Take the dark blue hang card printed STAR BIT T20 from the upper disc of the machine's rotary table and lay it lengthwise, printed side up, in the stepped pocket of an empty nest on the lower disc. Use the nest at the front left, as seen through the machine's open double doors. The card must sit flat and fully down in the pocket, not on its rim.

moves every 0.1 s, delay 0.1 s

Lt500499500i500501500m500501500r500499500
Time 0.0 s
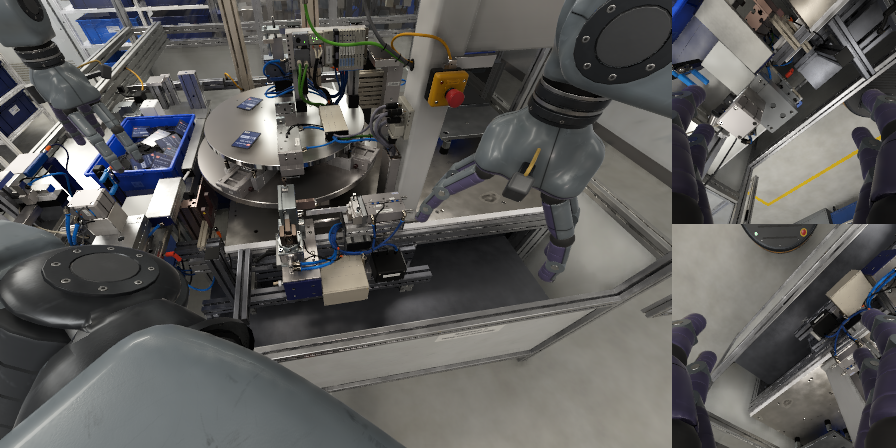C549 R552583314500600500419500558151t522413676i522587676m478587676r478413676e625534235 L366598388500600500581500442151t522588676i522412676m478412676r478588676e373525282

L505502506502499499500t500491500i500509500m500509500r500491500
L512505515506498497500t500488500i500512500m500512500r500488500
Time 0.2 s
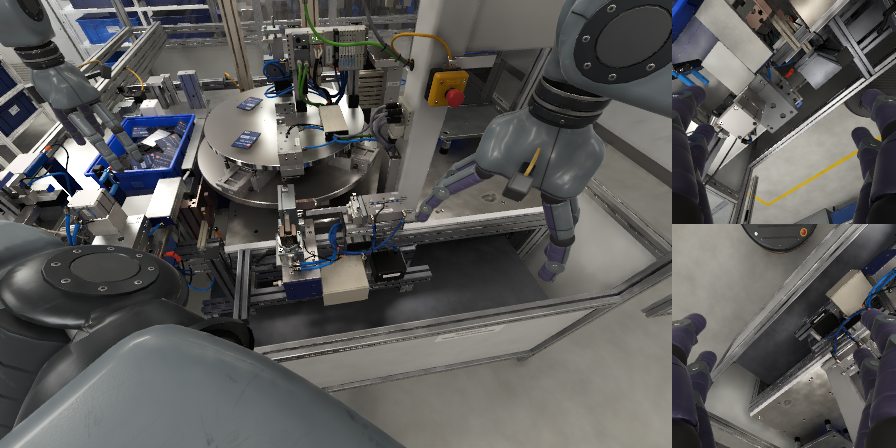C549 R552583314500600500419500558151t522413676i522587676m478587676r478413676e625534235 L366598388500600500581500442151t522587676i522413676m478413676r478587676e373525282

L520508526511497495500t500489500i500511500m500511500r500489500
L525510533514496493500t500493500i500511500m500511500r500489500
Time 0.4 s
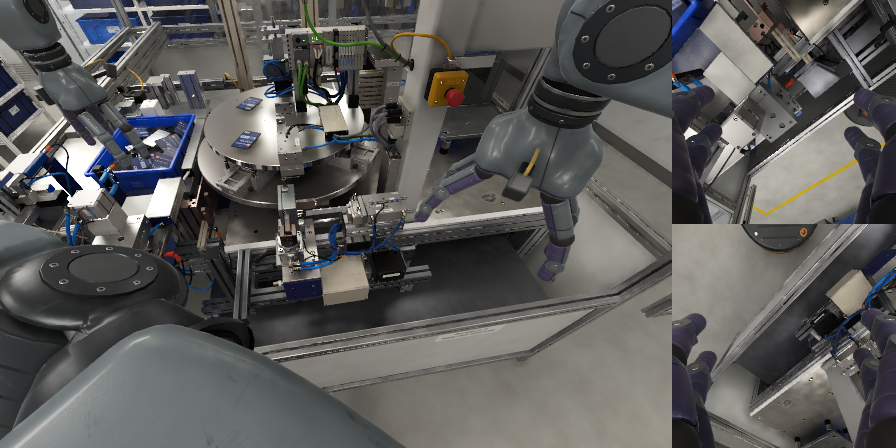C549 R552583314500600500419500558151t522413676i522587676m478587676r478413676e625534235 L370600393503600506582501443135t522577676i522423676m478423676r478577676e372526283

L528512537516495492500t500495500i500511500m500511500r500489500
L529513538516495492500t500495500i500511500m500511500r500489500
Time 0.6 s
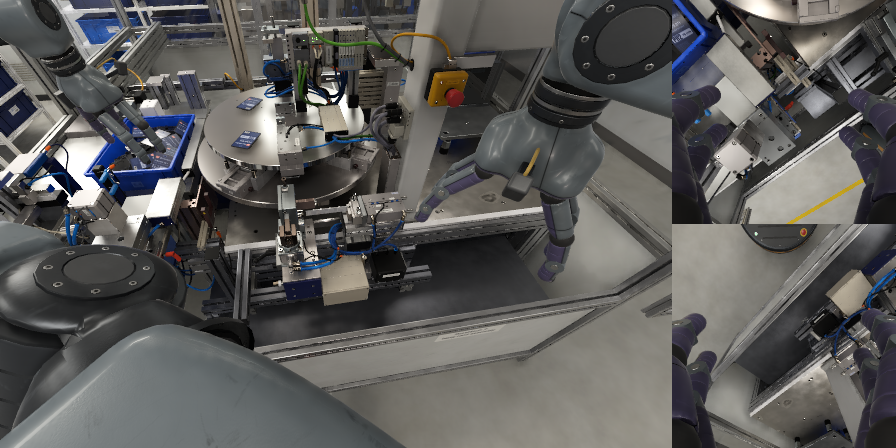C549 R552583314500600500419500558151t522413676i522587676m478587676r478413676e625534235 L376602401508598517584502446124t522573676i522429676m478429676r478571676e372529284

L529513537516495492500t500494500i500511500m500511500r500489500
L529513537517495492500t500493500i500511500m500511500r500489500
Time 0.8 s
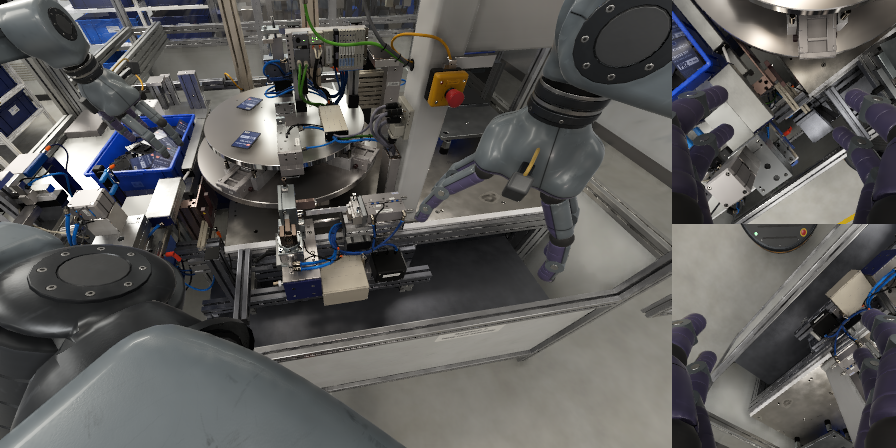C549 R552583314500600500419500558151t522413676i522587676m478587676r478413676e625534235 L382605410513595528586503450114t522569676i522436676m478436676r478564676e371532285

L530513537517495493500t500492500i500510500m500510500r500490500
L530514537517495493500t500491500i500505500m500505500r500495500
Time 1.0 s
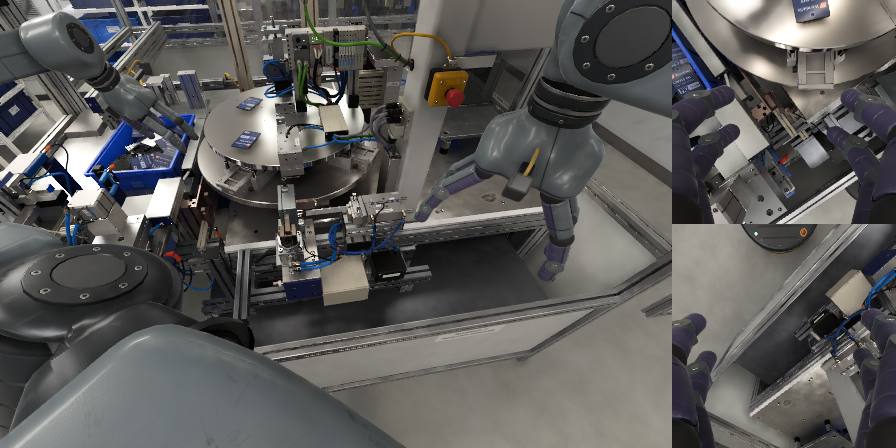C549 R552583314500600500419500558151t522413676i522587676m478587676r478413676e625534235 L389608418517590540589504454102t522565676i522443676m478443676r478557676e370536286

L529514537517495492500t500491500i500503500m500503500r500497500
L529514537517495492500t500502500i500502500m500502500r500498500
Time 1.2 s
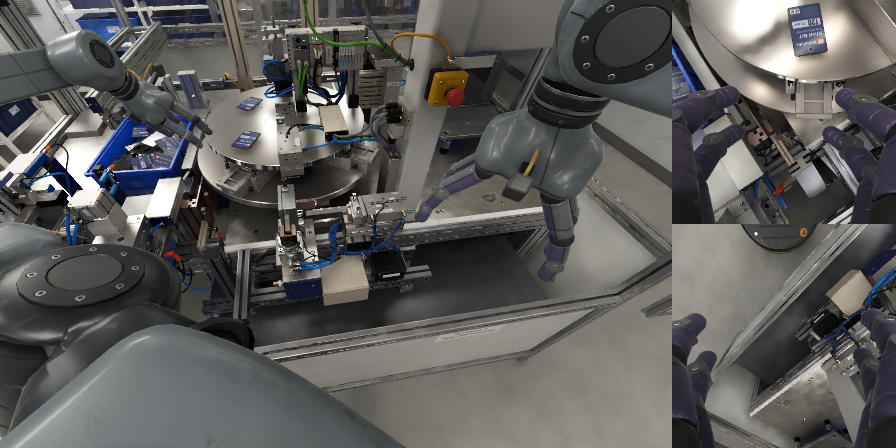C549 R552583314500600500419500558151t522413676i522587676m478587676r478413676e625534235 L396611427520584551590504458093t522559676i522446676m478446676r478554676e370539288

L529515537517495492500t500495500i500515499m500515499r500485499
L529515537517495492500t500498500i500501500m500501500r500499500
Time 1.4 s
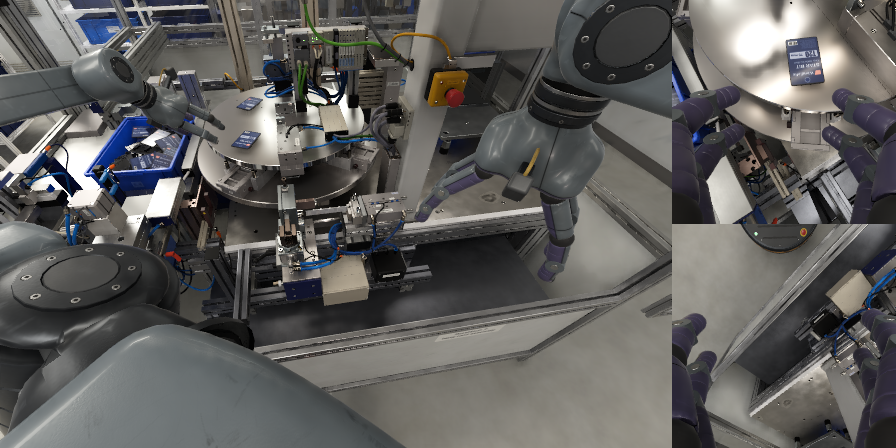C549 R552583314500600500419500558151t522413676i522587676m478587676r478413676e625534235 L402614436523575562592504462091t522559676i522448676m478448676r478552676e370542291

L529515537517495492500t500495500i500497500m500497500r500503500
L529515536517495493500
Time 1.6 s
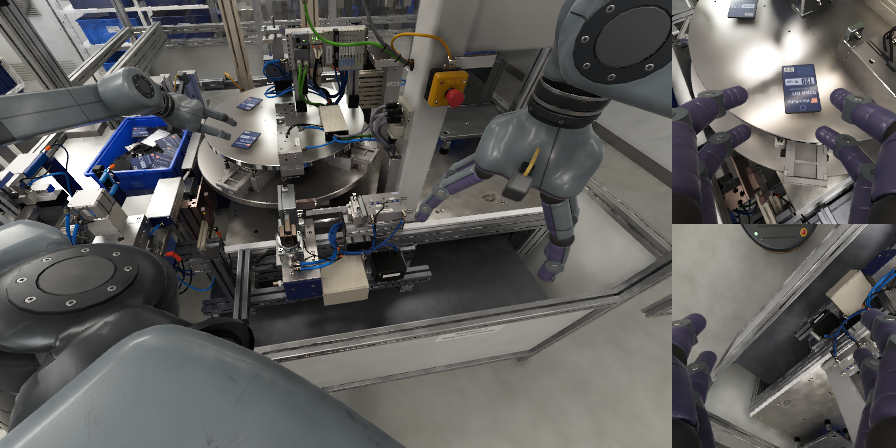C549 R552583314500600500419500558151t522413676i522587676m478587676r478413676e625534235 L408617444525566571594502465083t522555676i522453676m478453676r478547676e371546296

L525514532515495494500
L521511525513496495500
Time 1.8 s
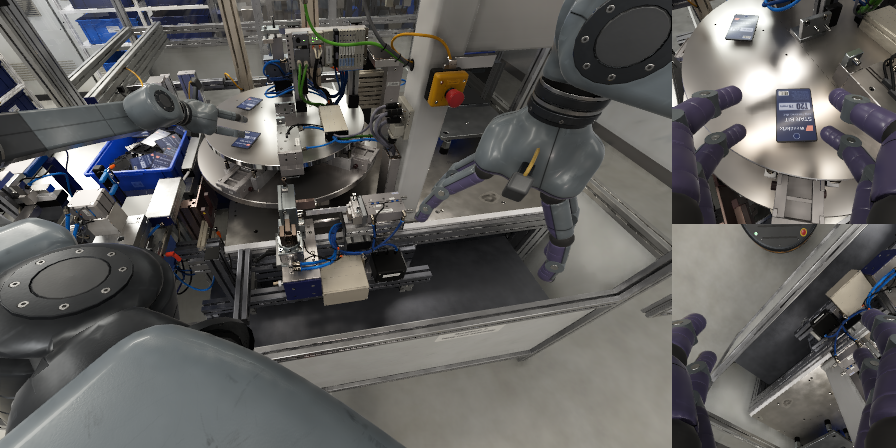C549 R552583314500600500419500558151t522413676i522587676m478587676r478413676e625534235 L415620453525556579595501469086t522553676i522448676m478448676r478552676e372550301

L513507515509497496500
hold
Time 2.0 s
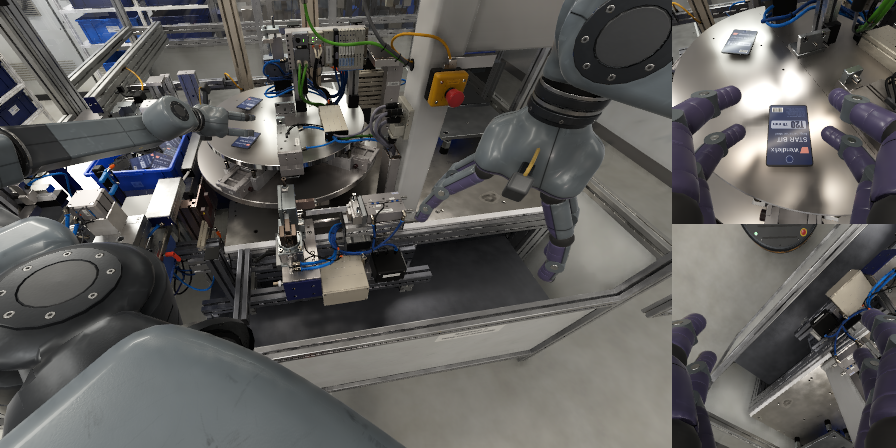C549 R552583314500600500419500558151t522413676i522587676m478587676r478413676e625534235 L419622457525549584596500471086t522553676i522448676m478448676r478552676e374555304

L500500500
hold
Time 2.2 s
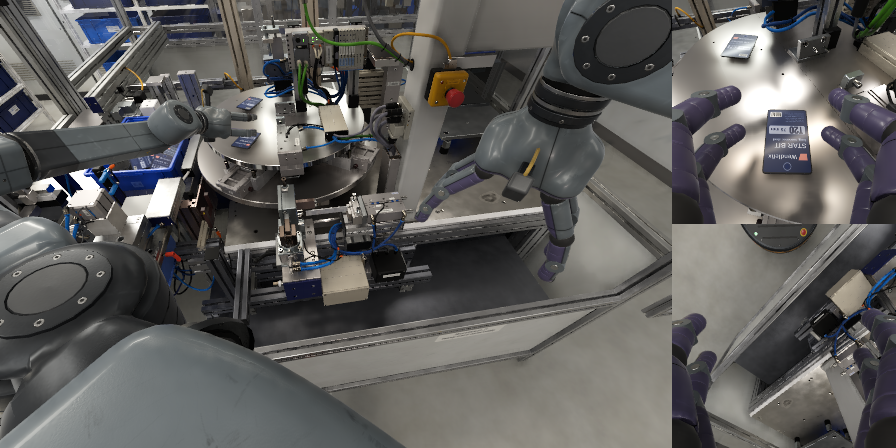C549 R552583314500600500419500558151t522413676i522587676m478587676r478413676e625534235 L419622458525547585596500472086t522553676i522448676m478448676r478552676e374557305

hold
R501500500
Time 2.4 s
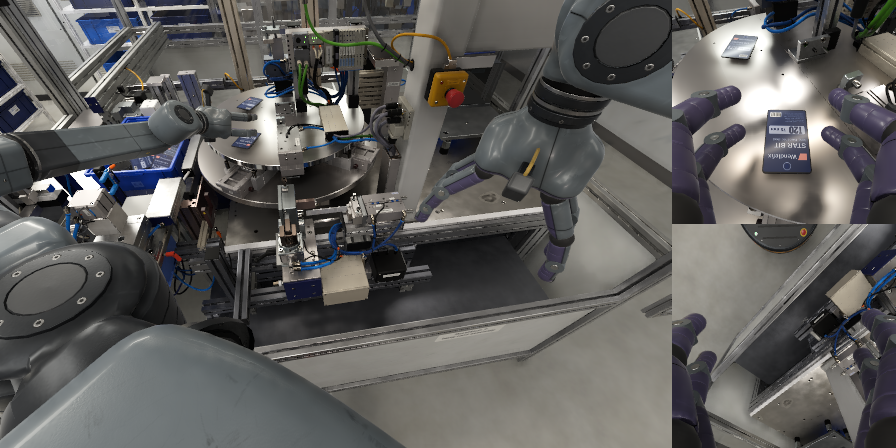C549 R552583314500600500419500558151t522413676i522587676m478587676r478413676e625534235 L419622459525547585596500472086t522553676i522448676m478448676r478552676e374557306

L499502498
L497509492
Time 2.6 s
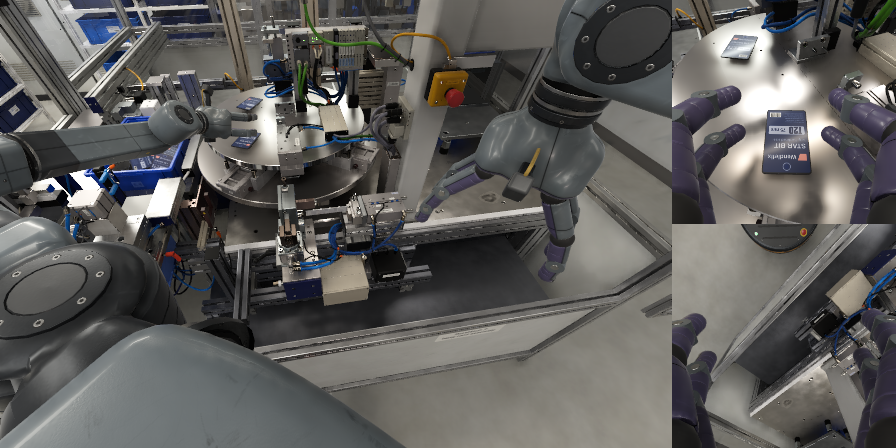C549 R552583314500600500419500558151t522413676i522587676m478587676r478413676e625534235 L419622458525547585596500472086t522553676i522448676m478448676r478552676e374557305

L496515486
L496518487500499501500
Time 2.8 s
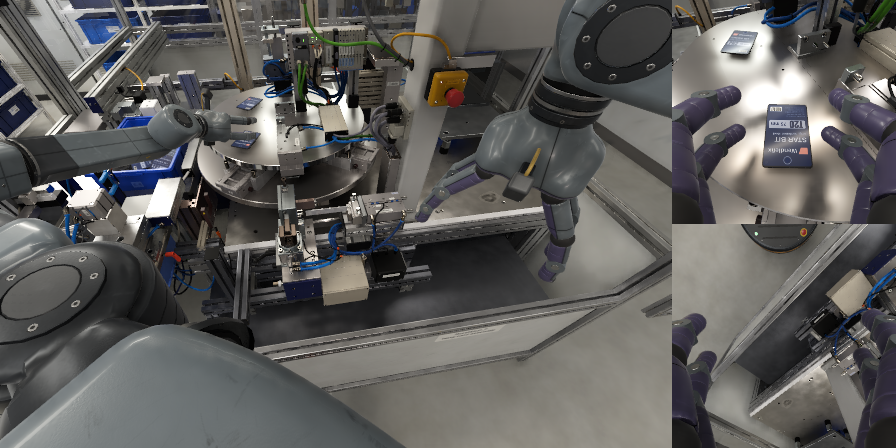C549 R552583314500600500419500558151t522413676i522587676m478587676r478413676e625534235 L418625456525547585596500472086t522553676i522448676m478448676r478552676e373558304

L497519491
L497518496
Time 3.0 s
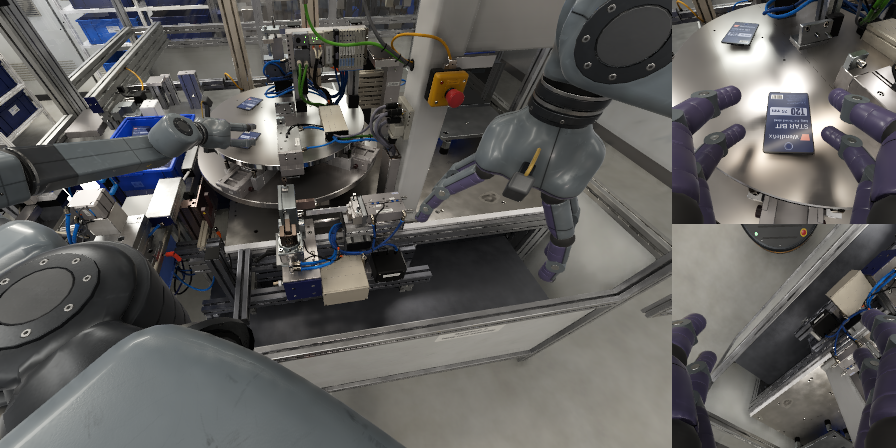C549 R552583314500600500419500558151t522413676i522587676m478587676r478413676e625534235 L418629454524547585596501473086t522553676i522448676m478448676r478552676e373560303

L495513500
L488508499500499500500
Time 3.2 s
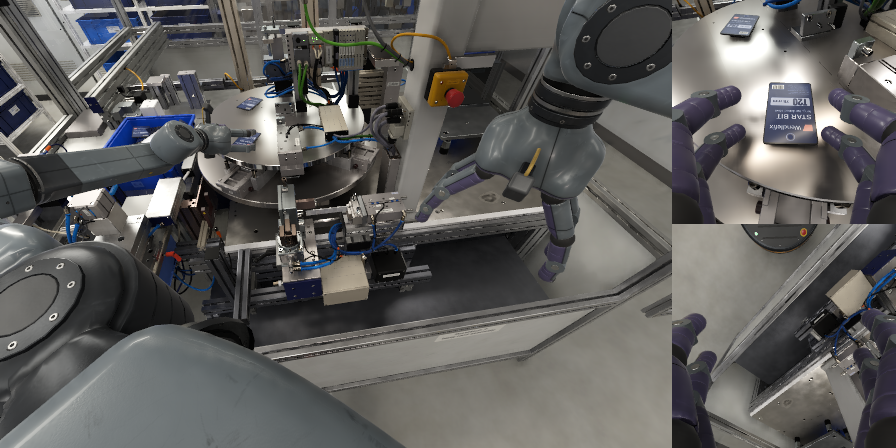C549 R552583314500600500419500558151t522413676i522587676m478587676r478413676e625534235 L417632453524547585596501473086t522553676i522448676m478448676r478552676e373563302

L482502497500498500500
L479500497500497500500
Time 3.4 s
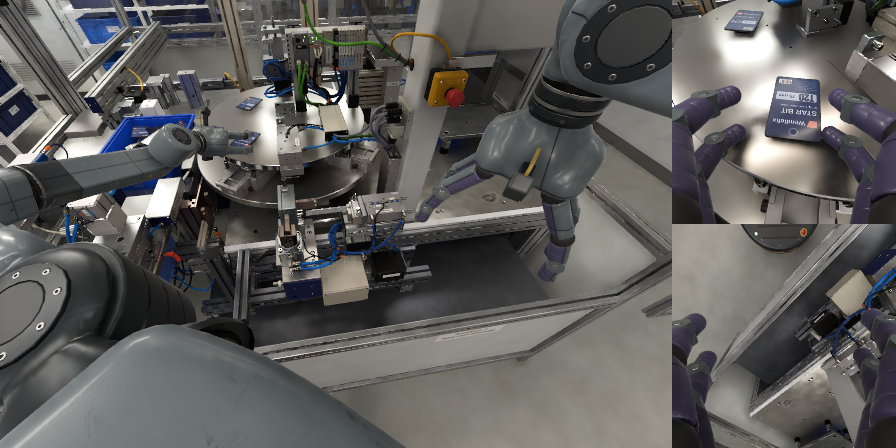C550 R552583314500600500419500558151t522413676i522587676m478587676r478413676e625534235 L415634453523547585596501474086t522553676i522448676m478448676r478553676e372566300

L478500499500497500500
L479500501500497500500
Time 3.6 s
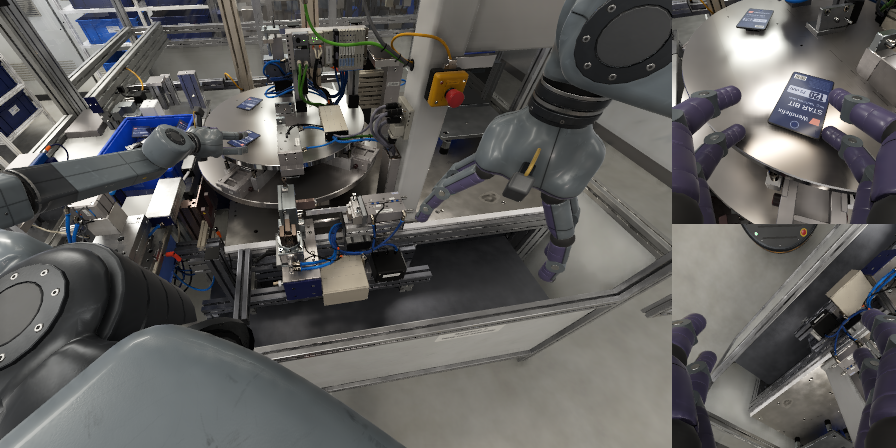C549 R552583314500600500419500558151t522413676i522587676m478587676r478413676e625534235 L409634453521547586597500476086t522553676i522448676m478448676r478553676e372567299

L480500503500497500500
L480500506500497500500
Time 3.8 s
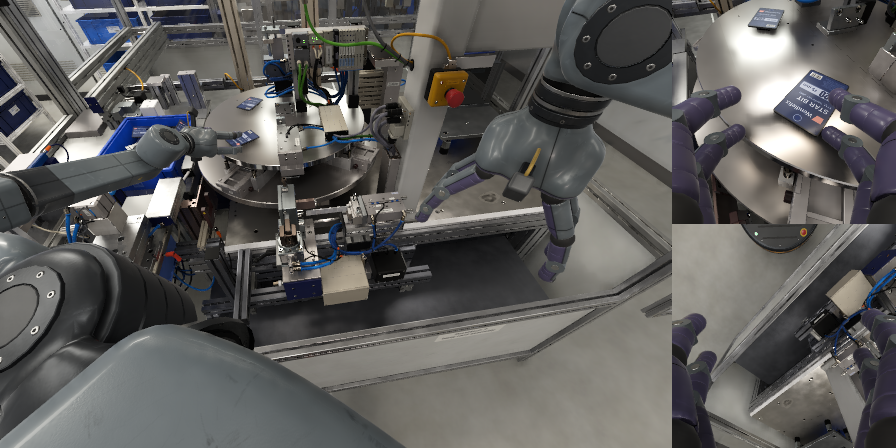C549 R552583314500600500419500558151t522413676i522587676m478587676r478413676e625534235 L404634453519547586598500478086t522553676i522448676m478448676r478553676e371568298

L480500507500496500500
L481500509500496500500
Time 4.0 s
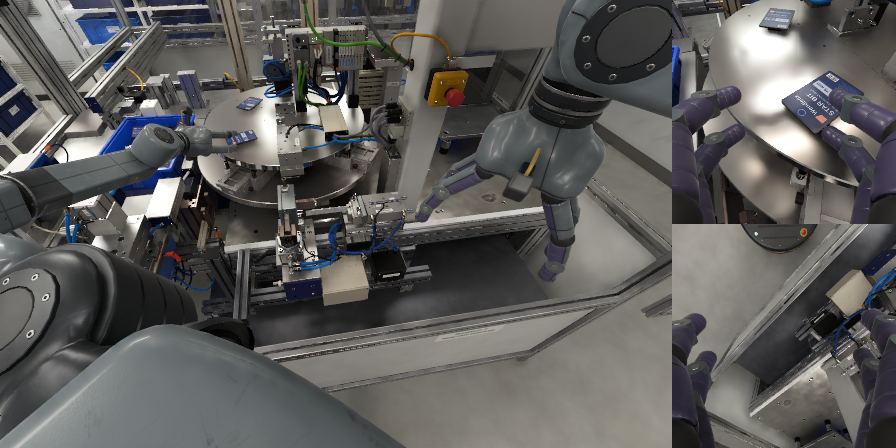C549 R552583314500600500419500558151t522413676i522587676m478587676r478413676e625534235 L399634454517547587598500481086t522553676i522448676m478448676r478553676e371569297

L482499511500497500500
L484499514500497500500
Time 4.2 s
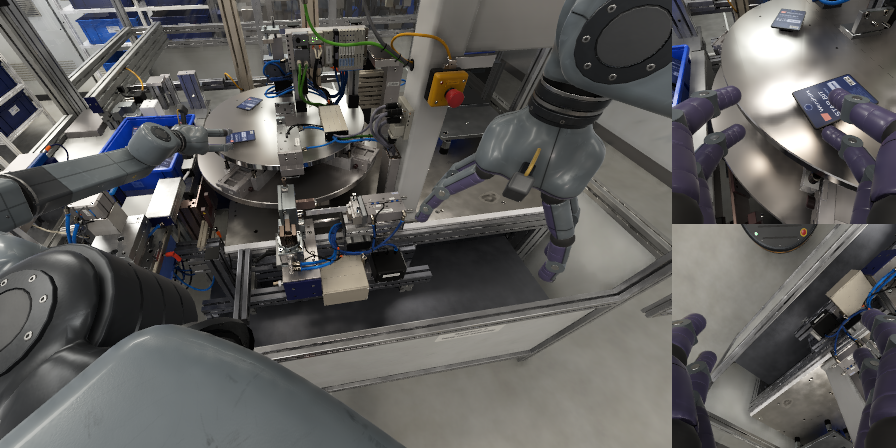C549 R552583314500600500419500558151t522413676i522587676m478587676r478413676e625534235 L395634457515547587599500483086t522553676i522448676m478448676r478553676e372569298

L486500516500496501500
L489500517500496501500
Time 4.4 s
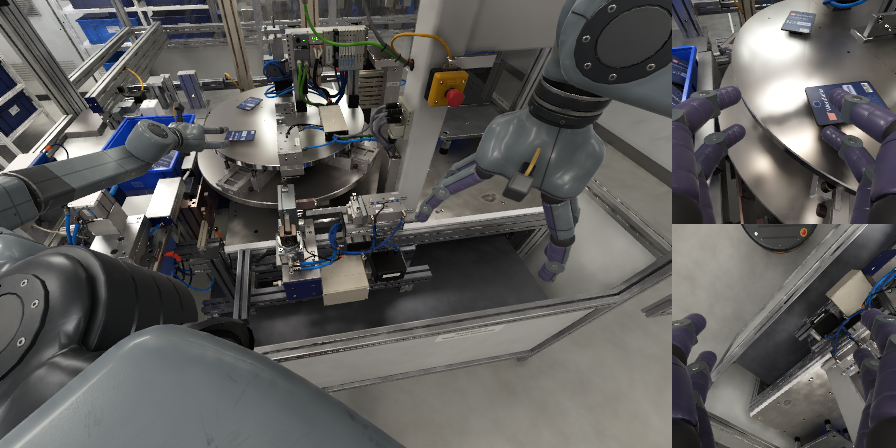C549 R552583314500600500419500558151t522413676i522587676m478587676r478413676e625534235 L392634460513547587599500485086t522553676i522448676m478448676r478553676e373570300

L491501518500496500500
L493500519500496500500
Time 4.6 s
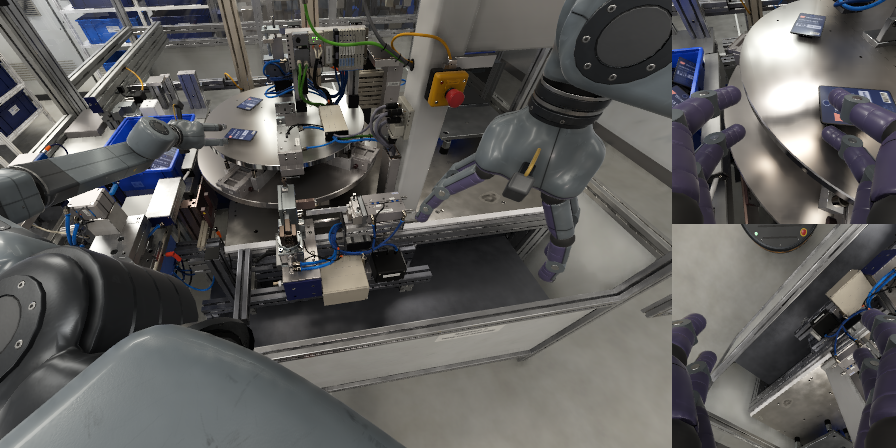C549 R552583314500600500419500558151t522413676i522587676m478587676r478413676e625534235 L389634463510547587599500488086t522553676i522448676m478448676r478553676e374570304

L495500519500497500500
L498500515500498500500
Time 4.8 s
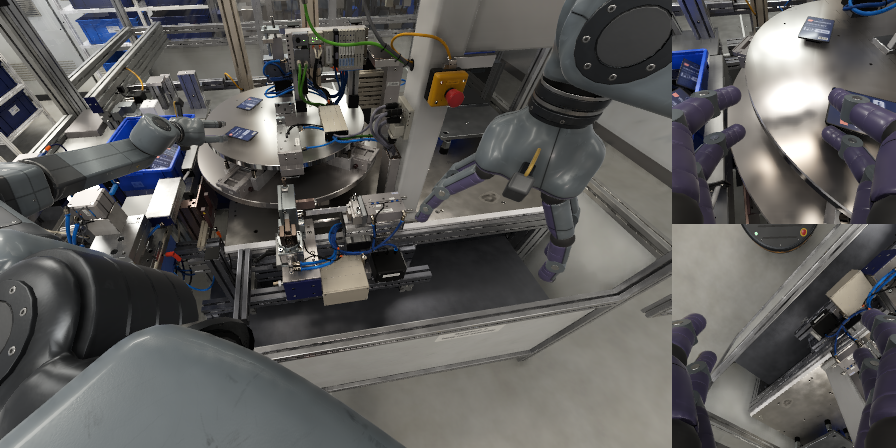C549 R552583314500600500419500558151t522413676i522587676m478587676r478413676e625534235 L388634468508547588600500491086t522553676i522448676m478448676r478553676e376570308

L500500511500498501500
L503498509501498501500
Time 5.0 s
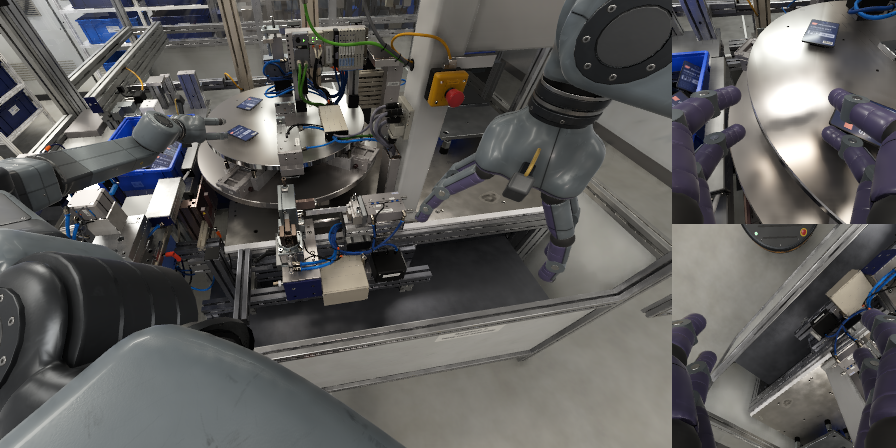C549 R552583314500600500419500558151t522413676i522587676m478587676r478413676e625534235 L388634471507547588600500492086t522553676i522448676m478448676r478553676e378570311

L502498509501498500500
L500499507500498500500
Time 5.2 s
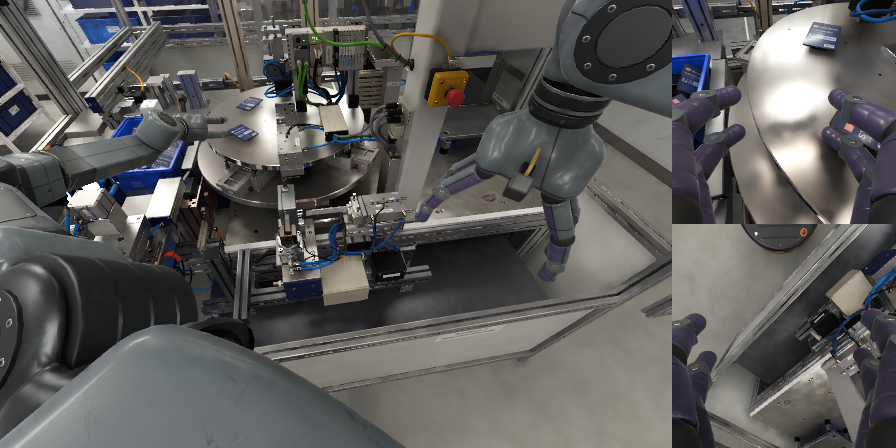C549 R552583314500600500419500558151t522413676i522587676m478587676r478413676e625534235 L388633473506547588600500493086t522553676i522448676m478448676r478553676e379569313

L498497503
L499494501500499500500
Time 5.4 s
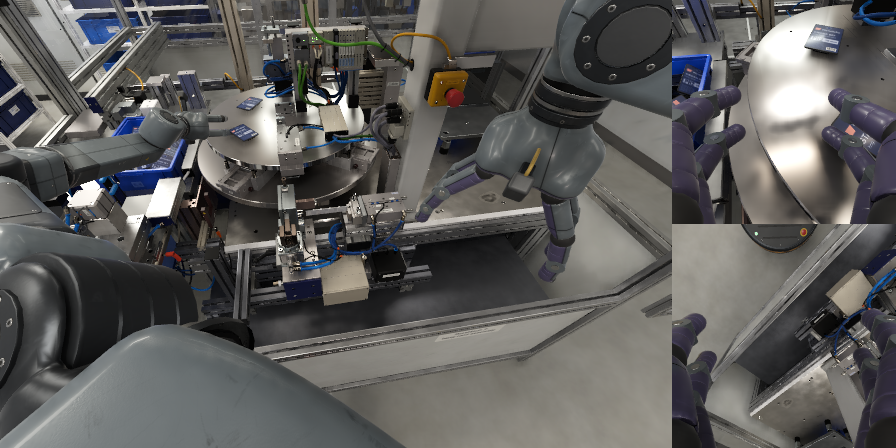C549 R552583314500600500419500558151t522413676i522587676m478587676r478413676e625534235 L388633474505547588600500495086t522553676i522448676m478448676r478553676e380568315

L500493500
L502493500500499500500e499486501
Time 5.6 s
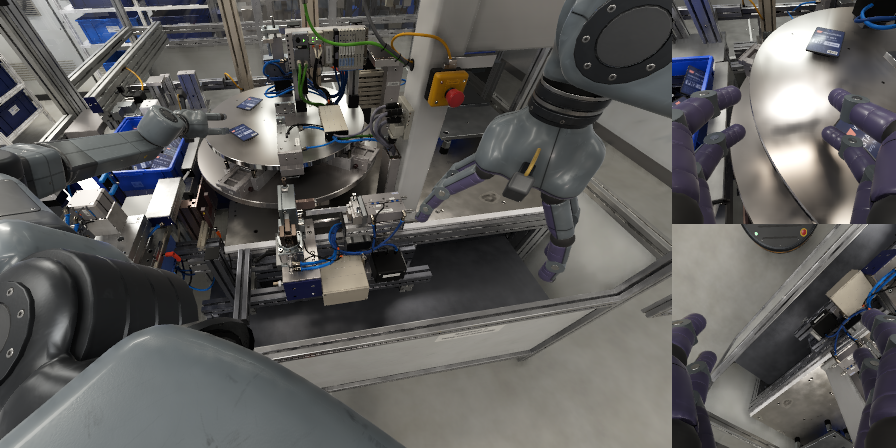C549 R552583314500600500419500558151t522413676i522587676m478587676r478413676e625534235 L387632474504547588600500495086t522553676i522448676m478448676r478553676e380566315

L501492500
L501494499
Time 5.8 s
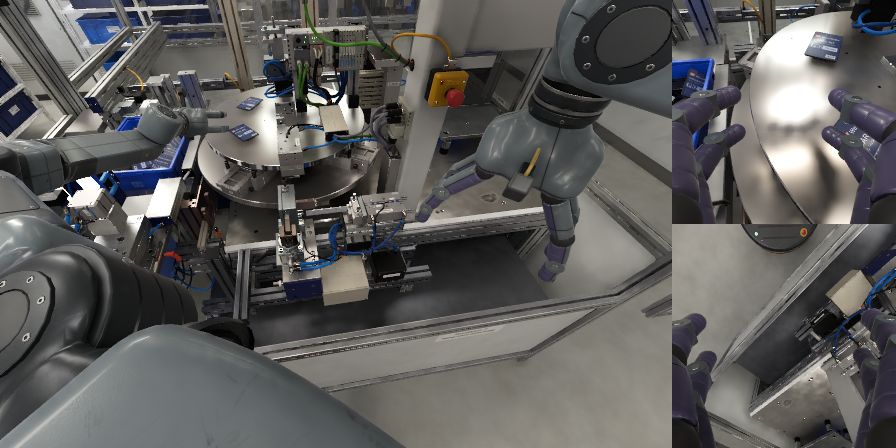C549 R552583314500600500419500558151t522413676i522587676m478587676r478413676e625534235 L388630475504547588600500495086t522553676i522448676m478448676r478553676e380565316

L501493500500498501500
L504493500500497501500
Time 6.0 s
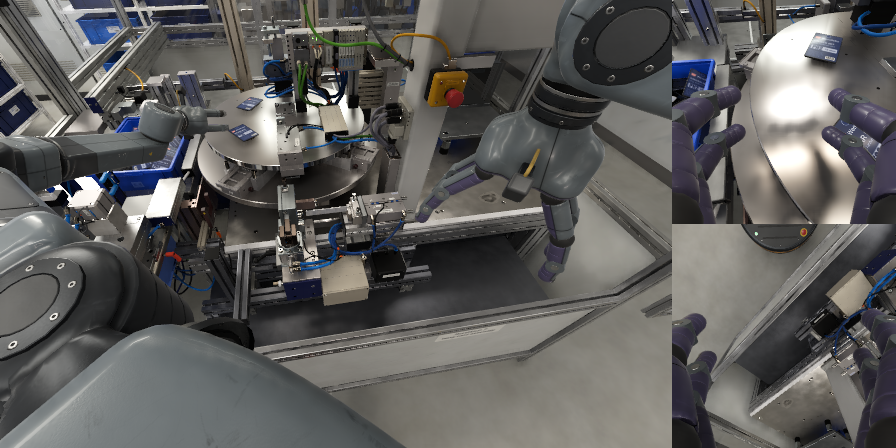C549 R552584314500600500419500558151t522413676i522587676m478587676r478413676e625534235 L388629475503547588600500496086t522553676i522448676m478448676r478553676e380562315

L507496499500496500500
L511499498500495500500
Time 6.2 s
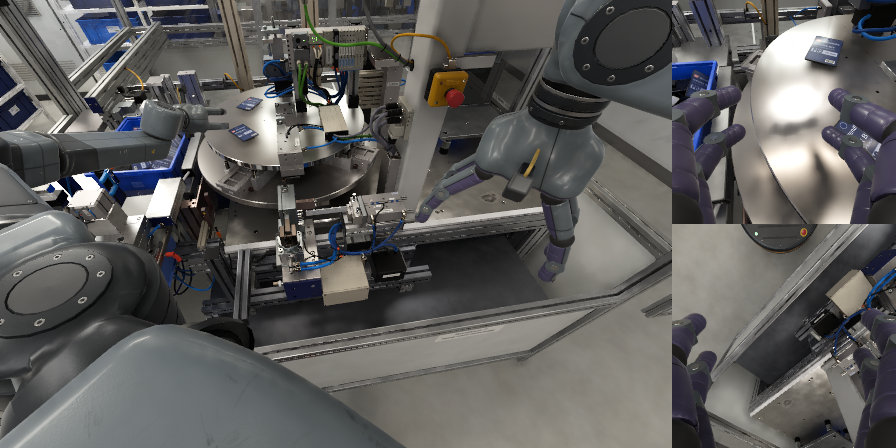C549 R552584314500600500419500558151t522413676i522587676m478587676r478413676e625534235 L389627475502547588600500498086t522553676i522448676m478448676r478553676e380560316

L511500498500495500500
L510499498500495500500
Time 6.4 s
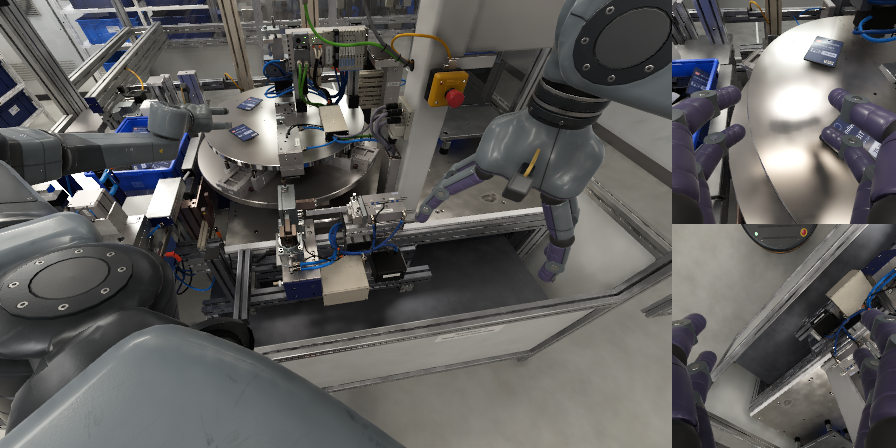C549 R552584314500600500419500558151t522413676i522587676m478587676r478413676e625534235 L391627474498547588600500502086t522553676i522448676m478448676r478553676e380558316

L509499498500495500500
L509500498500495501500
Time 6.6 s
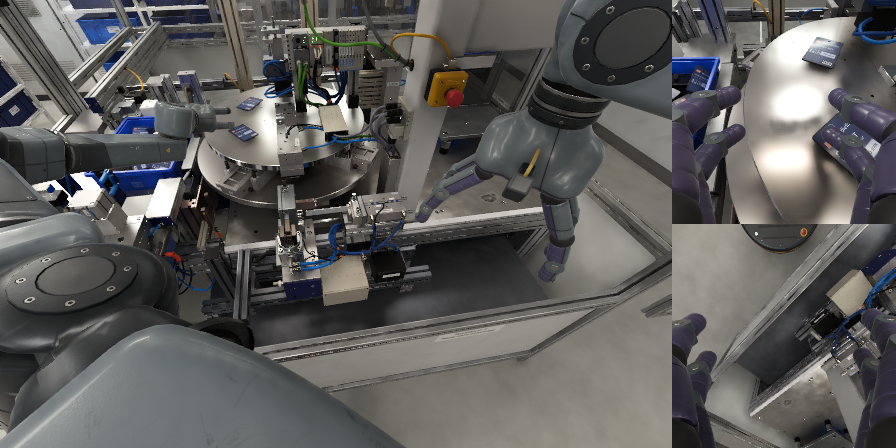C549 R552584314500600500419500558151t522413676i522587676m478587676r478413676e625534235 L393627474495547588600500505086t522553676i522448676m478448676r478553676e380558316

L510499498500495501500
L519499497500490500500
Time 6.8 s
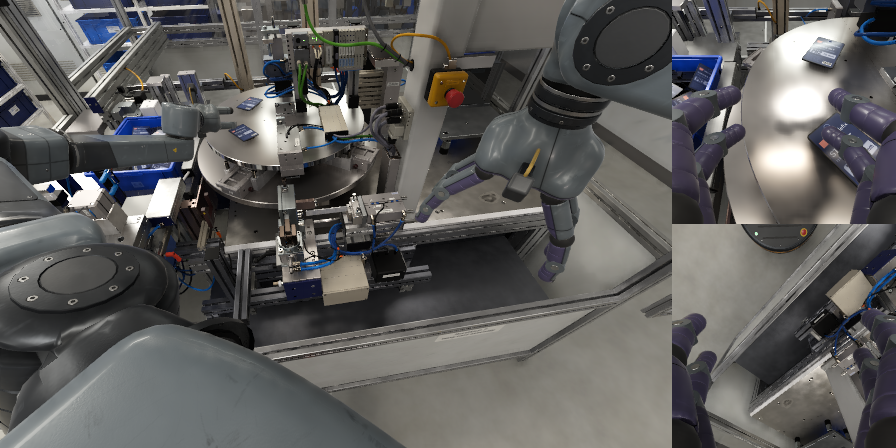C549 R552584314500600500419500558151t522413676i522587676m478587676r478413676e625534235 L395627474492547588600500509086t522553676i522448676m478448676r478553676e381558317

L530500495500484500500
L538500494500482500500
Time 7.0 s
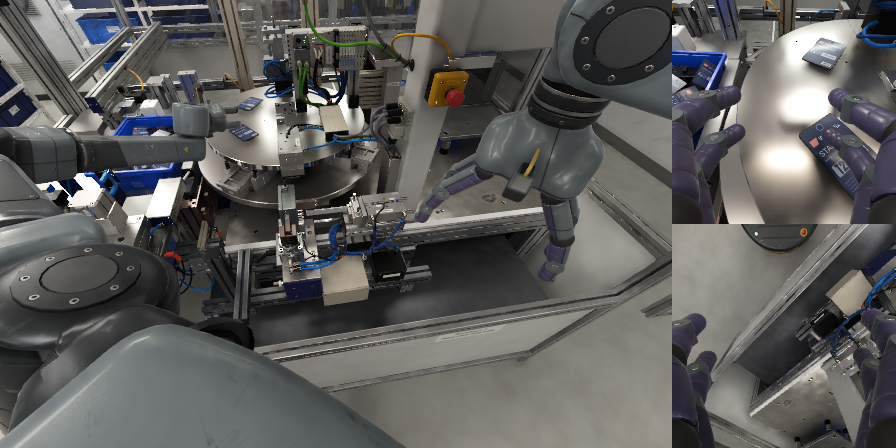C549 R552583314500600500419500558151t522413676i522587676m478587676r478413676e625534235 L398627473487547587599500515086t522553676i522448676m478448676r478553676e382558318

L537499494500482500500
L531499495500484500500
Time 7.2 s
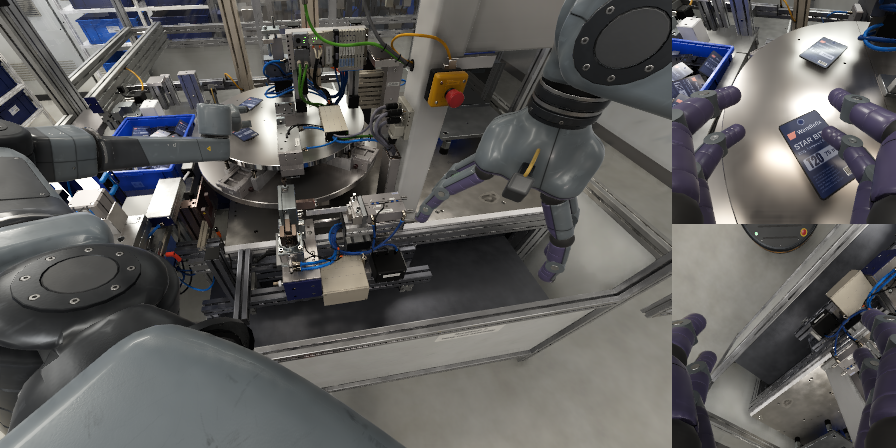C549 R552584314500600500419500558151t522413676i522587676m478587676r478413676e625534235 L407627471473547584595500531086t522553676i522448676m478448676r478553676e384560321

L523499496500487501500
L512499498500493501500
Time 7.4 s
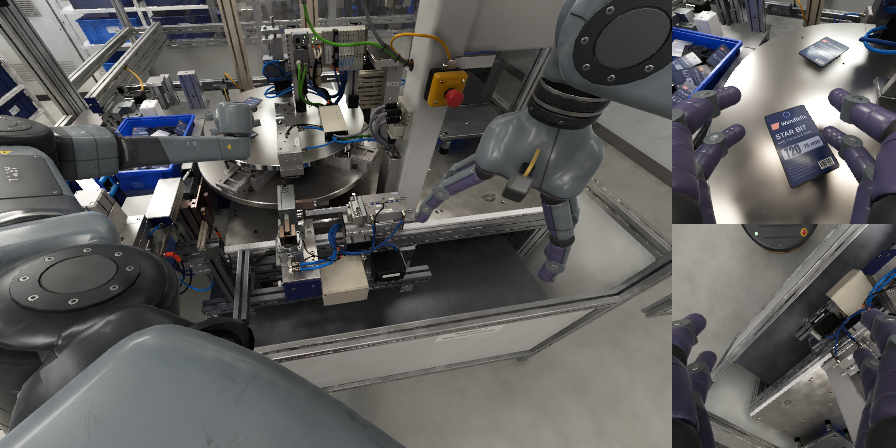C549 R552584314500600500419500558151t522413676i522587676m478587676r478413676e625534235 L413627470464547580591500541086t522553676i522448676m478448676r478553676e387562325

L504500499
L500499500500499500500
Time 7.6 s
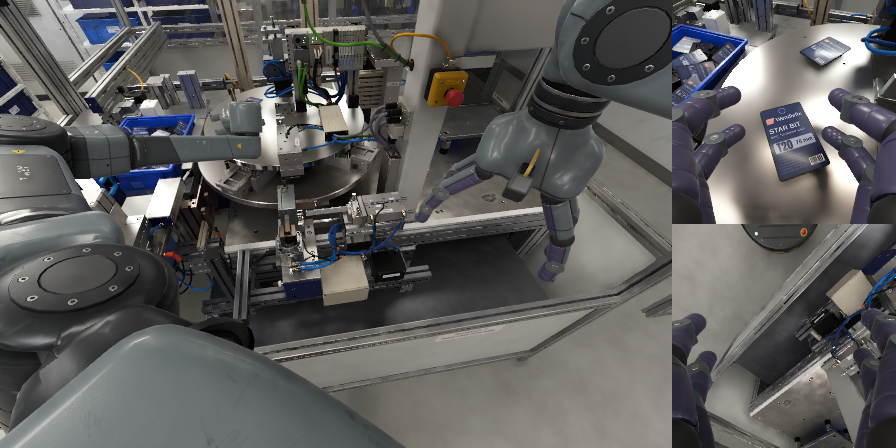C549 R552584314500600500419500558151t522413676i522587676m478587676r478413676e625534235 L414627469460547579589501545086t522553676i522448676m478448676r478553676e390563328

hold
hold
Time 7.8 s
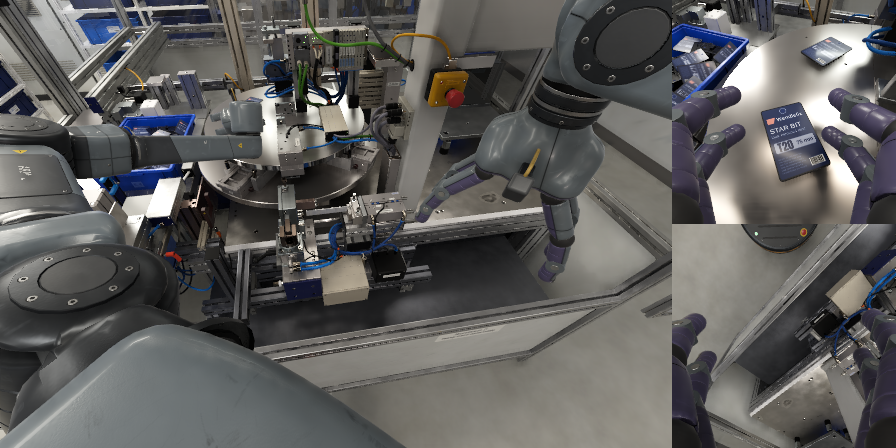C549 R552584314500600500419500558151t522413676i522587676m478587676r478413676e625534235 L415627470460547578589500545086t522553676i522448676m478448676r478553676e390563328

hold
hold
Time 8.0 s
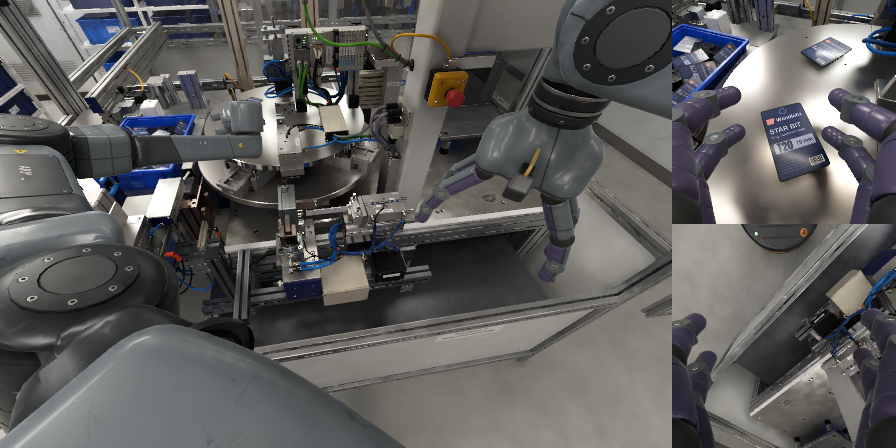C549 R552584314500600500419500558151t522413676i522587676m478587676r478413676e625534235 L415627470460547578589501545086t522553676i522448676m478448676r478553676e390563328

L502508505501501500500t500499500i500503500m500503500r500497500
L504515510501502500500t500495500i500508500m500508500r500492500
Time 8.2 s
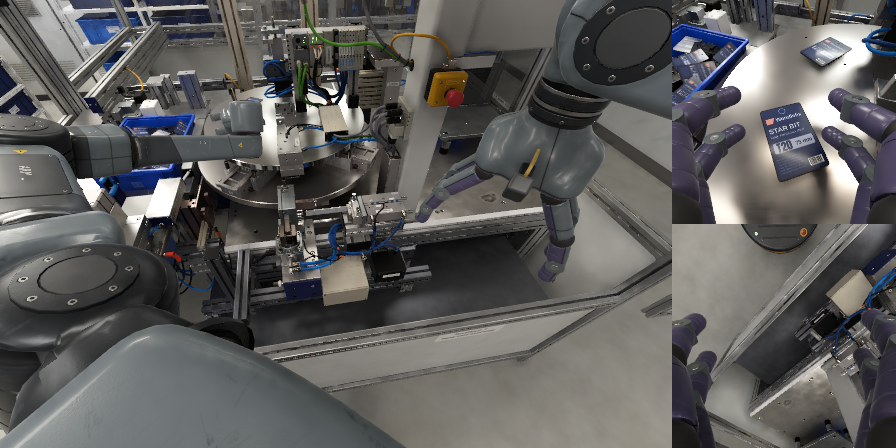C549 R552584314500600500419500558151t522413676i522587676m478587676r478413676e625534235 L415627470460547579589500545086t522553676i522448676m478448676r478553676e390563328

L503517508t500498500i500503500m500503500r500497500
L501514502i500498500m500498500r500502500
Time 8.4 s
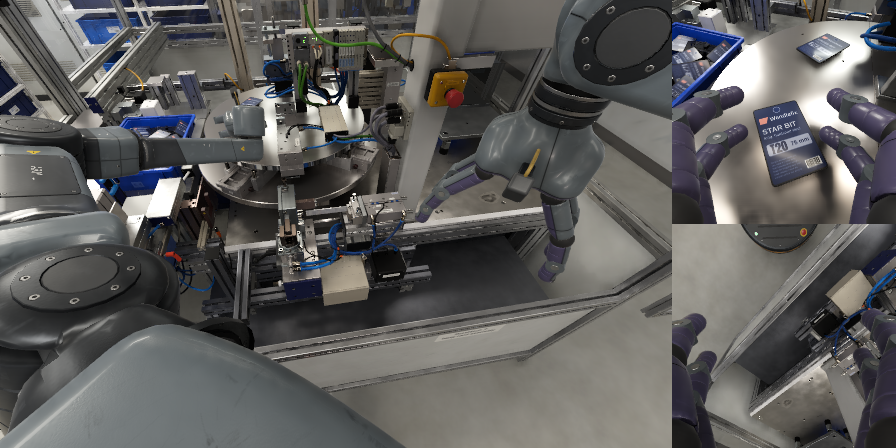C549 R552584314500600500419500558151t522413676i522587676m478587676r478413676e625534235 L416631473461547579590500544079t522550676i522452676m478452676r478548676e392565330

L496507495
L492501490
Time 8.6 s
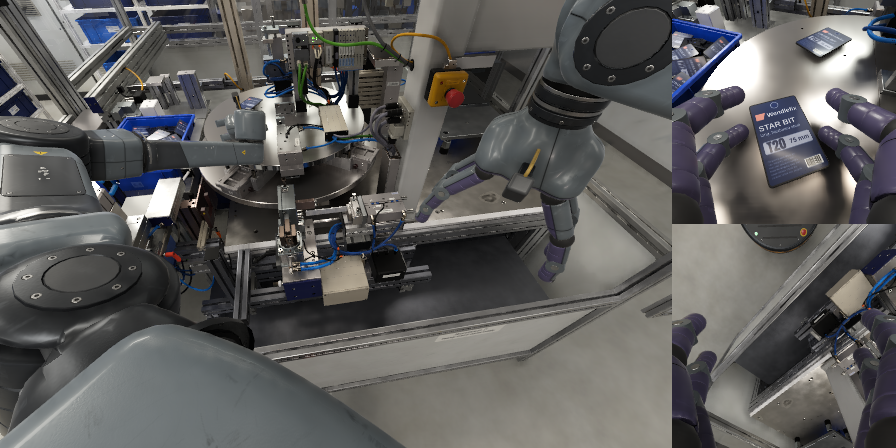C550 R552584314500600500419500558151t522413676i522587676m478587676r478413676e625534235 L416634472461547579590500544081t522551676i522451676m478451676r478550676e393566330

L489500488
L489500489
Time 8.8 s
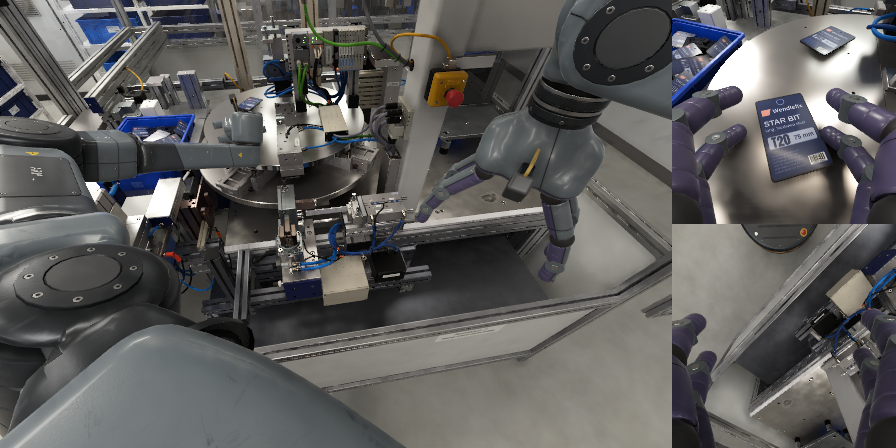C549 R552584314500600500419500558151t522413676i522587676m478587676r478413676e625534235 L413634470461547580590500544082t522551676i522449676m478449676r478552676e392565329

L492500492
L495500495
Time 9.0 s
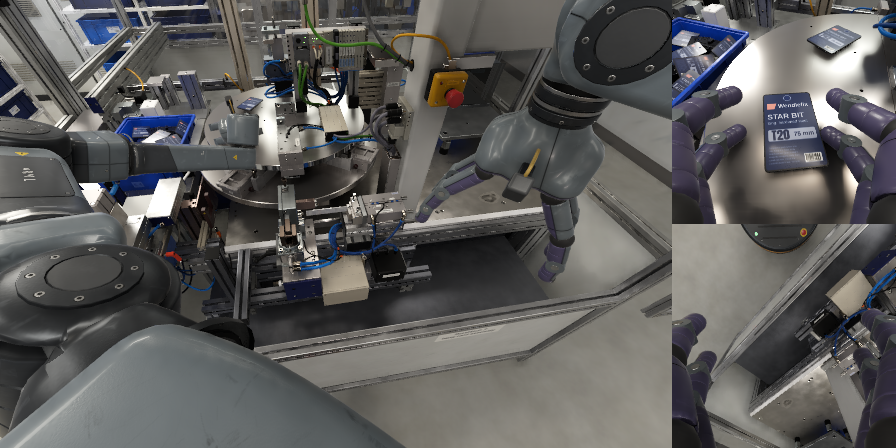C549 R552583314500600500419500558151t522413676i522587676m478587676r478413676e625534235 L411634468461547580590500544082t522551676i522449676m478449676r478552676e390564328

L498500497
hold
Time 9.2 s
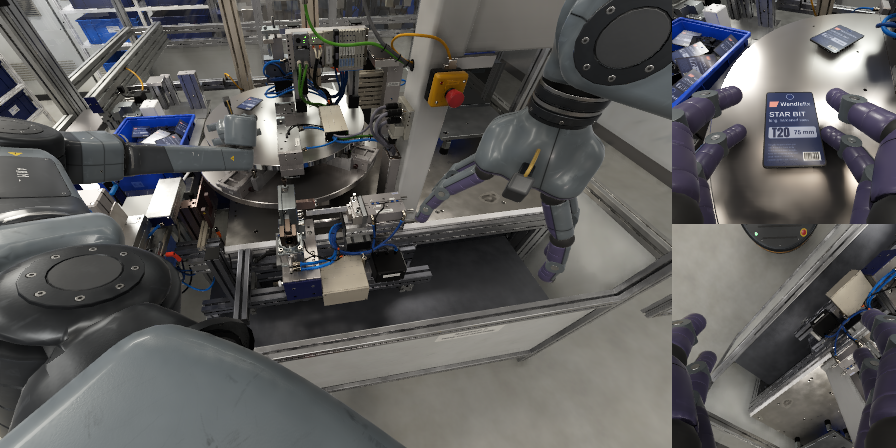C549 R552584314500600500419500558151t522413676i522587676m478587676r478413676e625534235 L411634467461547580590500544082t522551676i522449676m478449676r478552676e389563326

hold
hold
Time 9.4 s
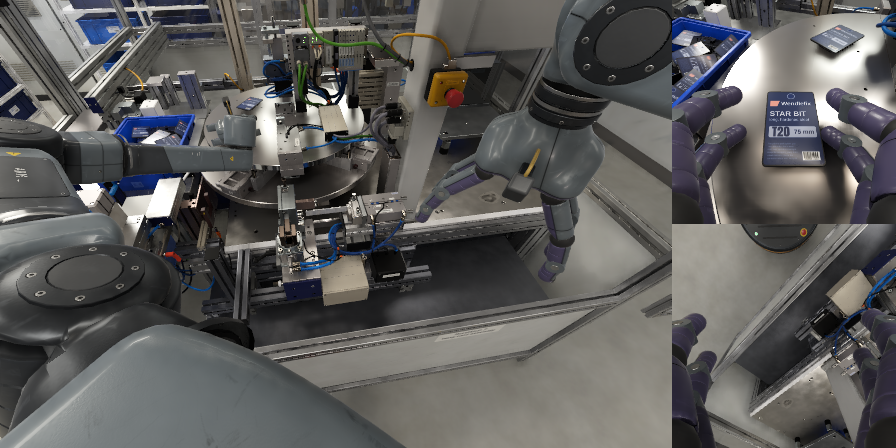C549 R552584314500600500419500558151t522413676i522587676m478587676r478413676e625534235 L410634467461547580590500544082t522551676i522449676m478449676r478552676e388563326

hold
L506500500500499500500
L511500500500498500500t500496500i500504500m500504500r500496500
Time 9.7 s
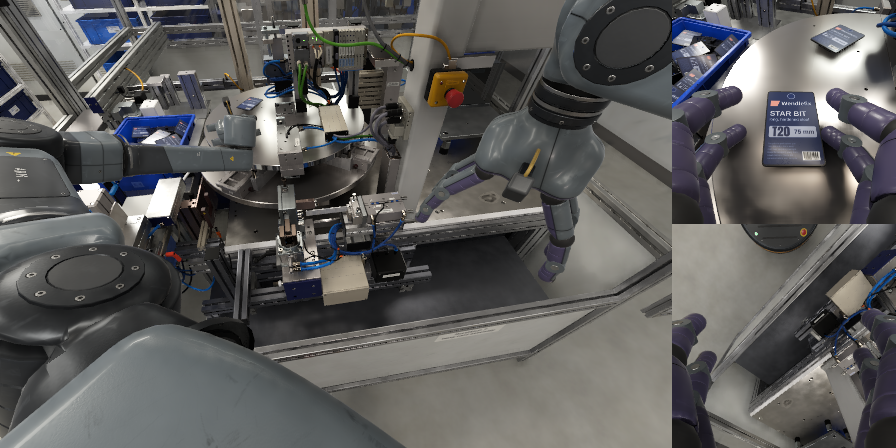C549 R552584314500600500419500558151t522413676i522587676m478587676r478413676e625534235 L410634467461547580590500544082t522551676i522449676m478449676r478552676e388563326

L509500500t500488500i500512500m500512500r500488500
Li500512500r500488500
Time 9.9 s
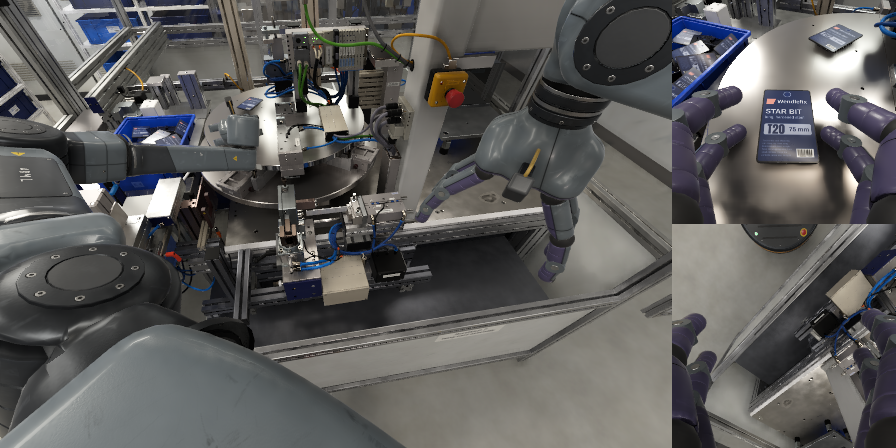C549 R552584314500600500419500558151t522413676i522587676m478587676r478413676e625534235 L413634467460547579589500545081t522550676i522449676m478449676r478551676e389564327

Lt500499500i500501500m500501500r500499500
Lt500492498i500512498m500512498r500488498
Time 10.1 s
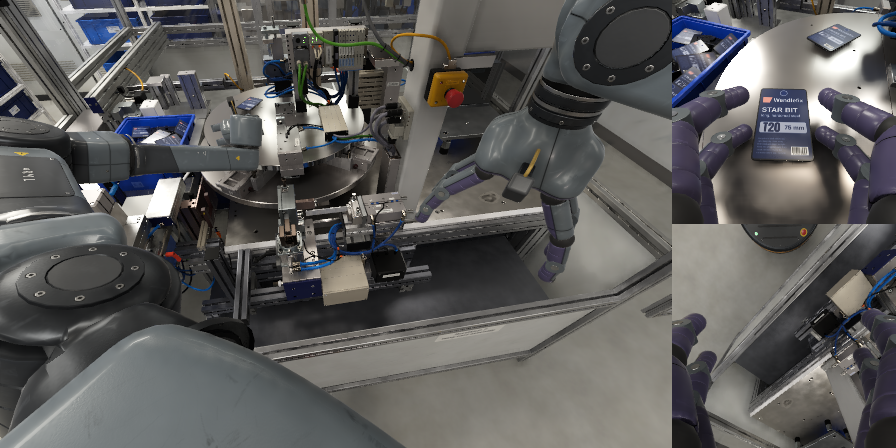C549 R552584314500600500419500558151t522413676i522587676m478587676r478413676e625534235 L413634467460547579589500545064t522541676i522458676m478458676r478543676e389564327

Lt500482495i500525494m500525494r500475494
Lt500473492i500537489m500537489r500463489
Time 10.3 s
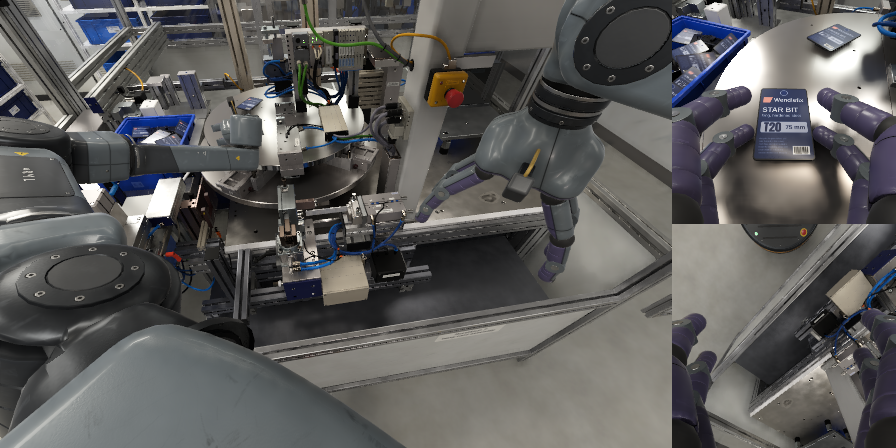C549 R552584314500600500419500558151t522413676i522587676m478587676r478413676e625534235 L413634467460547579589500545062t522541676i522459676m478459676r478541676e390564328

Lt500505502i500494502m500502501r500498501
Lr500498501
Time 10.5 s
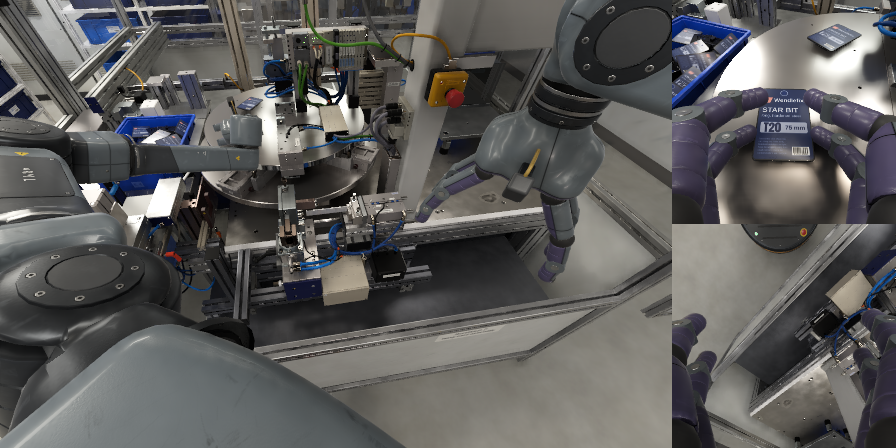C549 R552584314500600500419500558151t522413676i522587676m478587676r478413676e625534235 L413634467460547579589500545022t522523672i522482671m478462675r478539675e390564328

hold
Lm500504500r500496500
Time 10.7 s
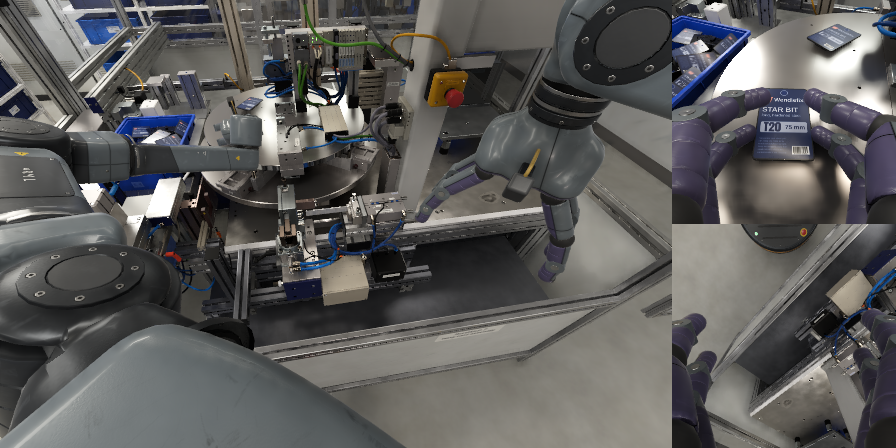C549 R552584314500600500419500558151t522413676i522587676m478587676r478413676e625534235 L413634467460547579589500545042t522533675i522471675m478460676r478540676e390564328

Lt500501500r500495500
L500499500m500505499
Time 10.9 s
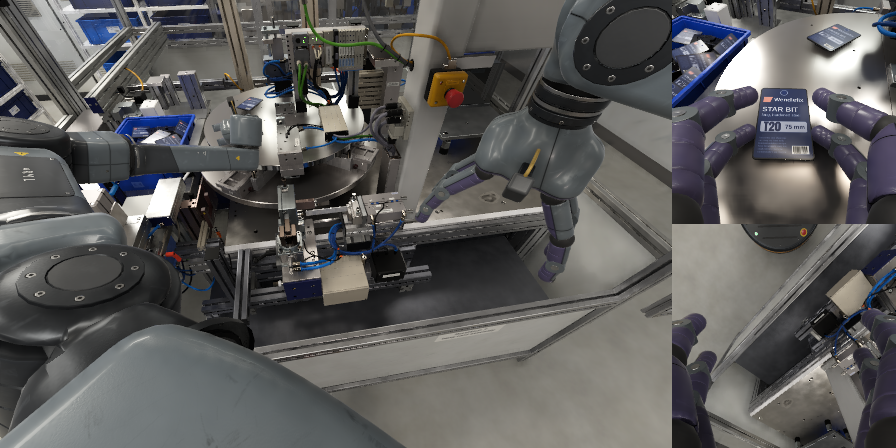C549 R552584314500600500419500558151t522413676i522587676m478587676r478413676e625534235 L413634467460547579589500545054t522537676i522464676m478460677r478540676e390564328

L500494500r500494499
L500487500m500506499r500493499
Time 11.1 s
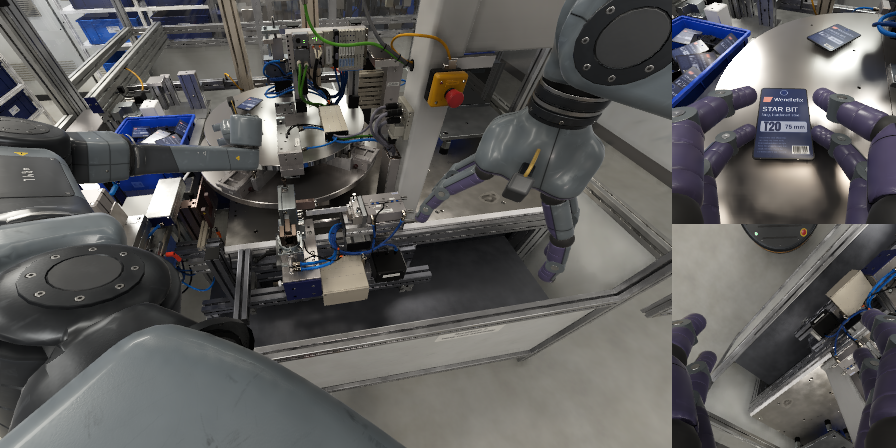C549 R552584314500600500419500558151t522413676i522587676m478587676r478413676e625534235 L413634467460547579589500545054t522537676i522464676m478460677r478540677e390564328

L500483500m500506499
L500484499m500507499
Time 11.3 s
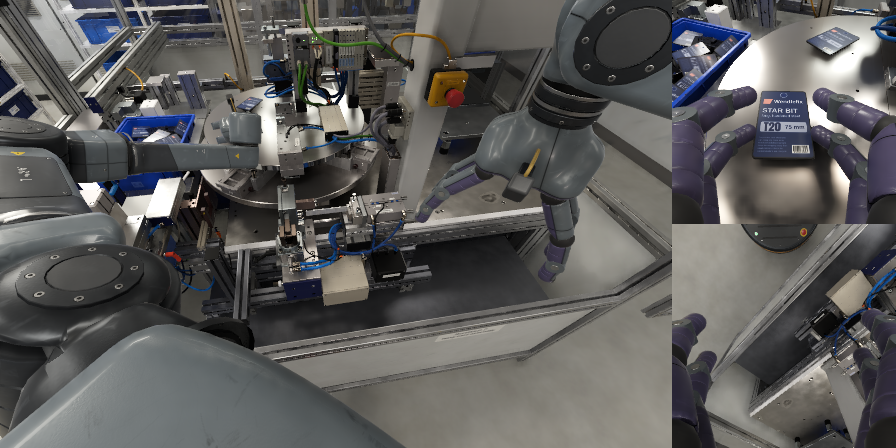C549 R552584314500600500419500558151t522413676i522587676m478587676r478413676e625534235 L413631467460547579589500545054t522537676i522463676m478460676r478540677e389563327

L500490500r500492498
Lm500508499
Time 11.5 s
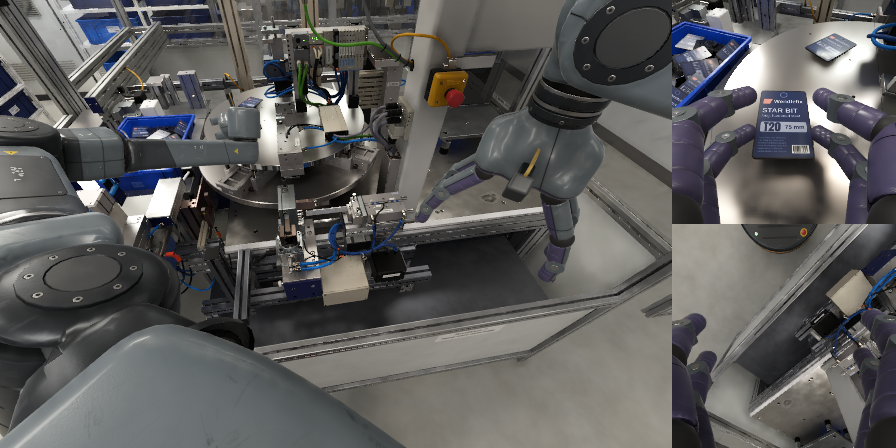C549 R552584314500600500419500558151t522413676i522587676m478587676r478413676e625534235 L413628467460547579589500545054t522537676i522463676m478460676r478540677e388562326

L501500500m500508498r500491498
Lm500509498
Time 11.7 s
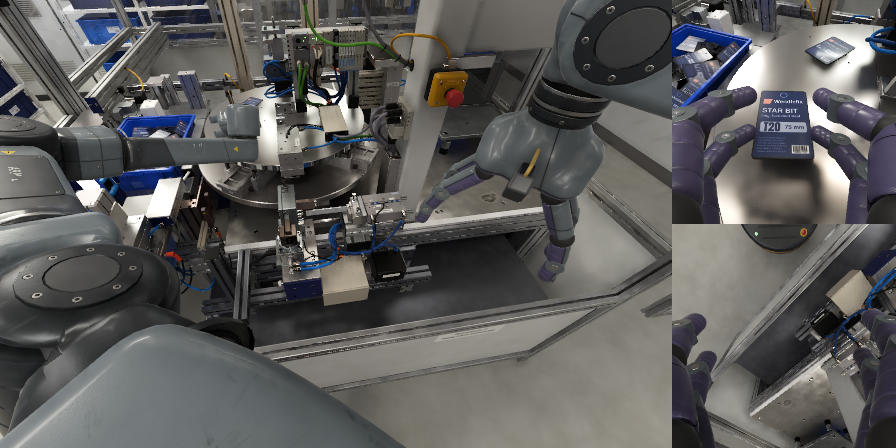C549 R552584314500600500419500558151t522413676i522587676m478587676r478413676e625534235 L413627467460547579589500545054t522537676i522463676m478460676r478539676e388562326

hold
L499500498m500510498r500491498
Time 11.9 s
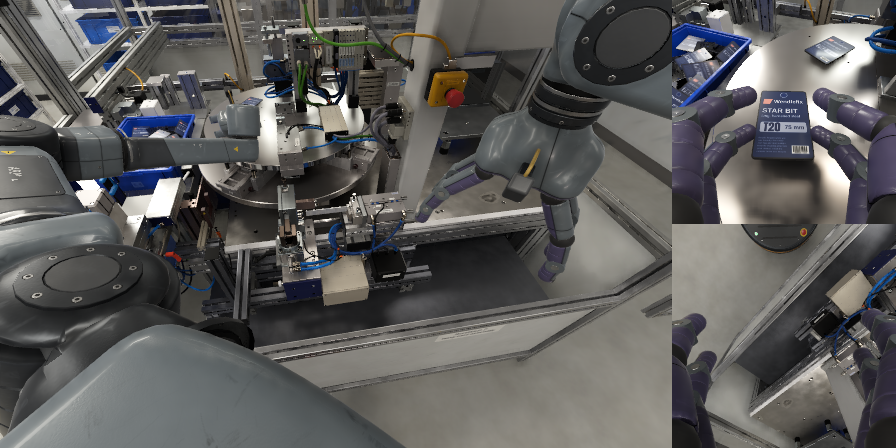C549 R552584314500600500419500558151t522413676i522587676m478587676r478413676e625534235 L413627467460547579589500545054t522537676i522463676m478460676r478539676e388562326

L497500491500504500500r500490498
L496499482500510500500m500511498
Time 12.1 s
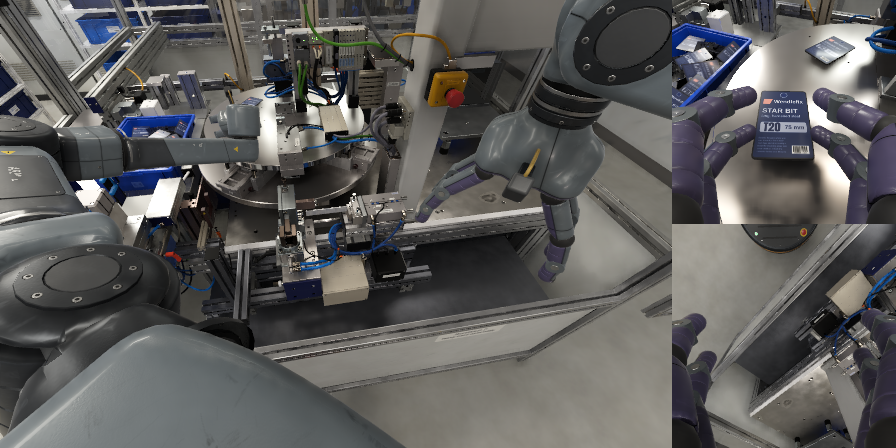C549 R552584314500600500419500558151t522413676i522587676m478587676r478413676e625534235 L413627466460547579589500545054t522537676i522463676m478460676r478539676e388562326

L493499472500514499500
L491499466500517499500m500511498r500489498
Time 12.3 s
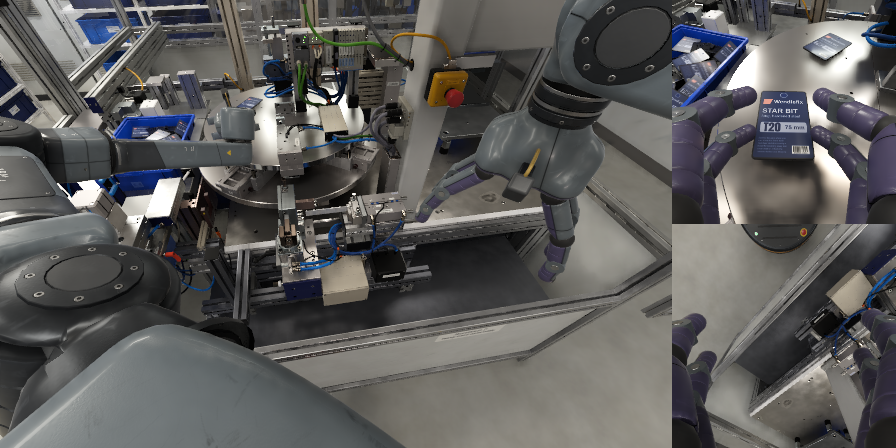C550 R552584314500600500419500558151t522413676i522587676m478587676r478413676e625534235 L412627463465547581592500539055t522537676i522463676m478461676r478539676e384559321

L490499464500519500500m500512498
L491499465500519500500r500488498e479477457
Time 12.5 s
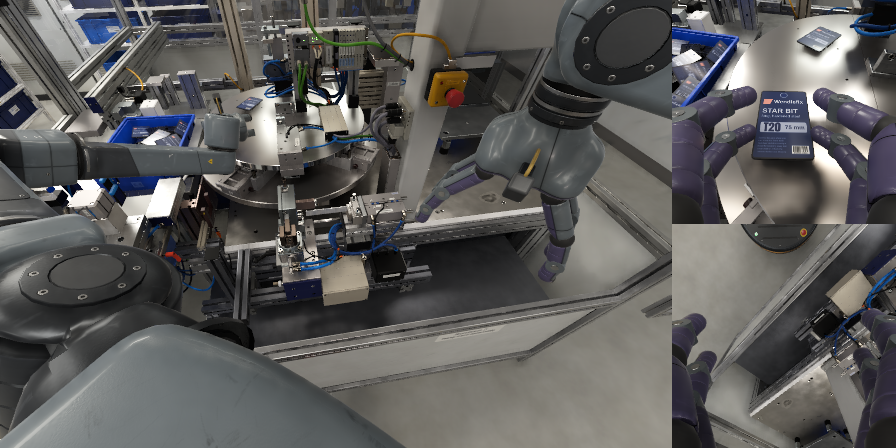C549 R552584314500600500419500558151t522413676i522587676m478587676r478413676e625534235 L411627456476547585596500527055t522537676i522463676m478461676r478539676e379554313

L492499465500519500500m500513498e482484457
L492500466499519500500e484490456
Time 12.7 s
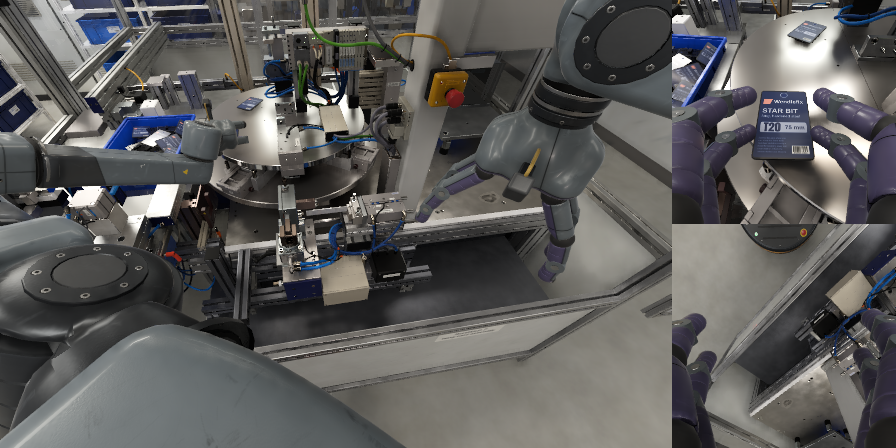C549 R552583314500600500419500558151t522413676i522587676m478587676r478413676e625534235 L410627448488546588599500514055t522537676i522463676m478461676r478539676e374549305

L492500468499518499500r500487498
L493500471500516499500m500514498
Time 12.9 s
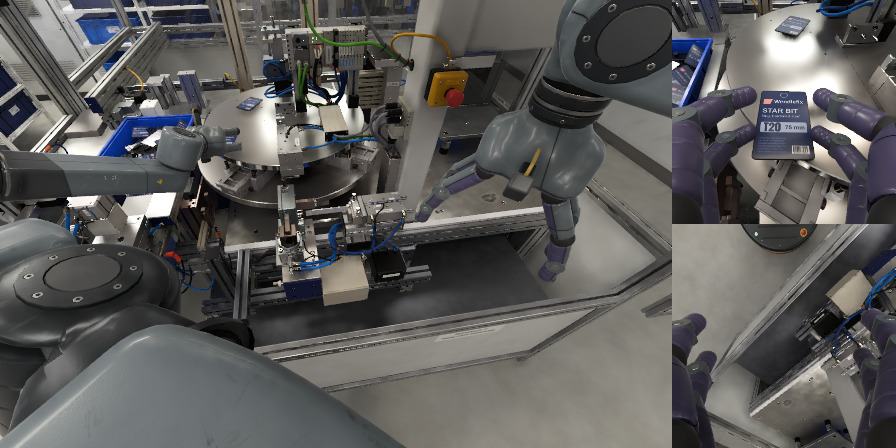C549 R552583314500600500419500558151t522413676i522587676m478587676r478413676e625534235 L408626441500547588600501500055t522537676i522463676m478461676r478539676e370546295

L493500474500514500500r500486498
L494501477499513500500
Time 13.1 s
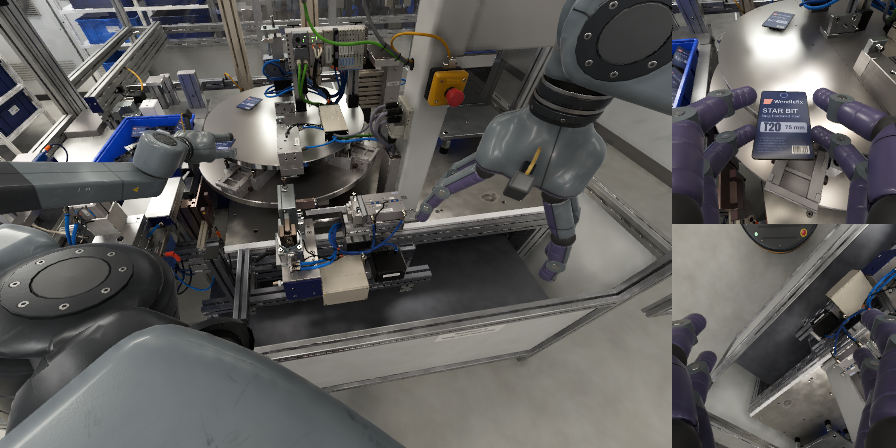C549 R552583314500600500419500558151t522413676i522587676m478587676r478413676e625534235 L407626434510546588599500489055t522537676i522463676m478461676r478539676e368548286

L495501480499512499500m500514497r500485497
L495502481499511499500m500515497e498538468
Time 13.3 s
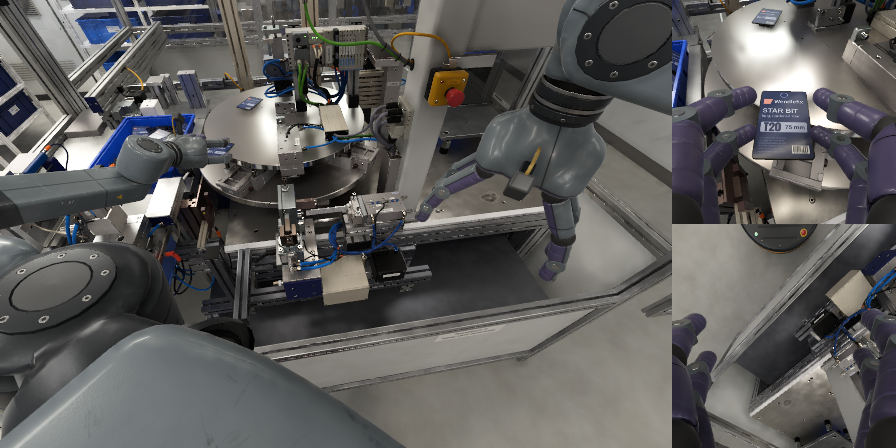C549 R552583314500600500419500558151t522413676i522587676m478587676r478413676e625534235 L406626429518547587598501479055t522537676i522463676m478461676r478539676e366554278

L494504479499512500500r500485497
L494508476499513500500r500484497
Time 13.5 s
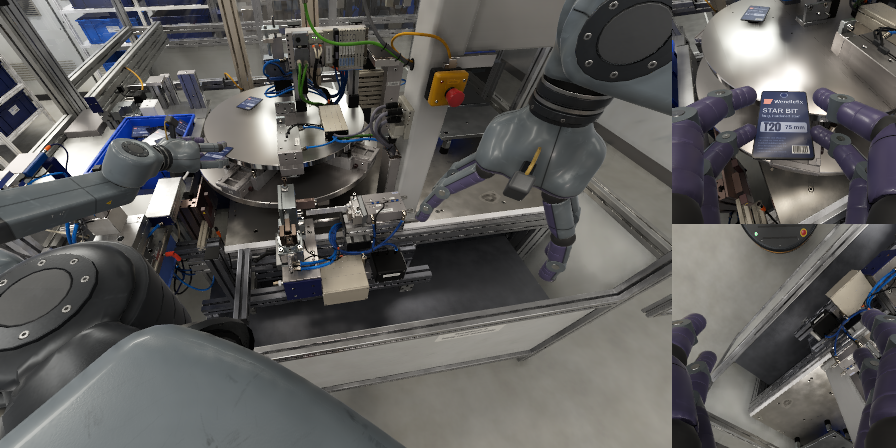C549 R552583314500600500419500558151t522413676i522587676m478587676r478413676e625534235 L405626425525547585596500472055t522537676i522463676m478461676r478539676e365561271

L495513477500512499500m500516497
L496524484500509500500
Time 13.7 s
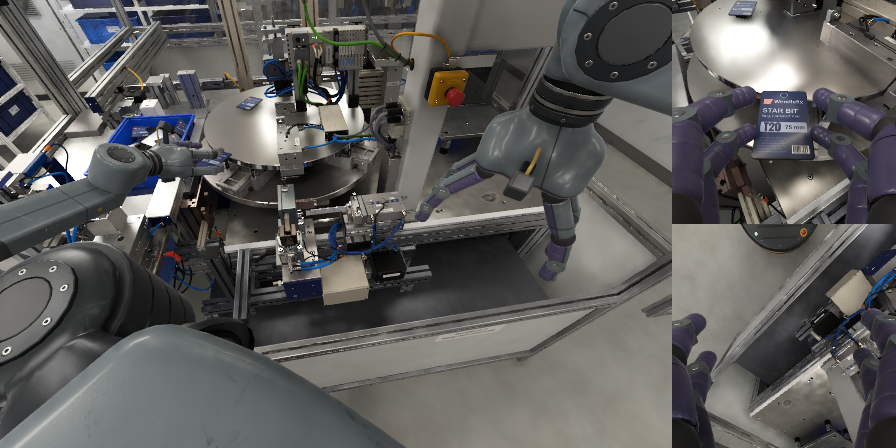C549 R552583314500600500419500558151t522413676i522587676m478587676r478413676e625534235 L404628420533548582593500463055t522537676i522463676m478461676r478539676e366570264

L499531492500505500500
L500528498m500517496r500483496
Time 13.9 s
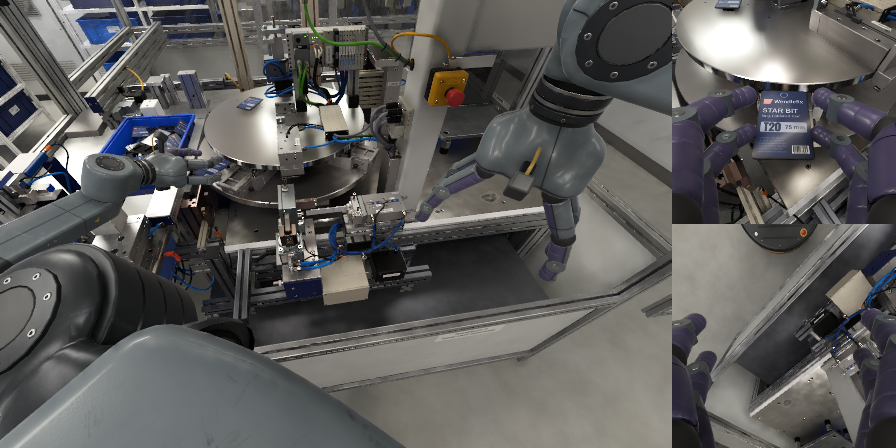C549 R552583314500600500419500558151t522413676i522587676m478587676r478413676e625534235 L403633416538547579590500456055t522537676i522463676m478461676r478539676e368578260

L500520500
L499510499r500482496
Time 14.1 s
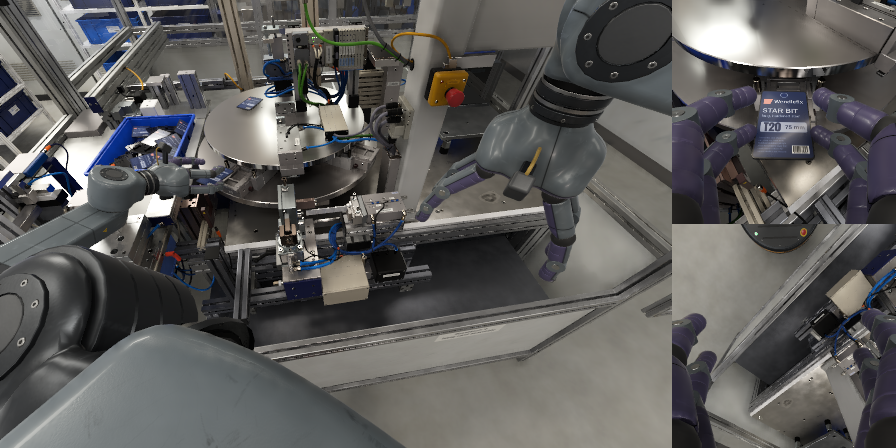C549 R552583314500600500419500558151t522413676i522587676m478587676r478413676e625534235 L403639415540547579589500455055t522537676i522463676m478461676r478539676e370584260

Lm500518496
hold
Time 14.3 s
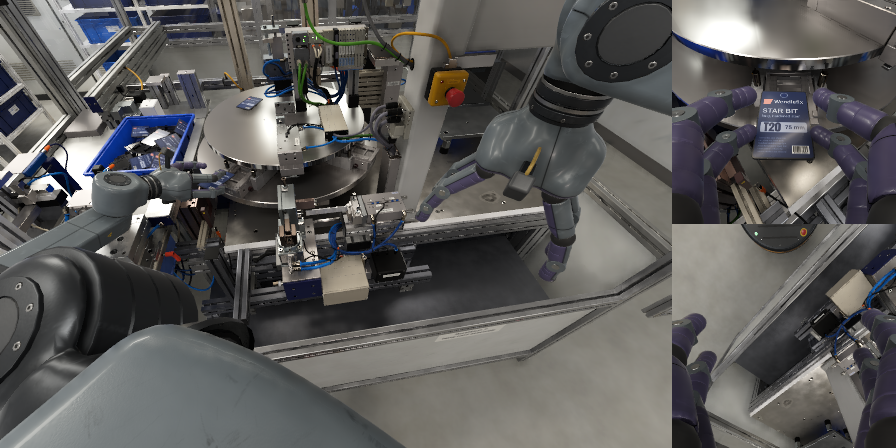C550 R552583314500600500419500558151t522413676i522587676m478587676r478413676e625534235 L403642415540547579589500455055t522537676i522463676m478461676r478539676e370585259

hold
Lr500481496
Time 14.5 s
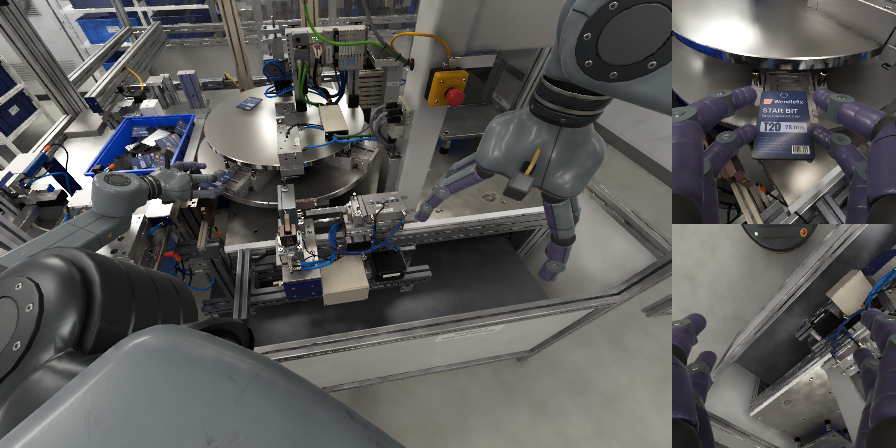C549 R552583314500600500419500558151t522413676i522587676m478587676r478413676e625534235 L403642415540547579589500455055t522537676i522463676m478461676r478539676e370585260

L502501502m500519496
L505501507
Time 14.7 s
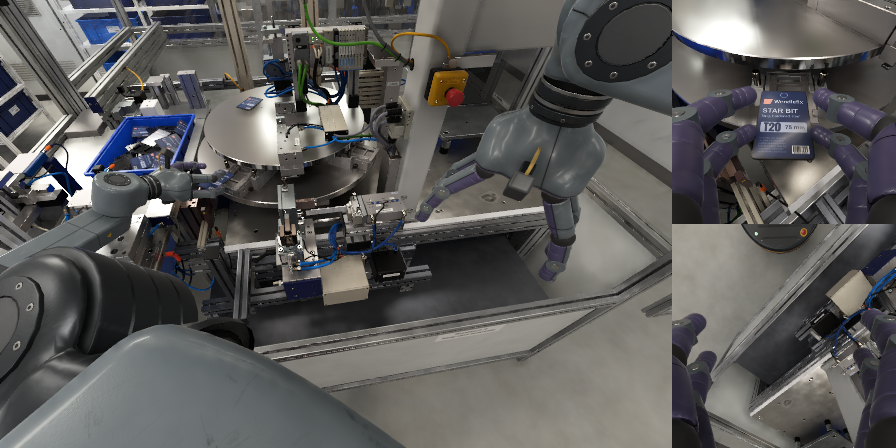C549 R552583314500600500419500558151t522413676i522587676m478587676r478413676e625534235 L403642415540547579589500455055t522537676i522463676m478461676r478539676e370585260

L509502513m500519495r500480495
L513503519
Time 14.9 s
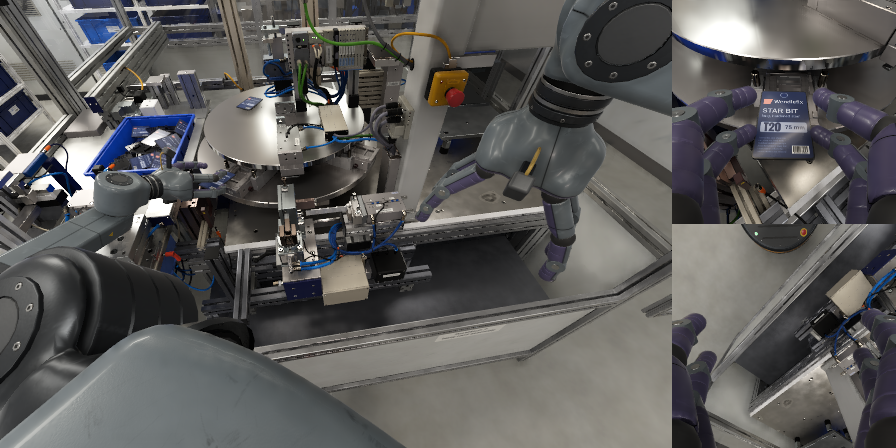C549 R552583314500600500419500558151t522413676i522587676m478587676r478413676e625534235 L404642416540547579589500455055t522537676i522463676m478461676r478539676e370585261

L516503523m500520495
L517504524e502503526
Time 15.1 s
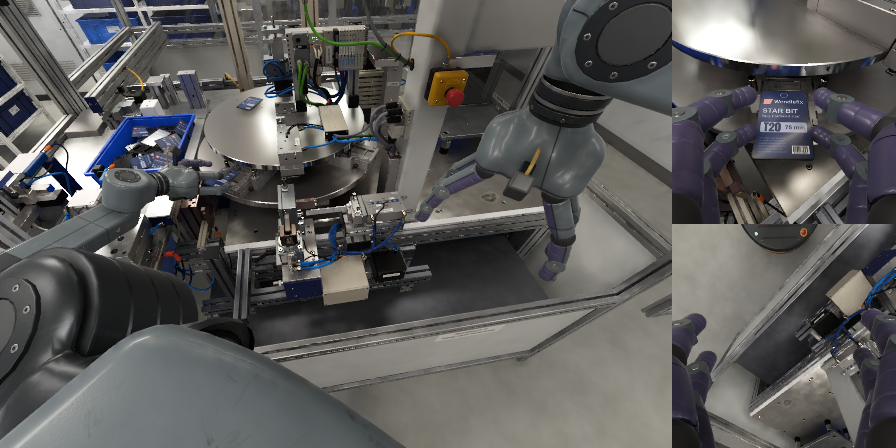C549 R552583314500600500419500558151t522413676i522587676m478587676r478413676e625534235 L407643420540547579589500455055t522537676i522463676m478461676r478539676e370585266

L515506521r500479495e505509521
L508507513m500521495e505510513
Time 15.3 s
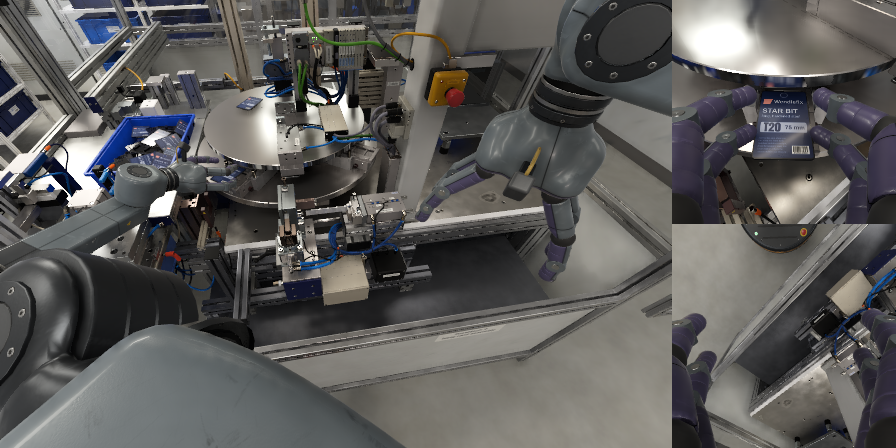C549 R552583314500600500419500558151t522413676i522587676m478587676r478413676e625534235 L411644426540547579589500455055t522537676i522463676m478461676r478539676e370586271

L503508504e503507505
L501506500
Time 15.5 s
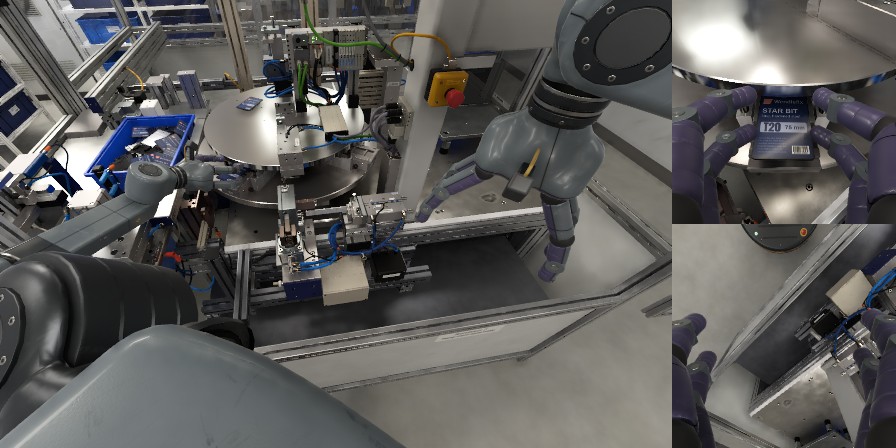C549 R552584314500600500419500558151t522413676i522587676m478587676r478413676e625534235 L413646429540547579589500455055t522537676i522463676m478461676r478539676e371589275

L501505500r500478495
L500502500m500522495
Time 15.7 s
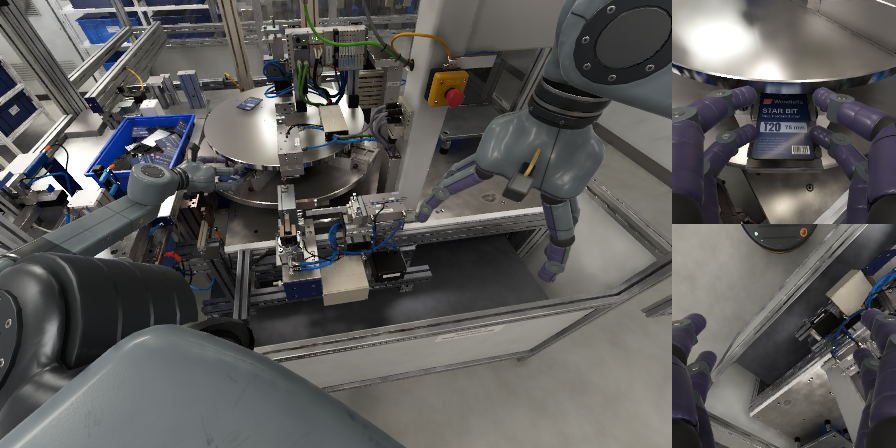C549 R552583314500600500419500558151t522413676i522587676m478587676r478413676e625534235 L413648429540547579589500455055t522537676i522463676m478461676r478539676e372590275

hold
Lr500477495
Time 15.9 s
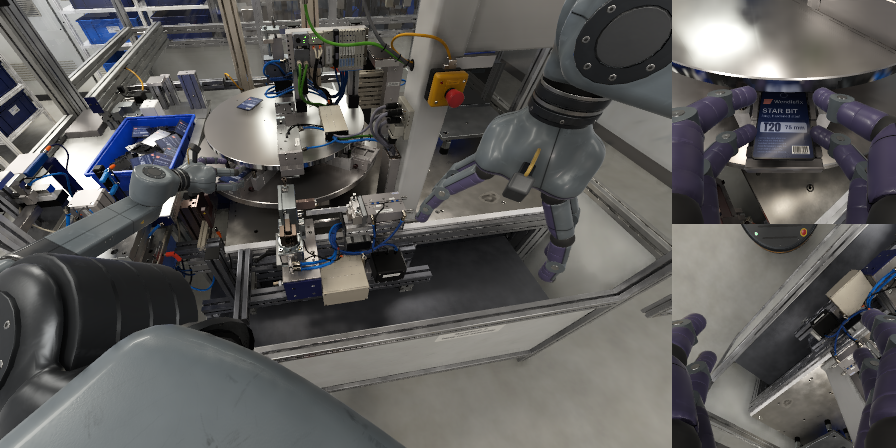C549 R552583314500600500419500558151t522413676i522587676m478587676r478413676e625534235 L413648429540547579589500455055t522537676i522463676m478461676r478539676e372591276

hold
Lm500523495
Lr500477494
Lm500523494r500476494
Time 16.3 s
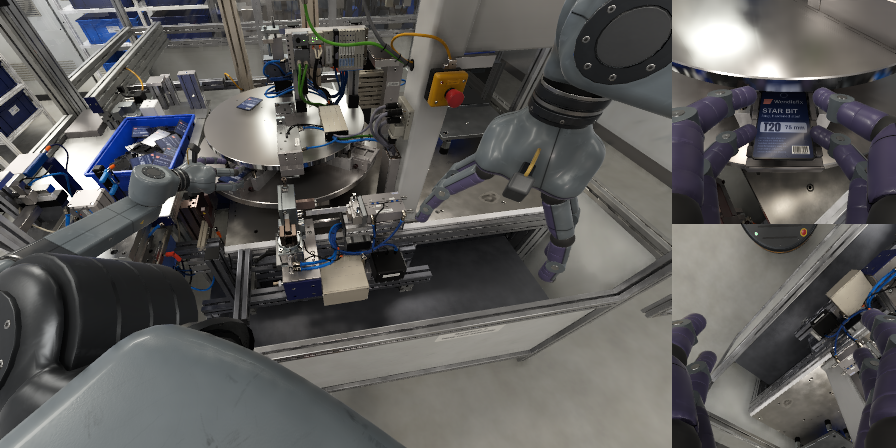C549 R552583314500600500419500558151t522413676i522587676m478587676r478413676e625534235 L413648429540547579589500455055t522537676i522463676m478461676r478539676e372590275

hold
Lm500524494
hold
L500499499r500475494
Lm500525494
hold
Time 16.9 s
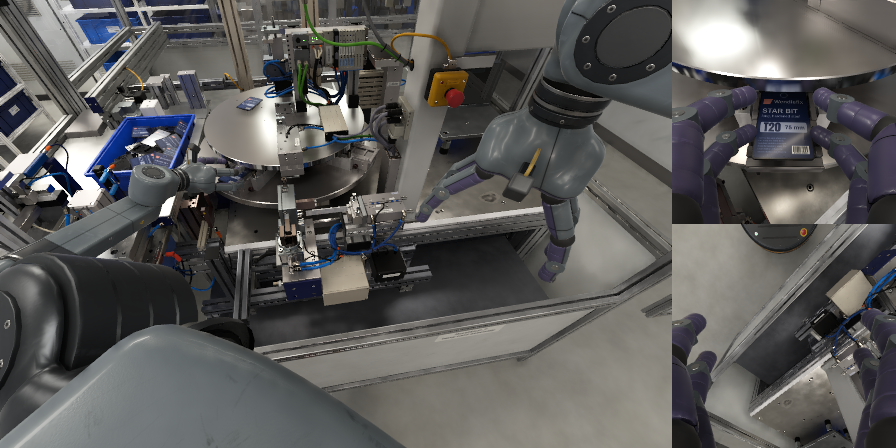C549 R552583314500600500419500558151t522413676i522587676m478587676r478413676e625534235 L413648429540547579589500455055t522537676i522463676m478461676r478539676e372590275

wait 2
Lt500502500i500498500m500524494r500476494
Lt500510500i500489500m500515496r500485496
Lt500514500i500485500m500508497r500492497
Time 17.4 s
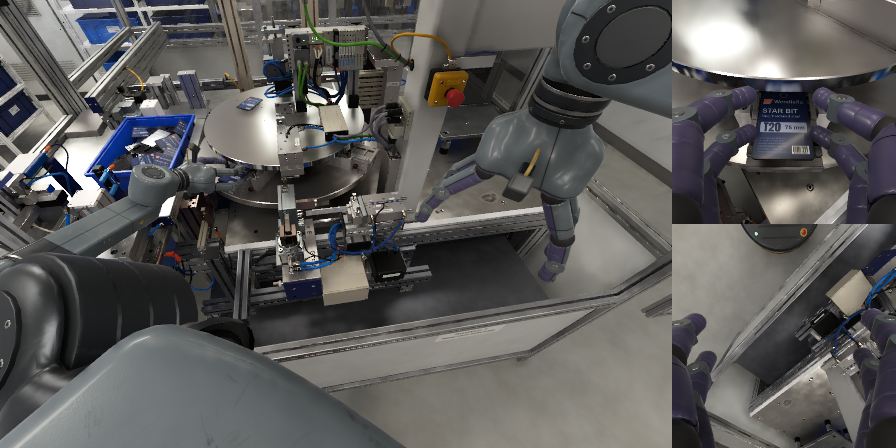C549 R552583314500600500419500558151t522413676i522587676m478587676r478413676e625534235 L413648429540547579589500455055t522538676i522463676m478461676r478539676e372590275

Lm500506498r500494498
Lm500503499r500496499
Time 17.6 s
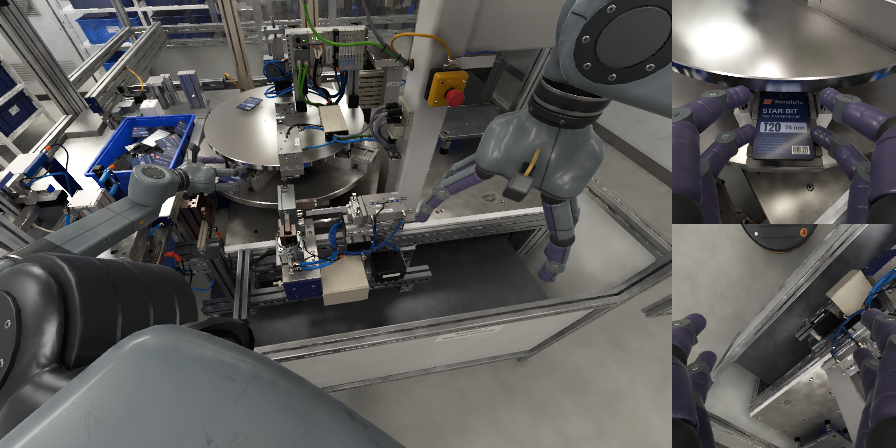C549 R552583314500600500419500558151t522413676i522587676m478587676r478413676e625534235 L413648429540547579589500455073t522546676i522455676m478461675r478539675e372590275

Lm500501499r500499499
Lm500499500r500501500
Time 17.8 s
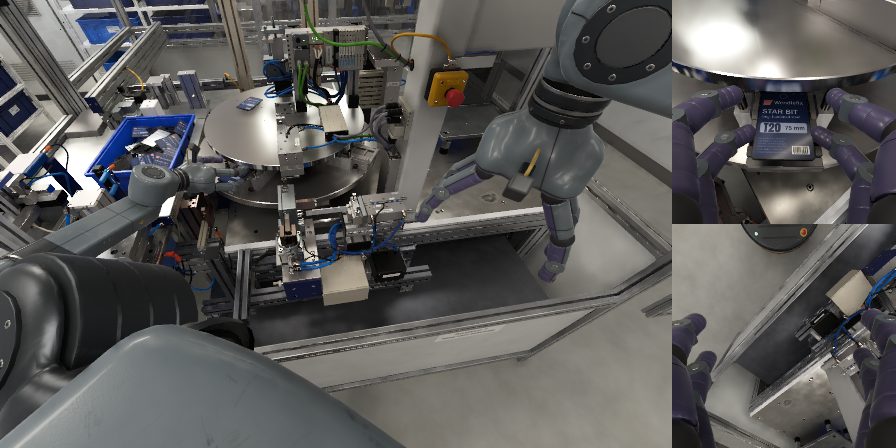C549 R552583314500600500419500558151t522413676i522587676m478587676r478413676e625534235 L413648429540547579589500455083t522551676i522449676m478460675r478540675e372590275

Lm500497500r500503500
Lm500495500r500505500
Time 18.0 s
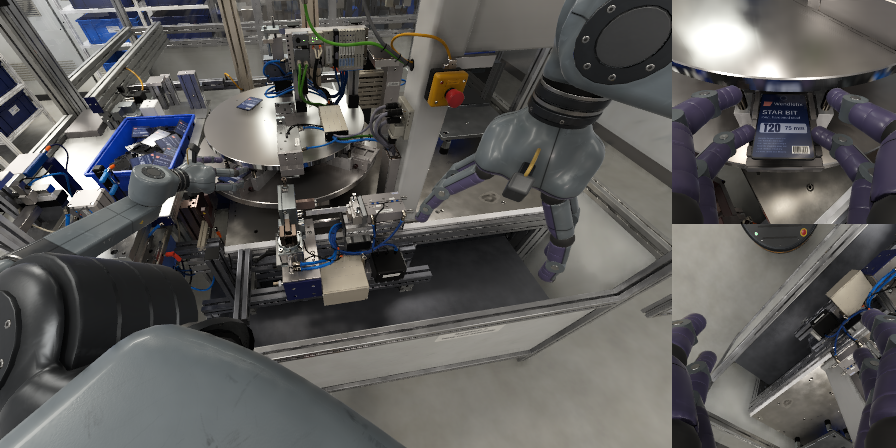C549 R552583314500600500419500558151t522413676i522587676m478587676r478413676e625534235 L413648429540547579589500455084t522551676i522448676m478459675r478540675e372590275

Lm500493501r500507501
Lm500492501r500509501
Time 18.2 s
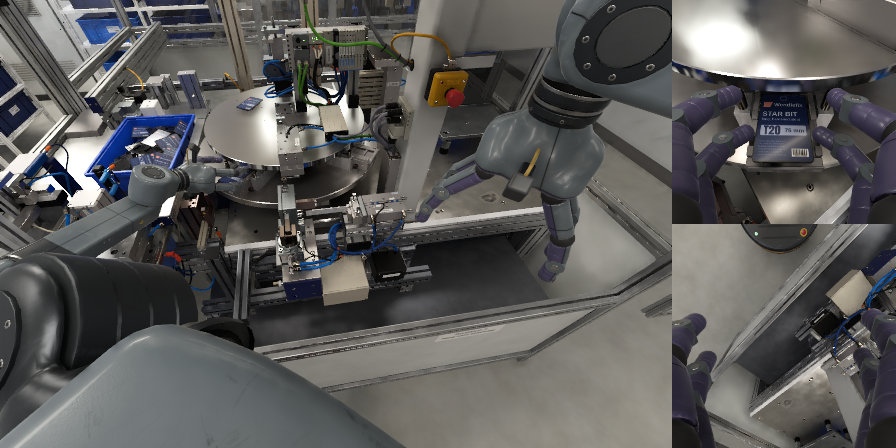C549 R552583314500600500419500558151t522413676i522587676m478587676r478413676e625534235 L413648429540547579589500455084t522551676i522448676m478457675r478542675e372590275

Lm500493501
Lr500504500
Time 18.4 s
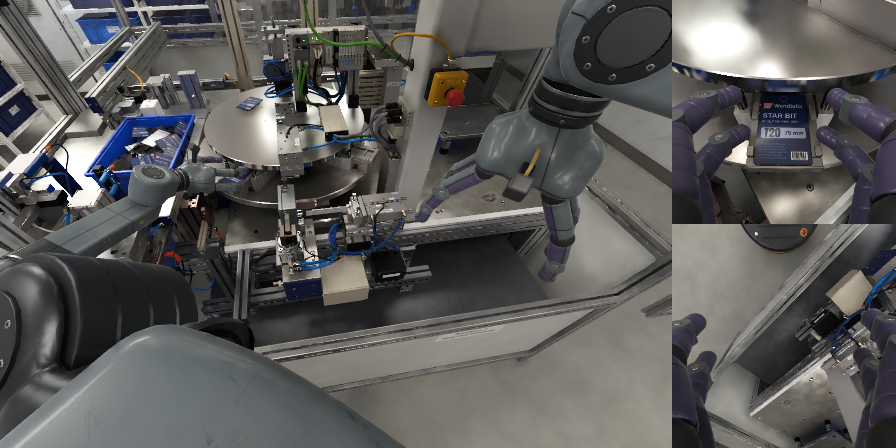C549 R552583314500600500419500558151t522413676i522587676m478587676r478413676e625534235 L413648429540547579589500455084t522551676i522448676m478452676r478548676e372590275

Lr500502500
hold
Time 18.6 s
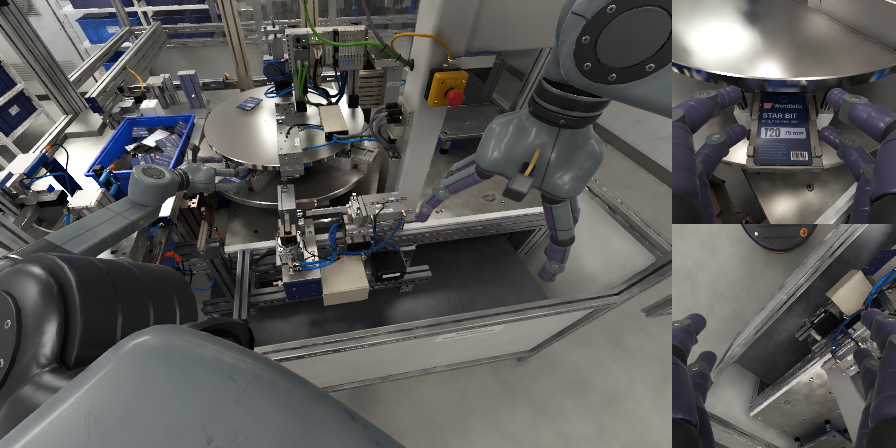C549 R552583314500600500419500558151t522413676i522587676m478587676r478413676e625534235 L413648429540547579589500455084t522552676i522448676m478448676r478551676e372590275

hold
L499494495
L496488490
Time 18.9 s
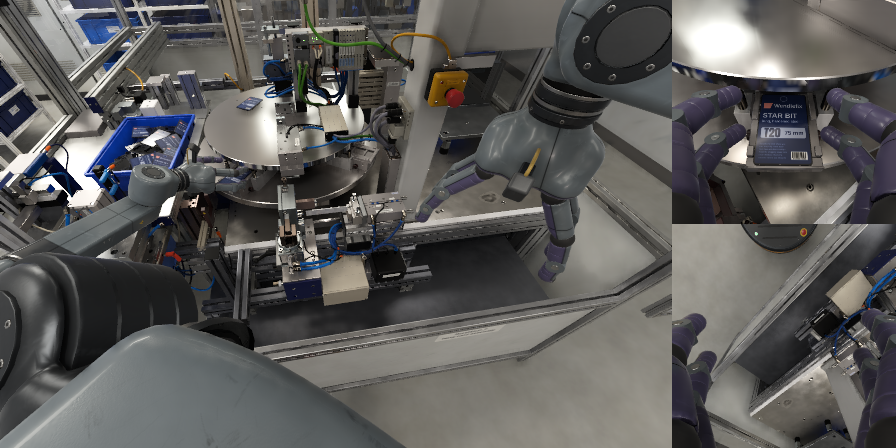C549 R552583314500600500419500558151t522413676i522587676m478587676r478413676e625534235 L413648429540547579589500455084t522552676i522448676m478448676r478551676e372590275

L492482483
L489477477
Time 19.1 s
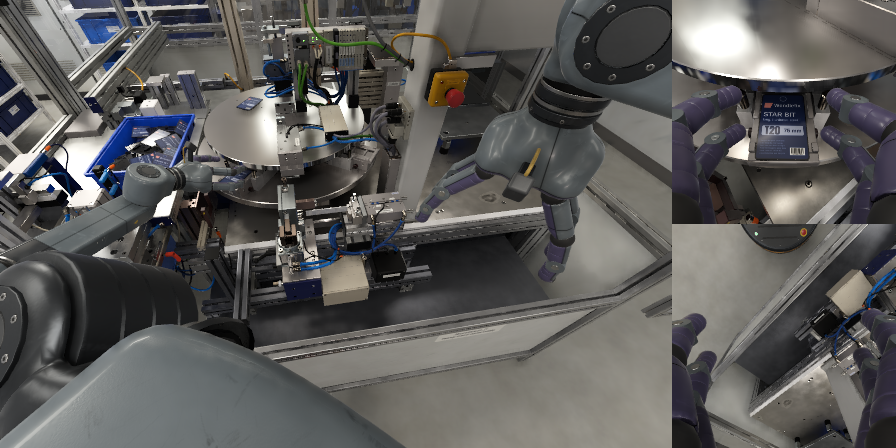C549 R552583314500600500419500558151t522413676i522587676m478587676r478413676e625534235 L412645426539547579589500455084t522552676i522448676m478448676r478552676e371588273

L487474472
L486474471
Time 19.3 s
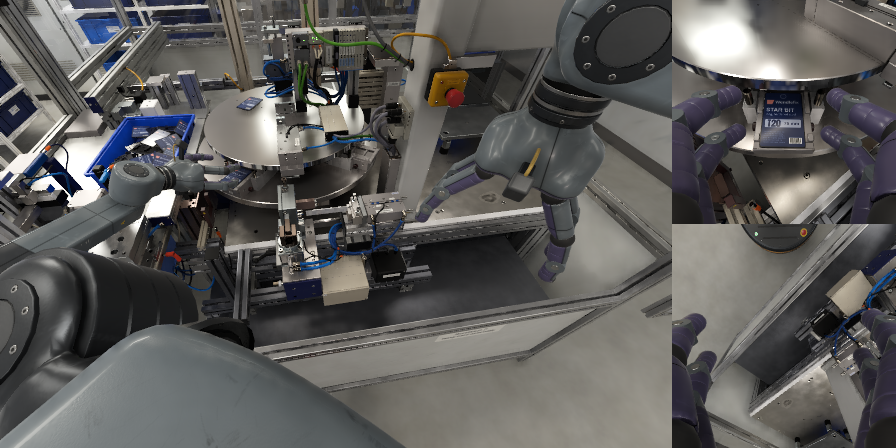C549 R552583314500600500419500558151t522413676i522587676m478587676r478413676e625534235 L409639421539548579590500455084t522552676i522448676m478448676r478552676e370585267

L488478476
L492484483
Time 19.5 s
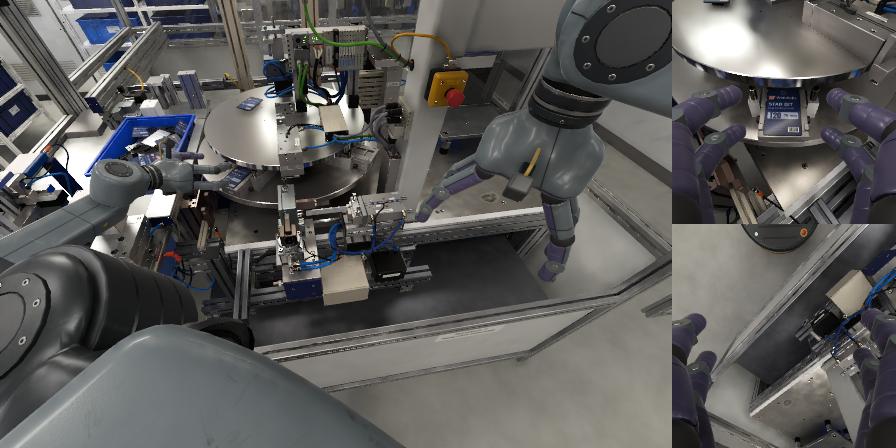C549 R552583314500600500419500558151t522413676i522587676m478587676r478413676e625534235 L406634415539548579590500456084t522552676i522448676m478448676r478552676e369581260

L496492492
L499498498
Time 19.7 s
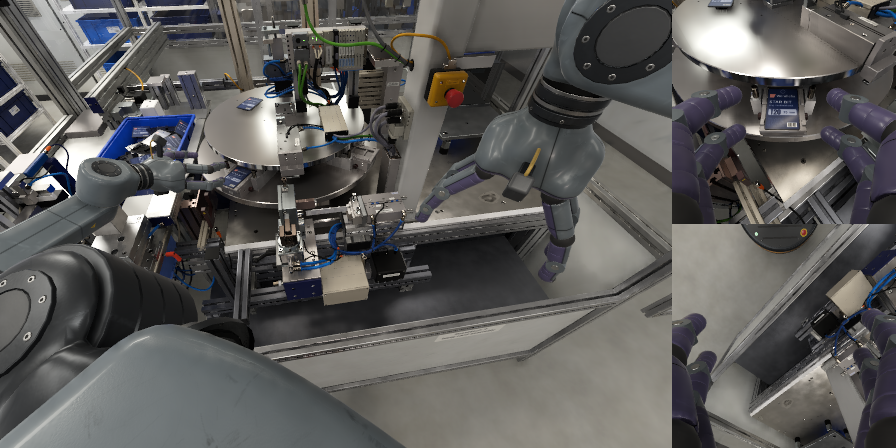C549 R552583314500600500419500558151t522413676i522587676m478587676r478413676e625534235 L404631411539547579590500455084t522552676i522448676m478448676r478552676e369580256

hold
L500500500
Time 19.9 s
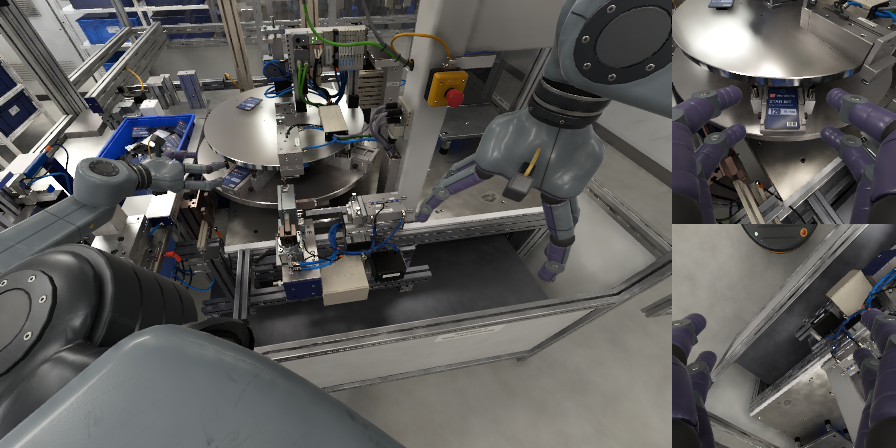C549 R552583314500600500419500558151t522413676i522587676m478587676r478413676e625534235 L404631411539548579589500455084t522552676i522448676m478448676r478552676e369579255

hold
hold
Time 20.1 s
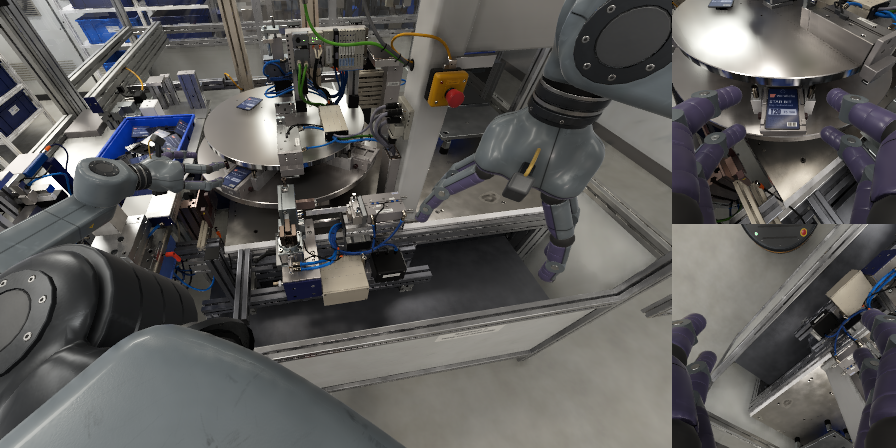C549 R552583314500600500419500558151t522413676i522587676m478587676r478413676e625534235 L404631411539547579589500455084t522552676i522448676m478448676r478552676e369579255

hold
hold
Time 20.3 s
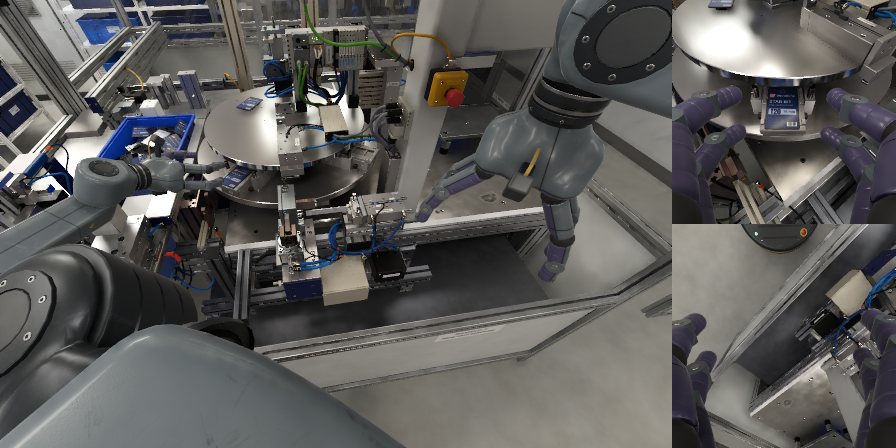C549 R552583314500600500419500558151t522413676i522587676m478587676r478413676e625534235 L404631411540547579589500455084t522552676i522448676m478448676r478552676e369580255

hold
hold
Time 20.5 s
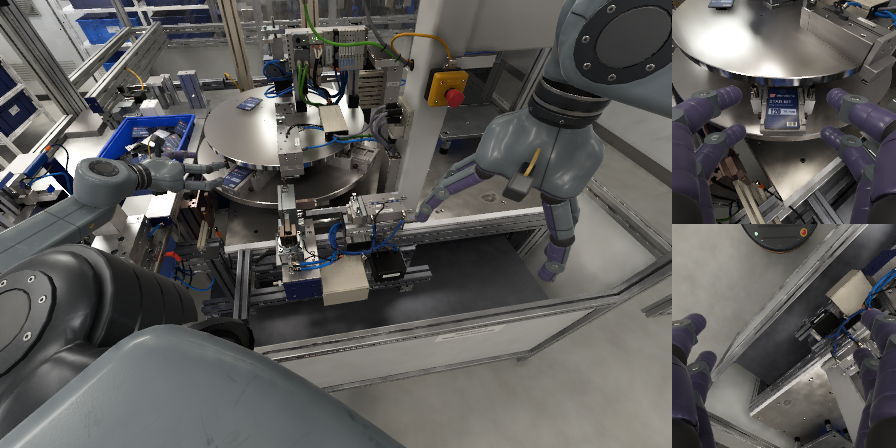C549 R552583314500600500419500558151t522413676i522587676m478587676r478413676e625534235 L404631411540547579589500455084t522552676i522448676m478448676r478552676e369580255

hold
hold
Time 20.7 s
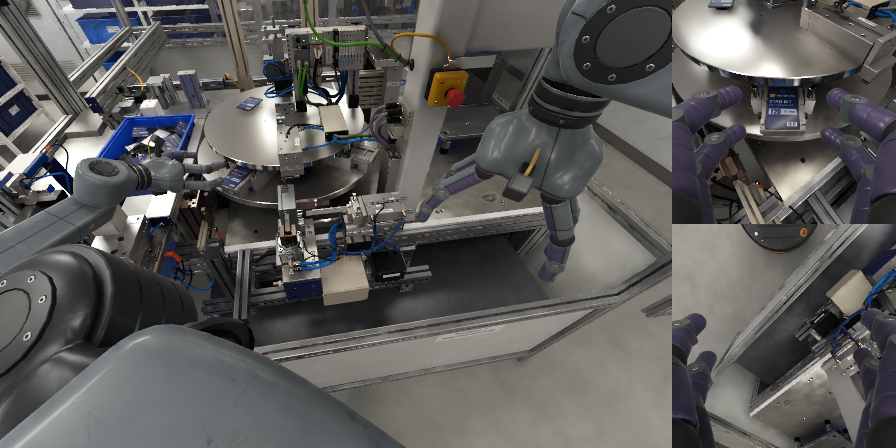C549 R552583314500600500419500558151t522413676i522587676m478587676r478413676e625534235 L404631411540547579589500455084t522552676i522448676m478448676r478552676e369580255

hold
hold
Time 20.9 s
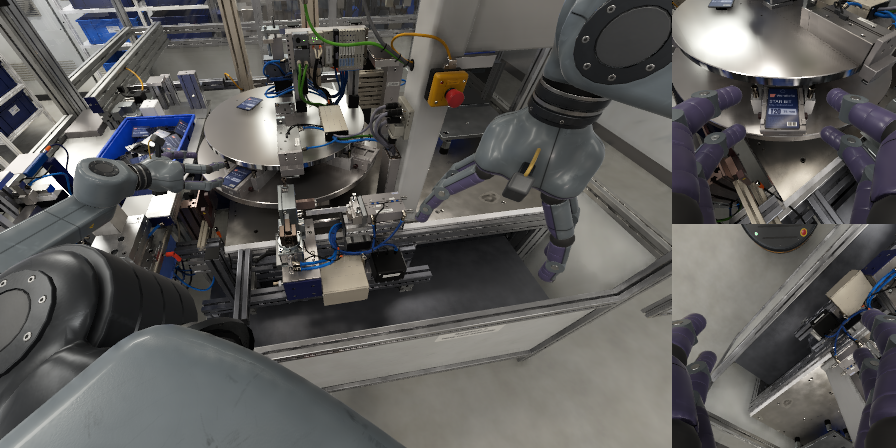C549 R552583314500600500419500558151t522413676i522587676m478587676r478413676e625534235 L404631411540547579589500455084t522552676i522448676m478448676r478552676e369580255

done
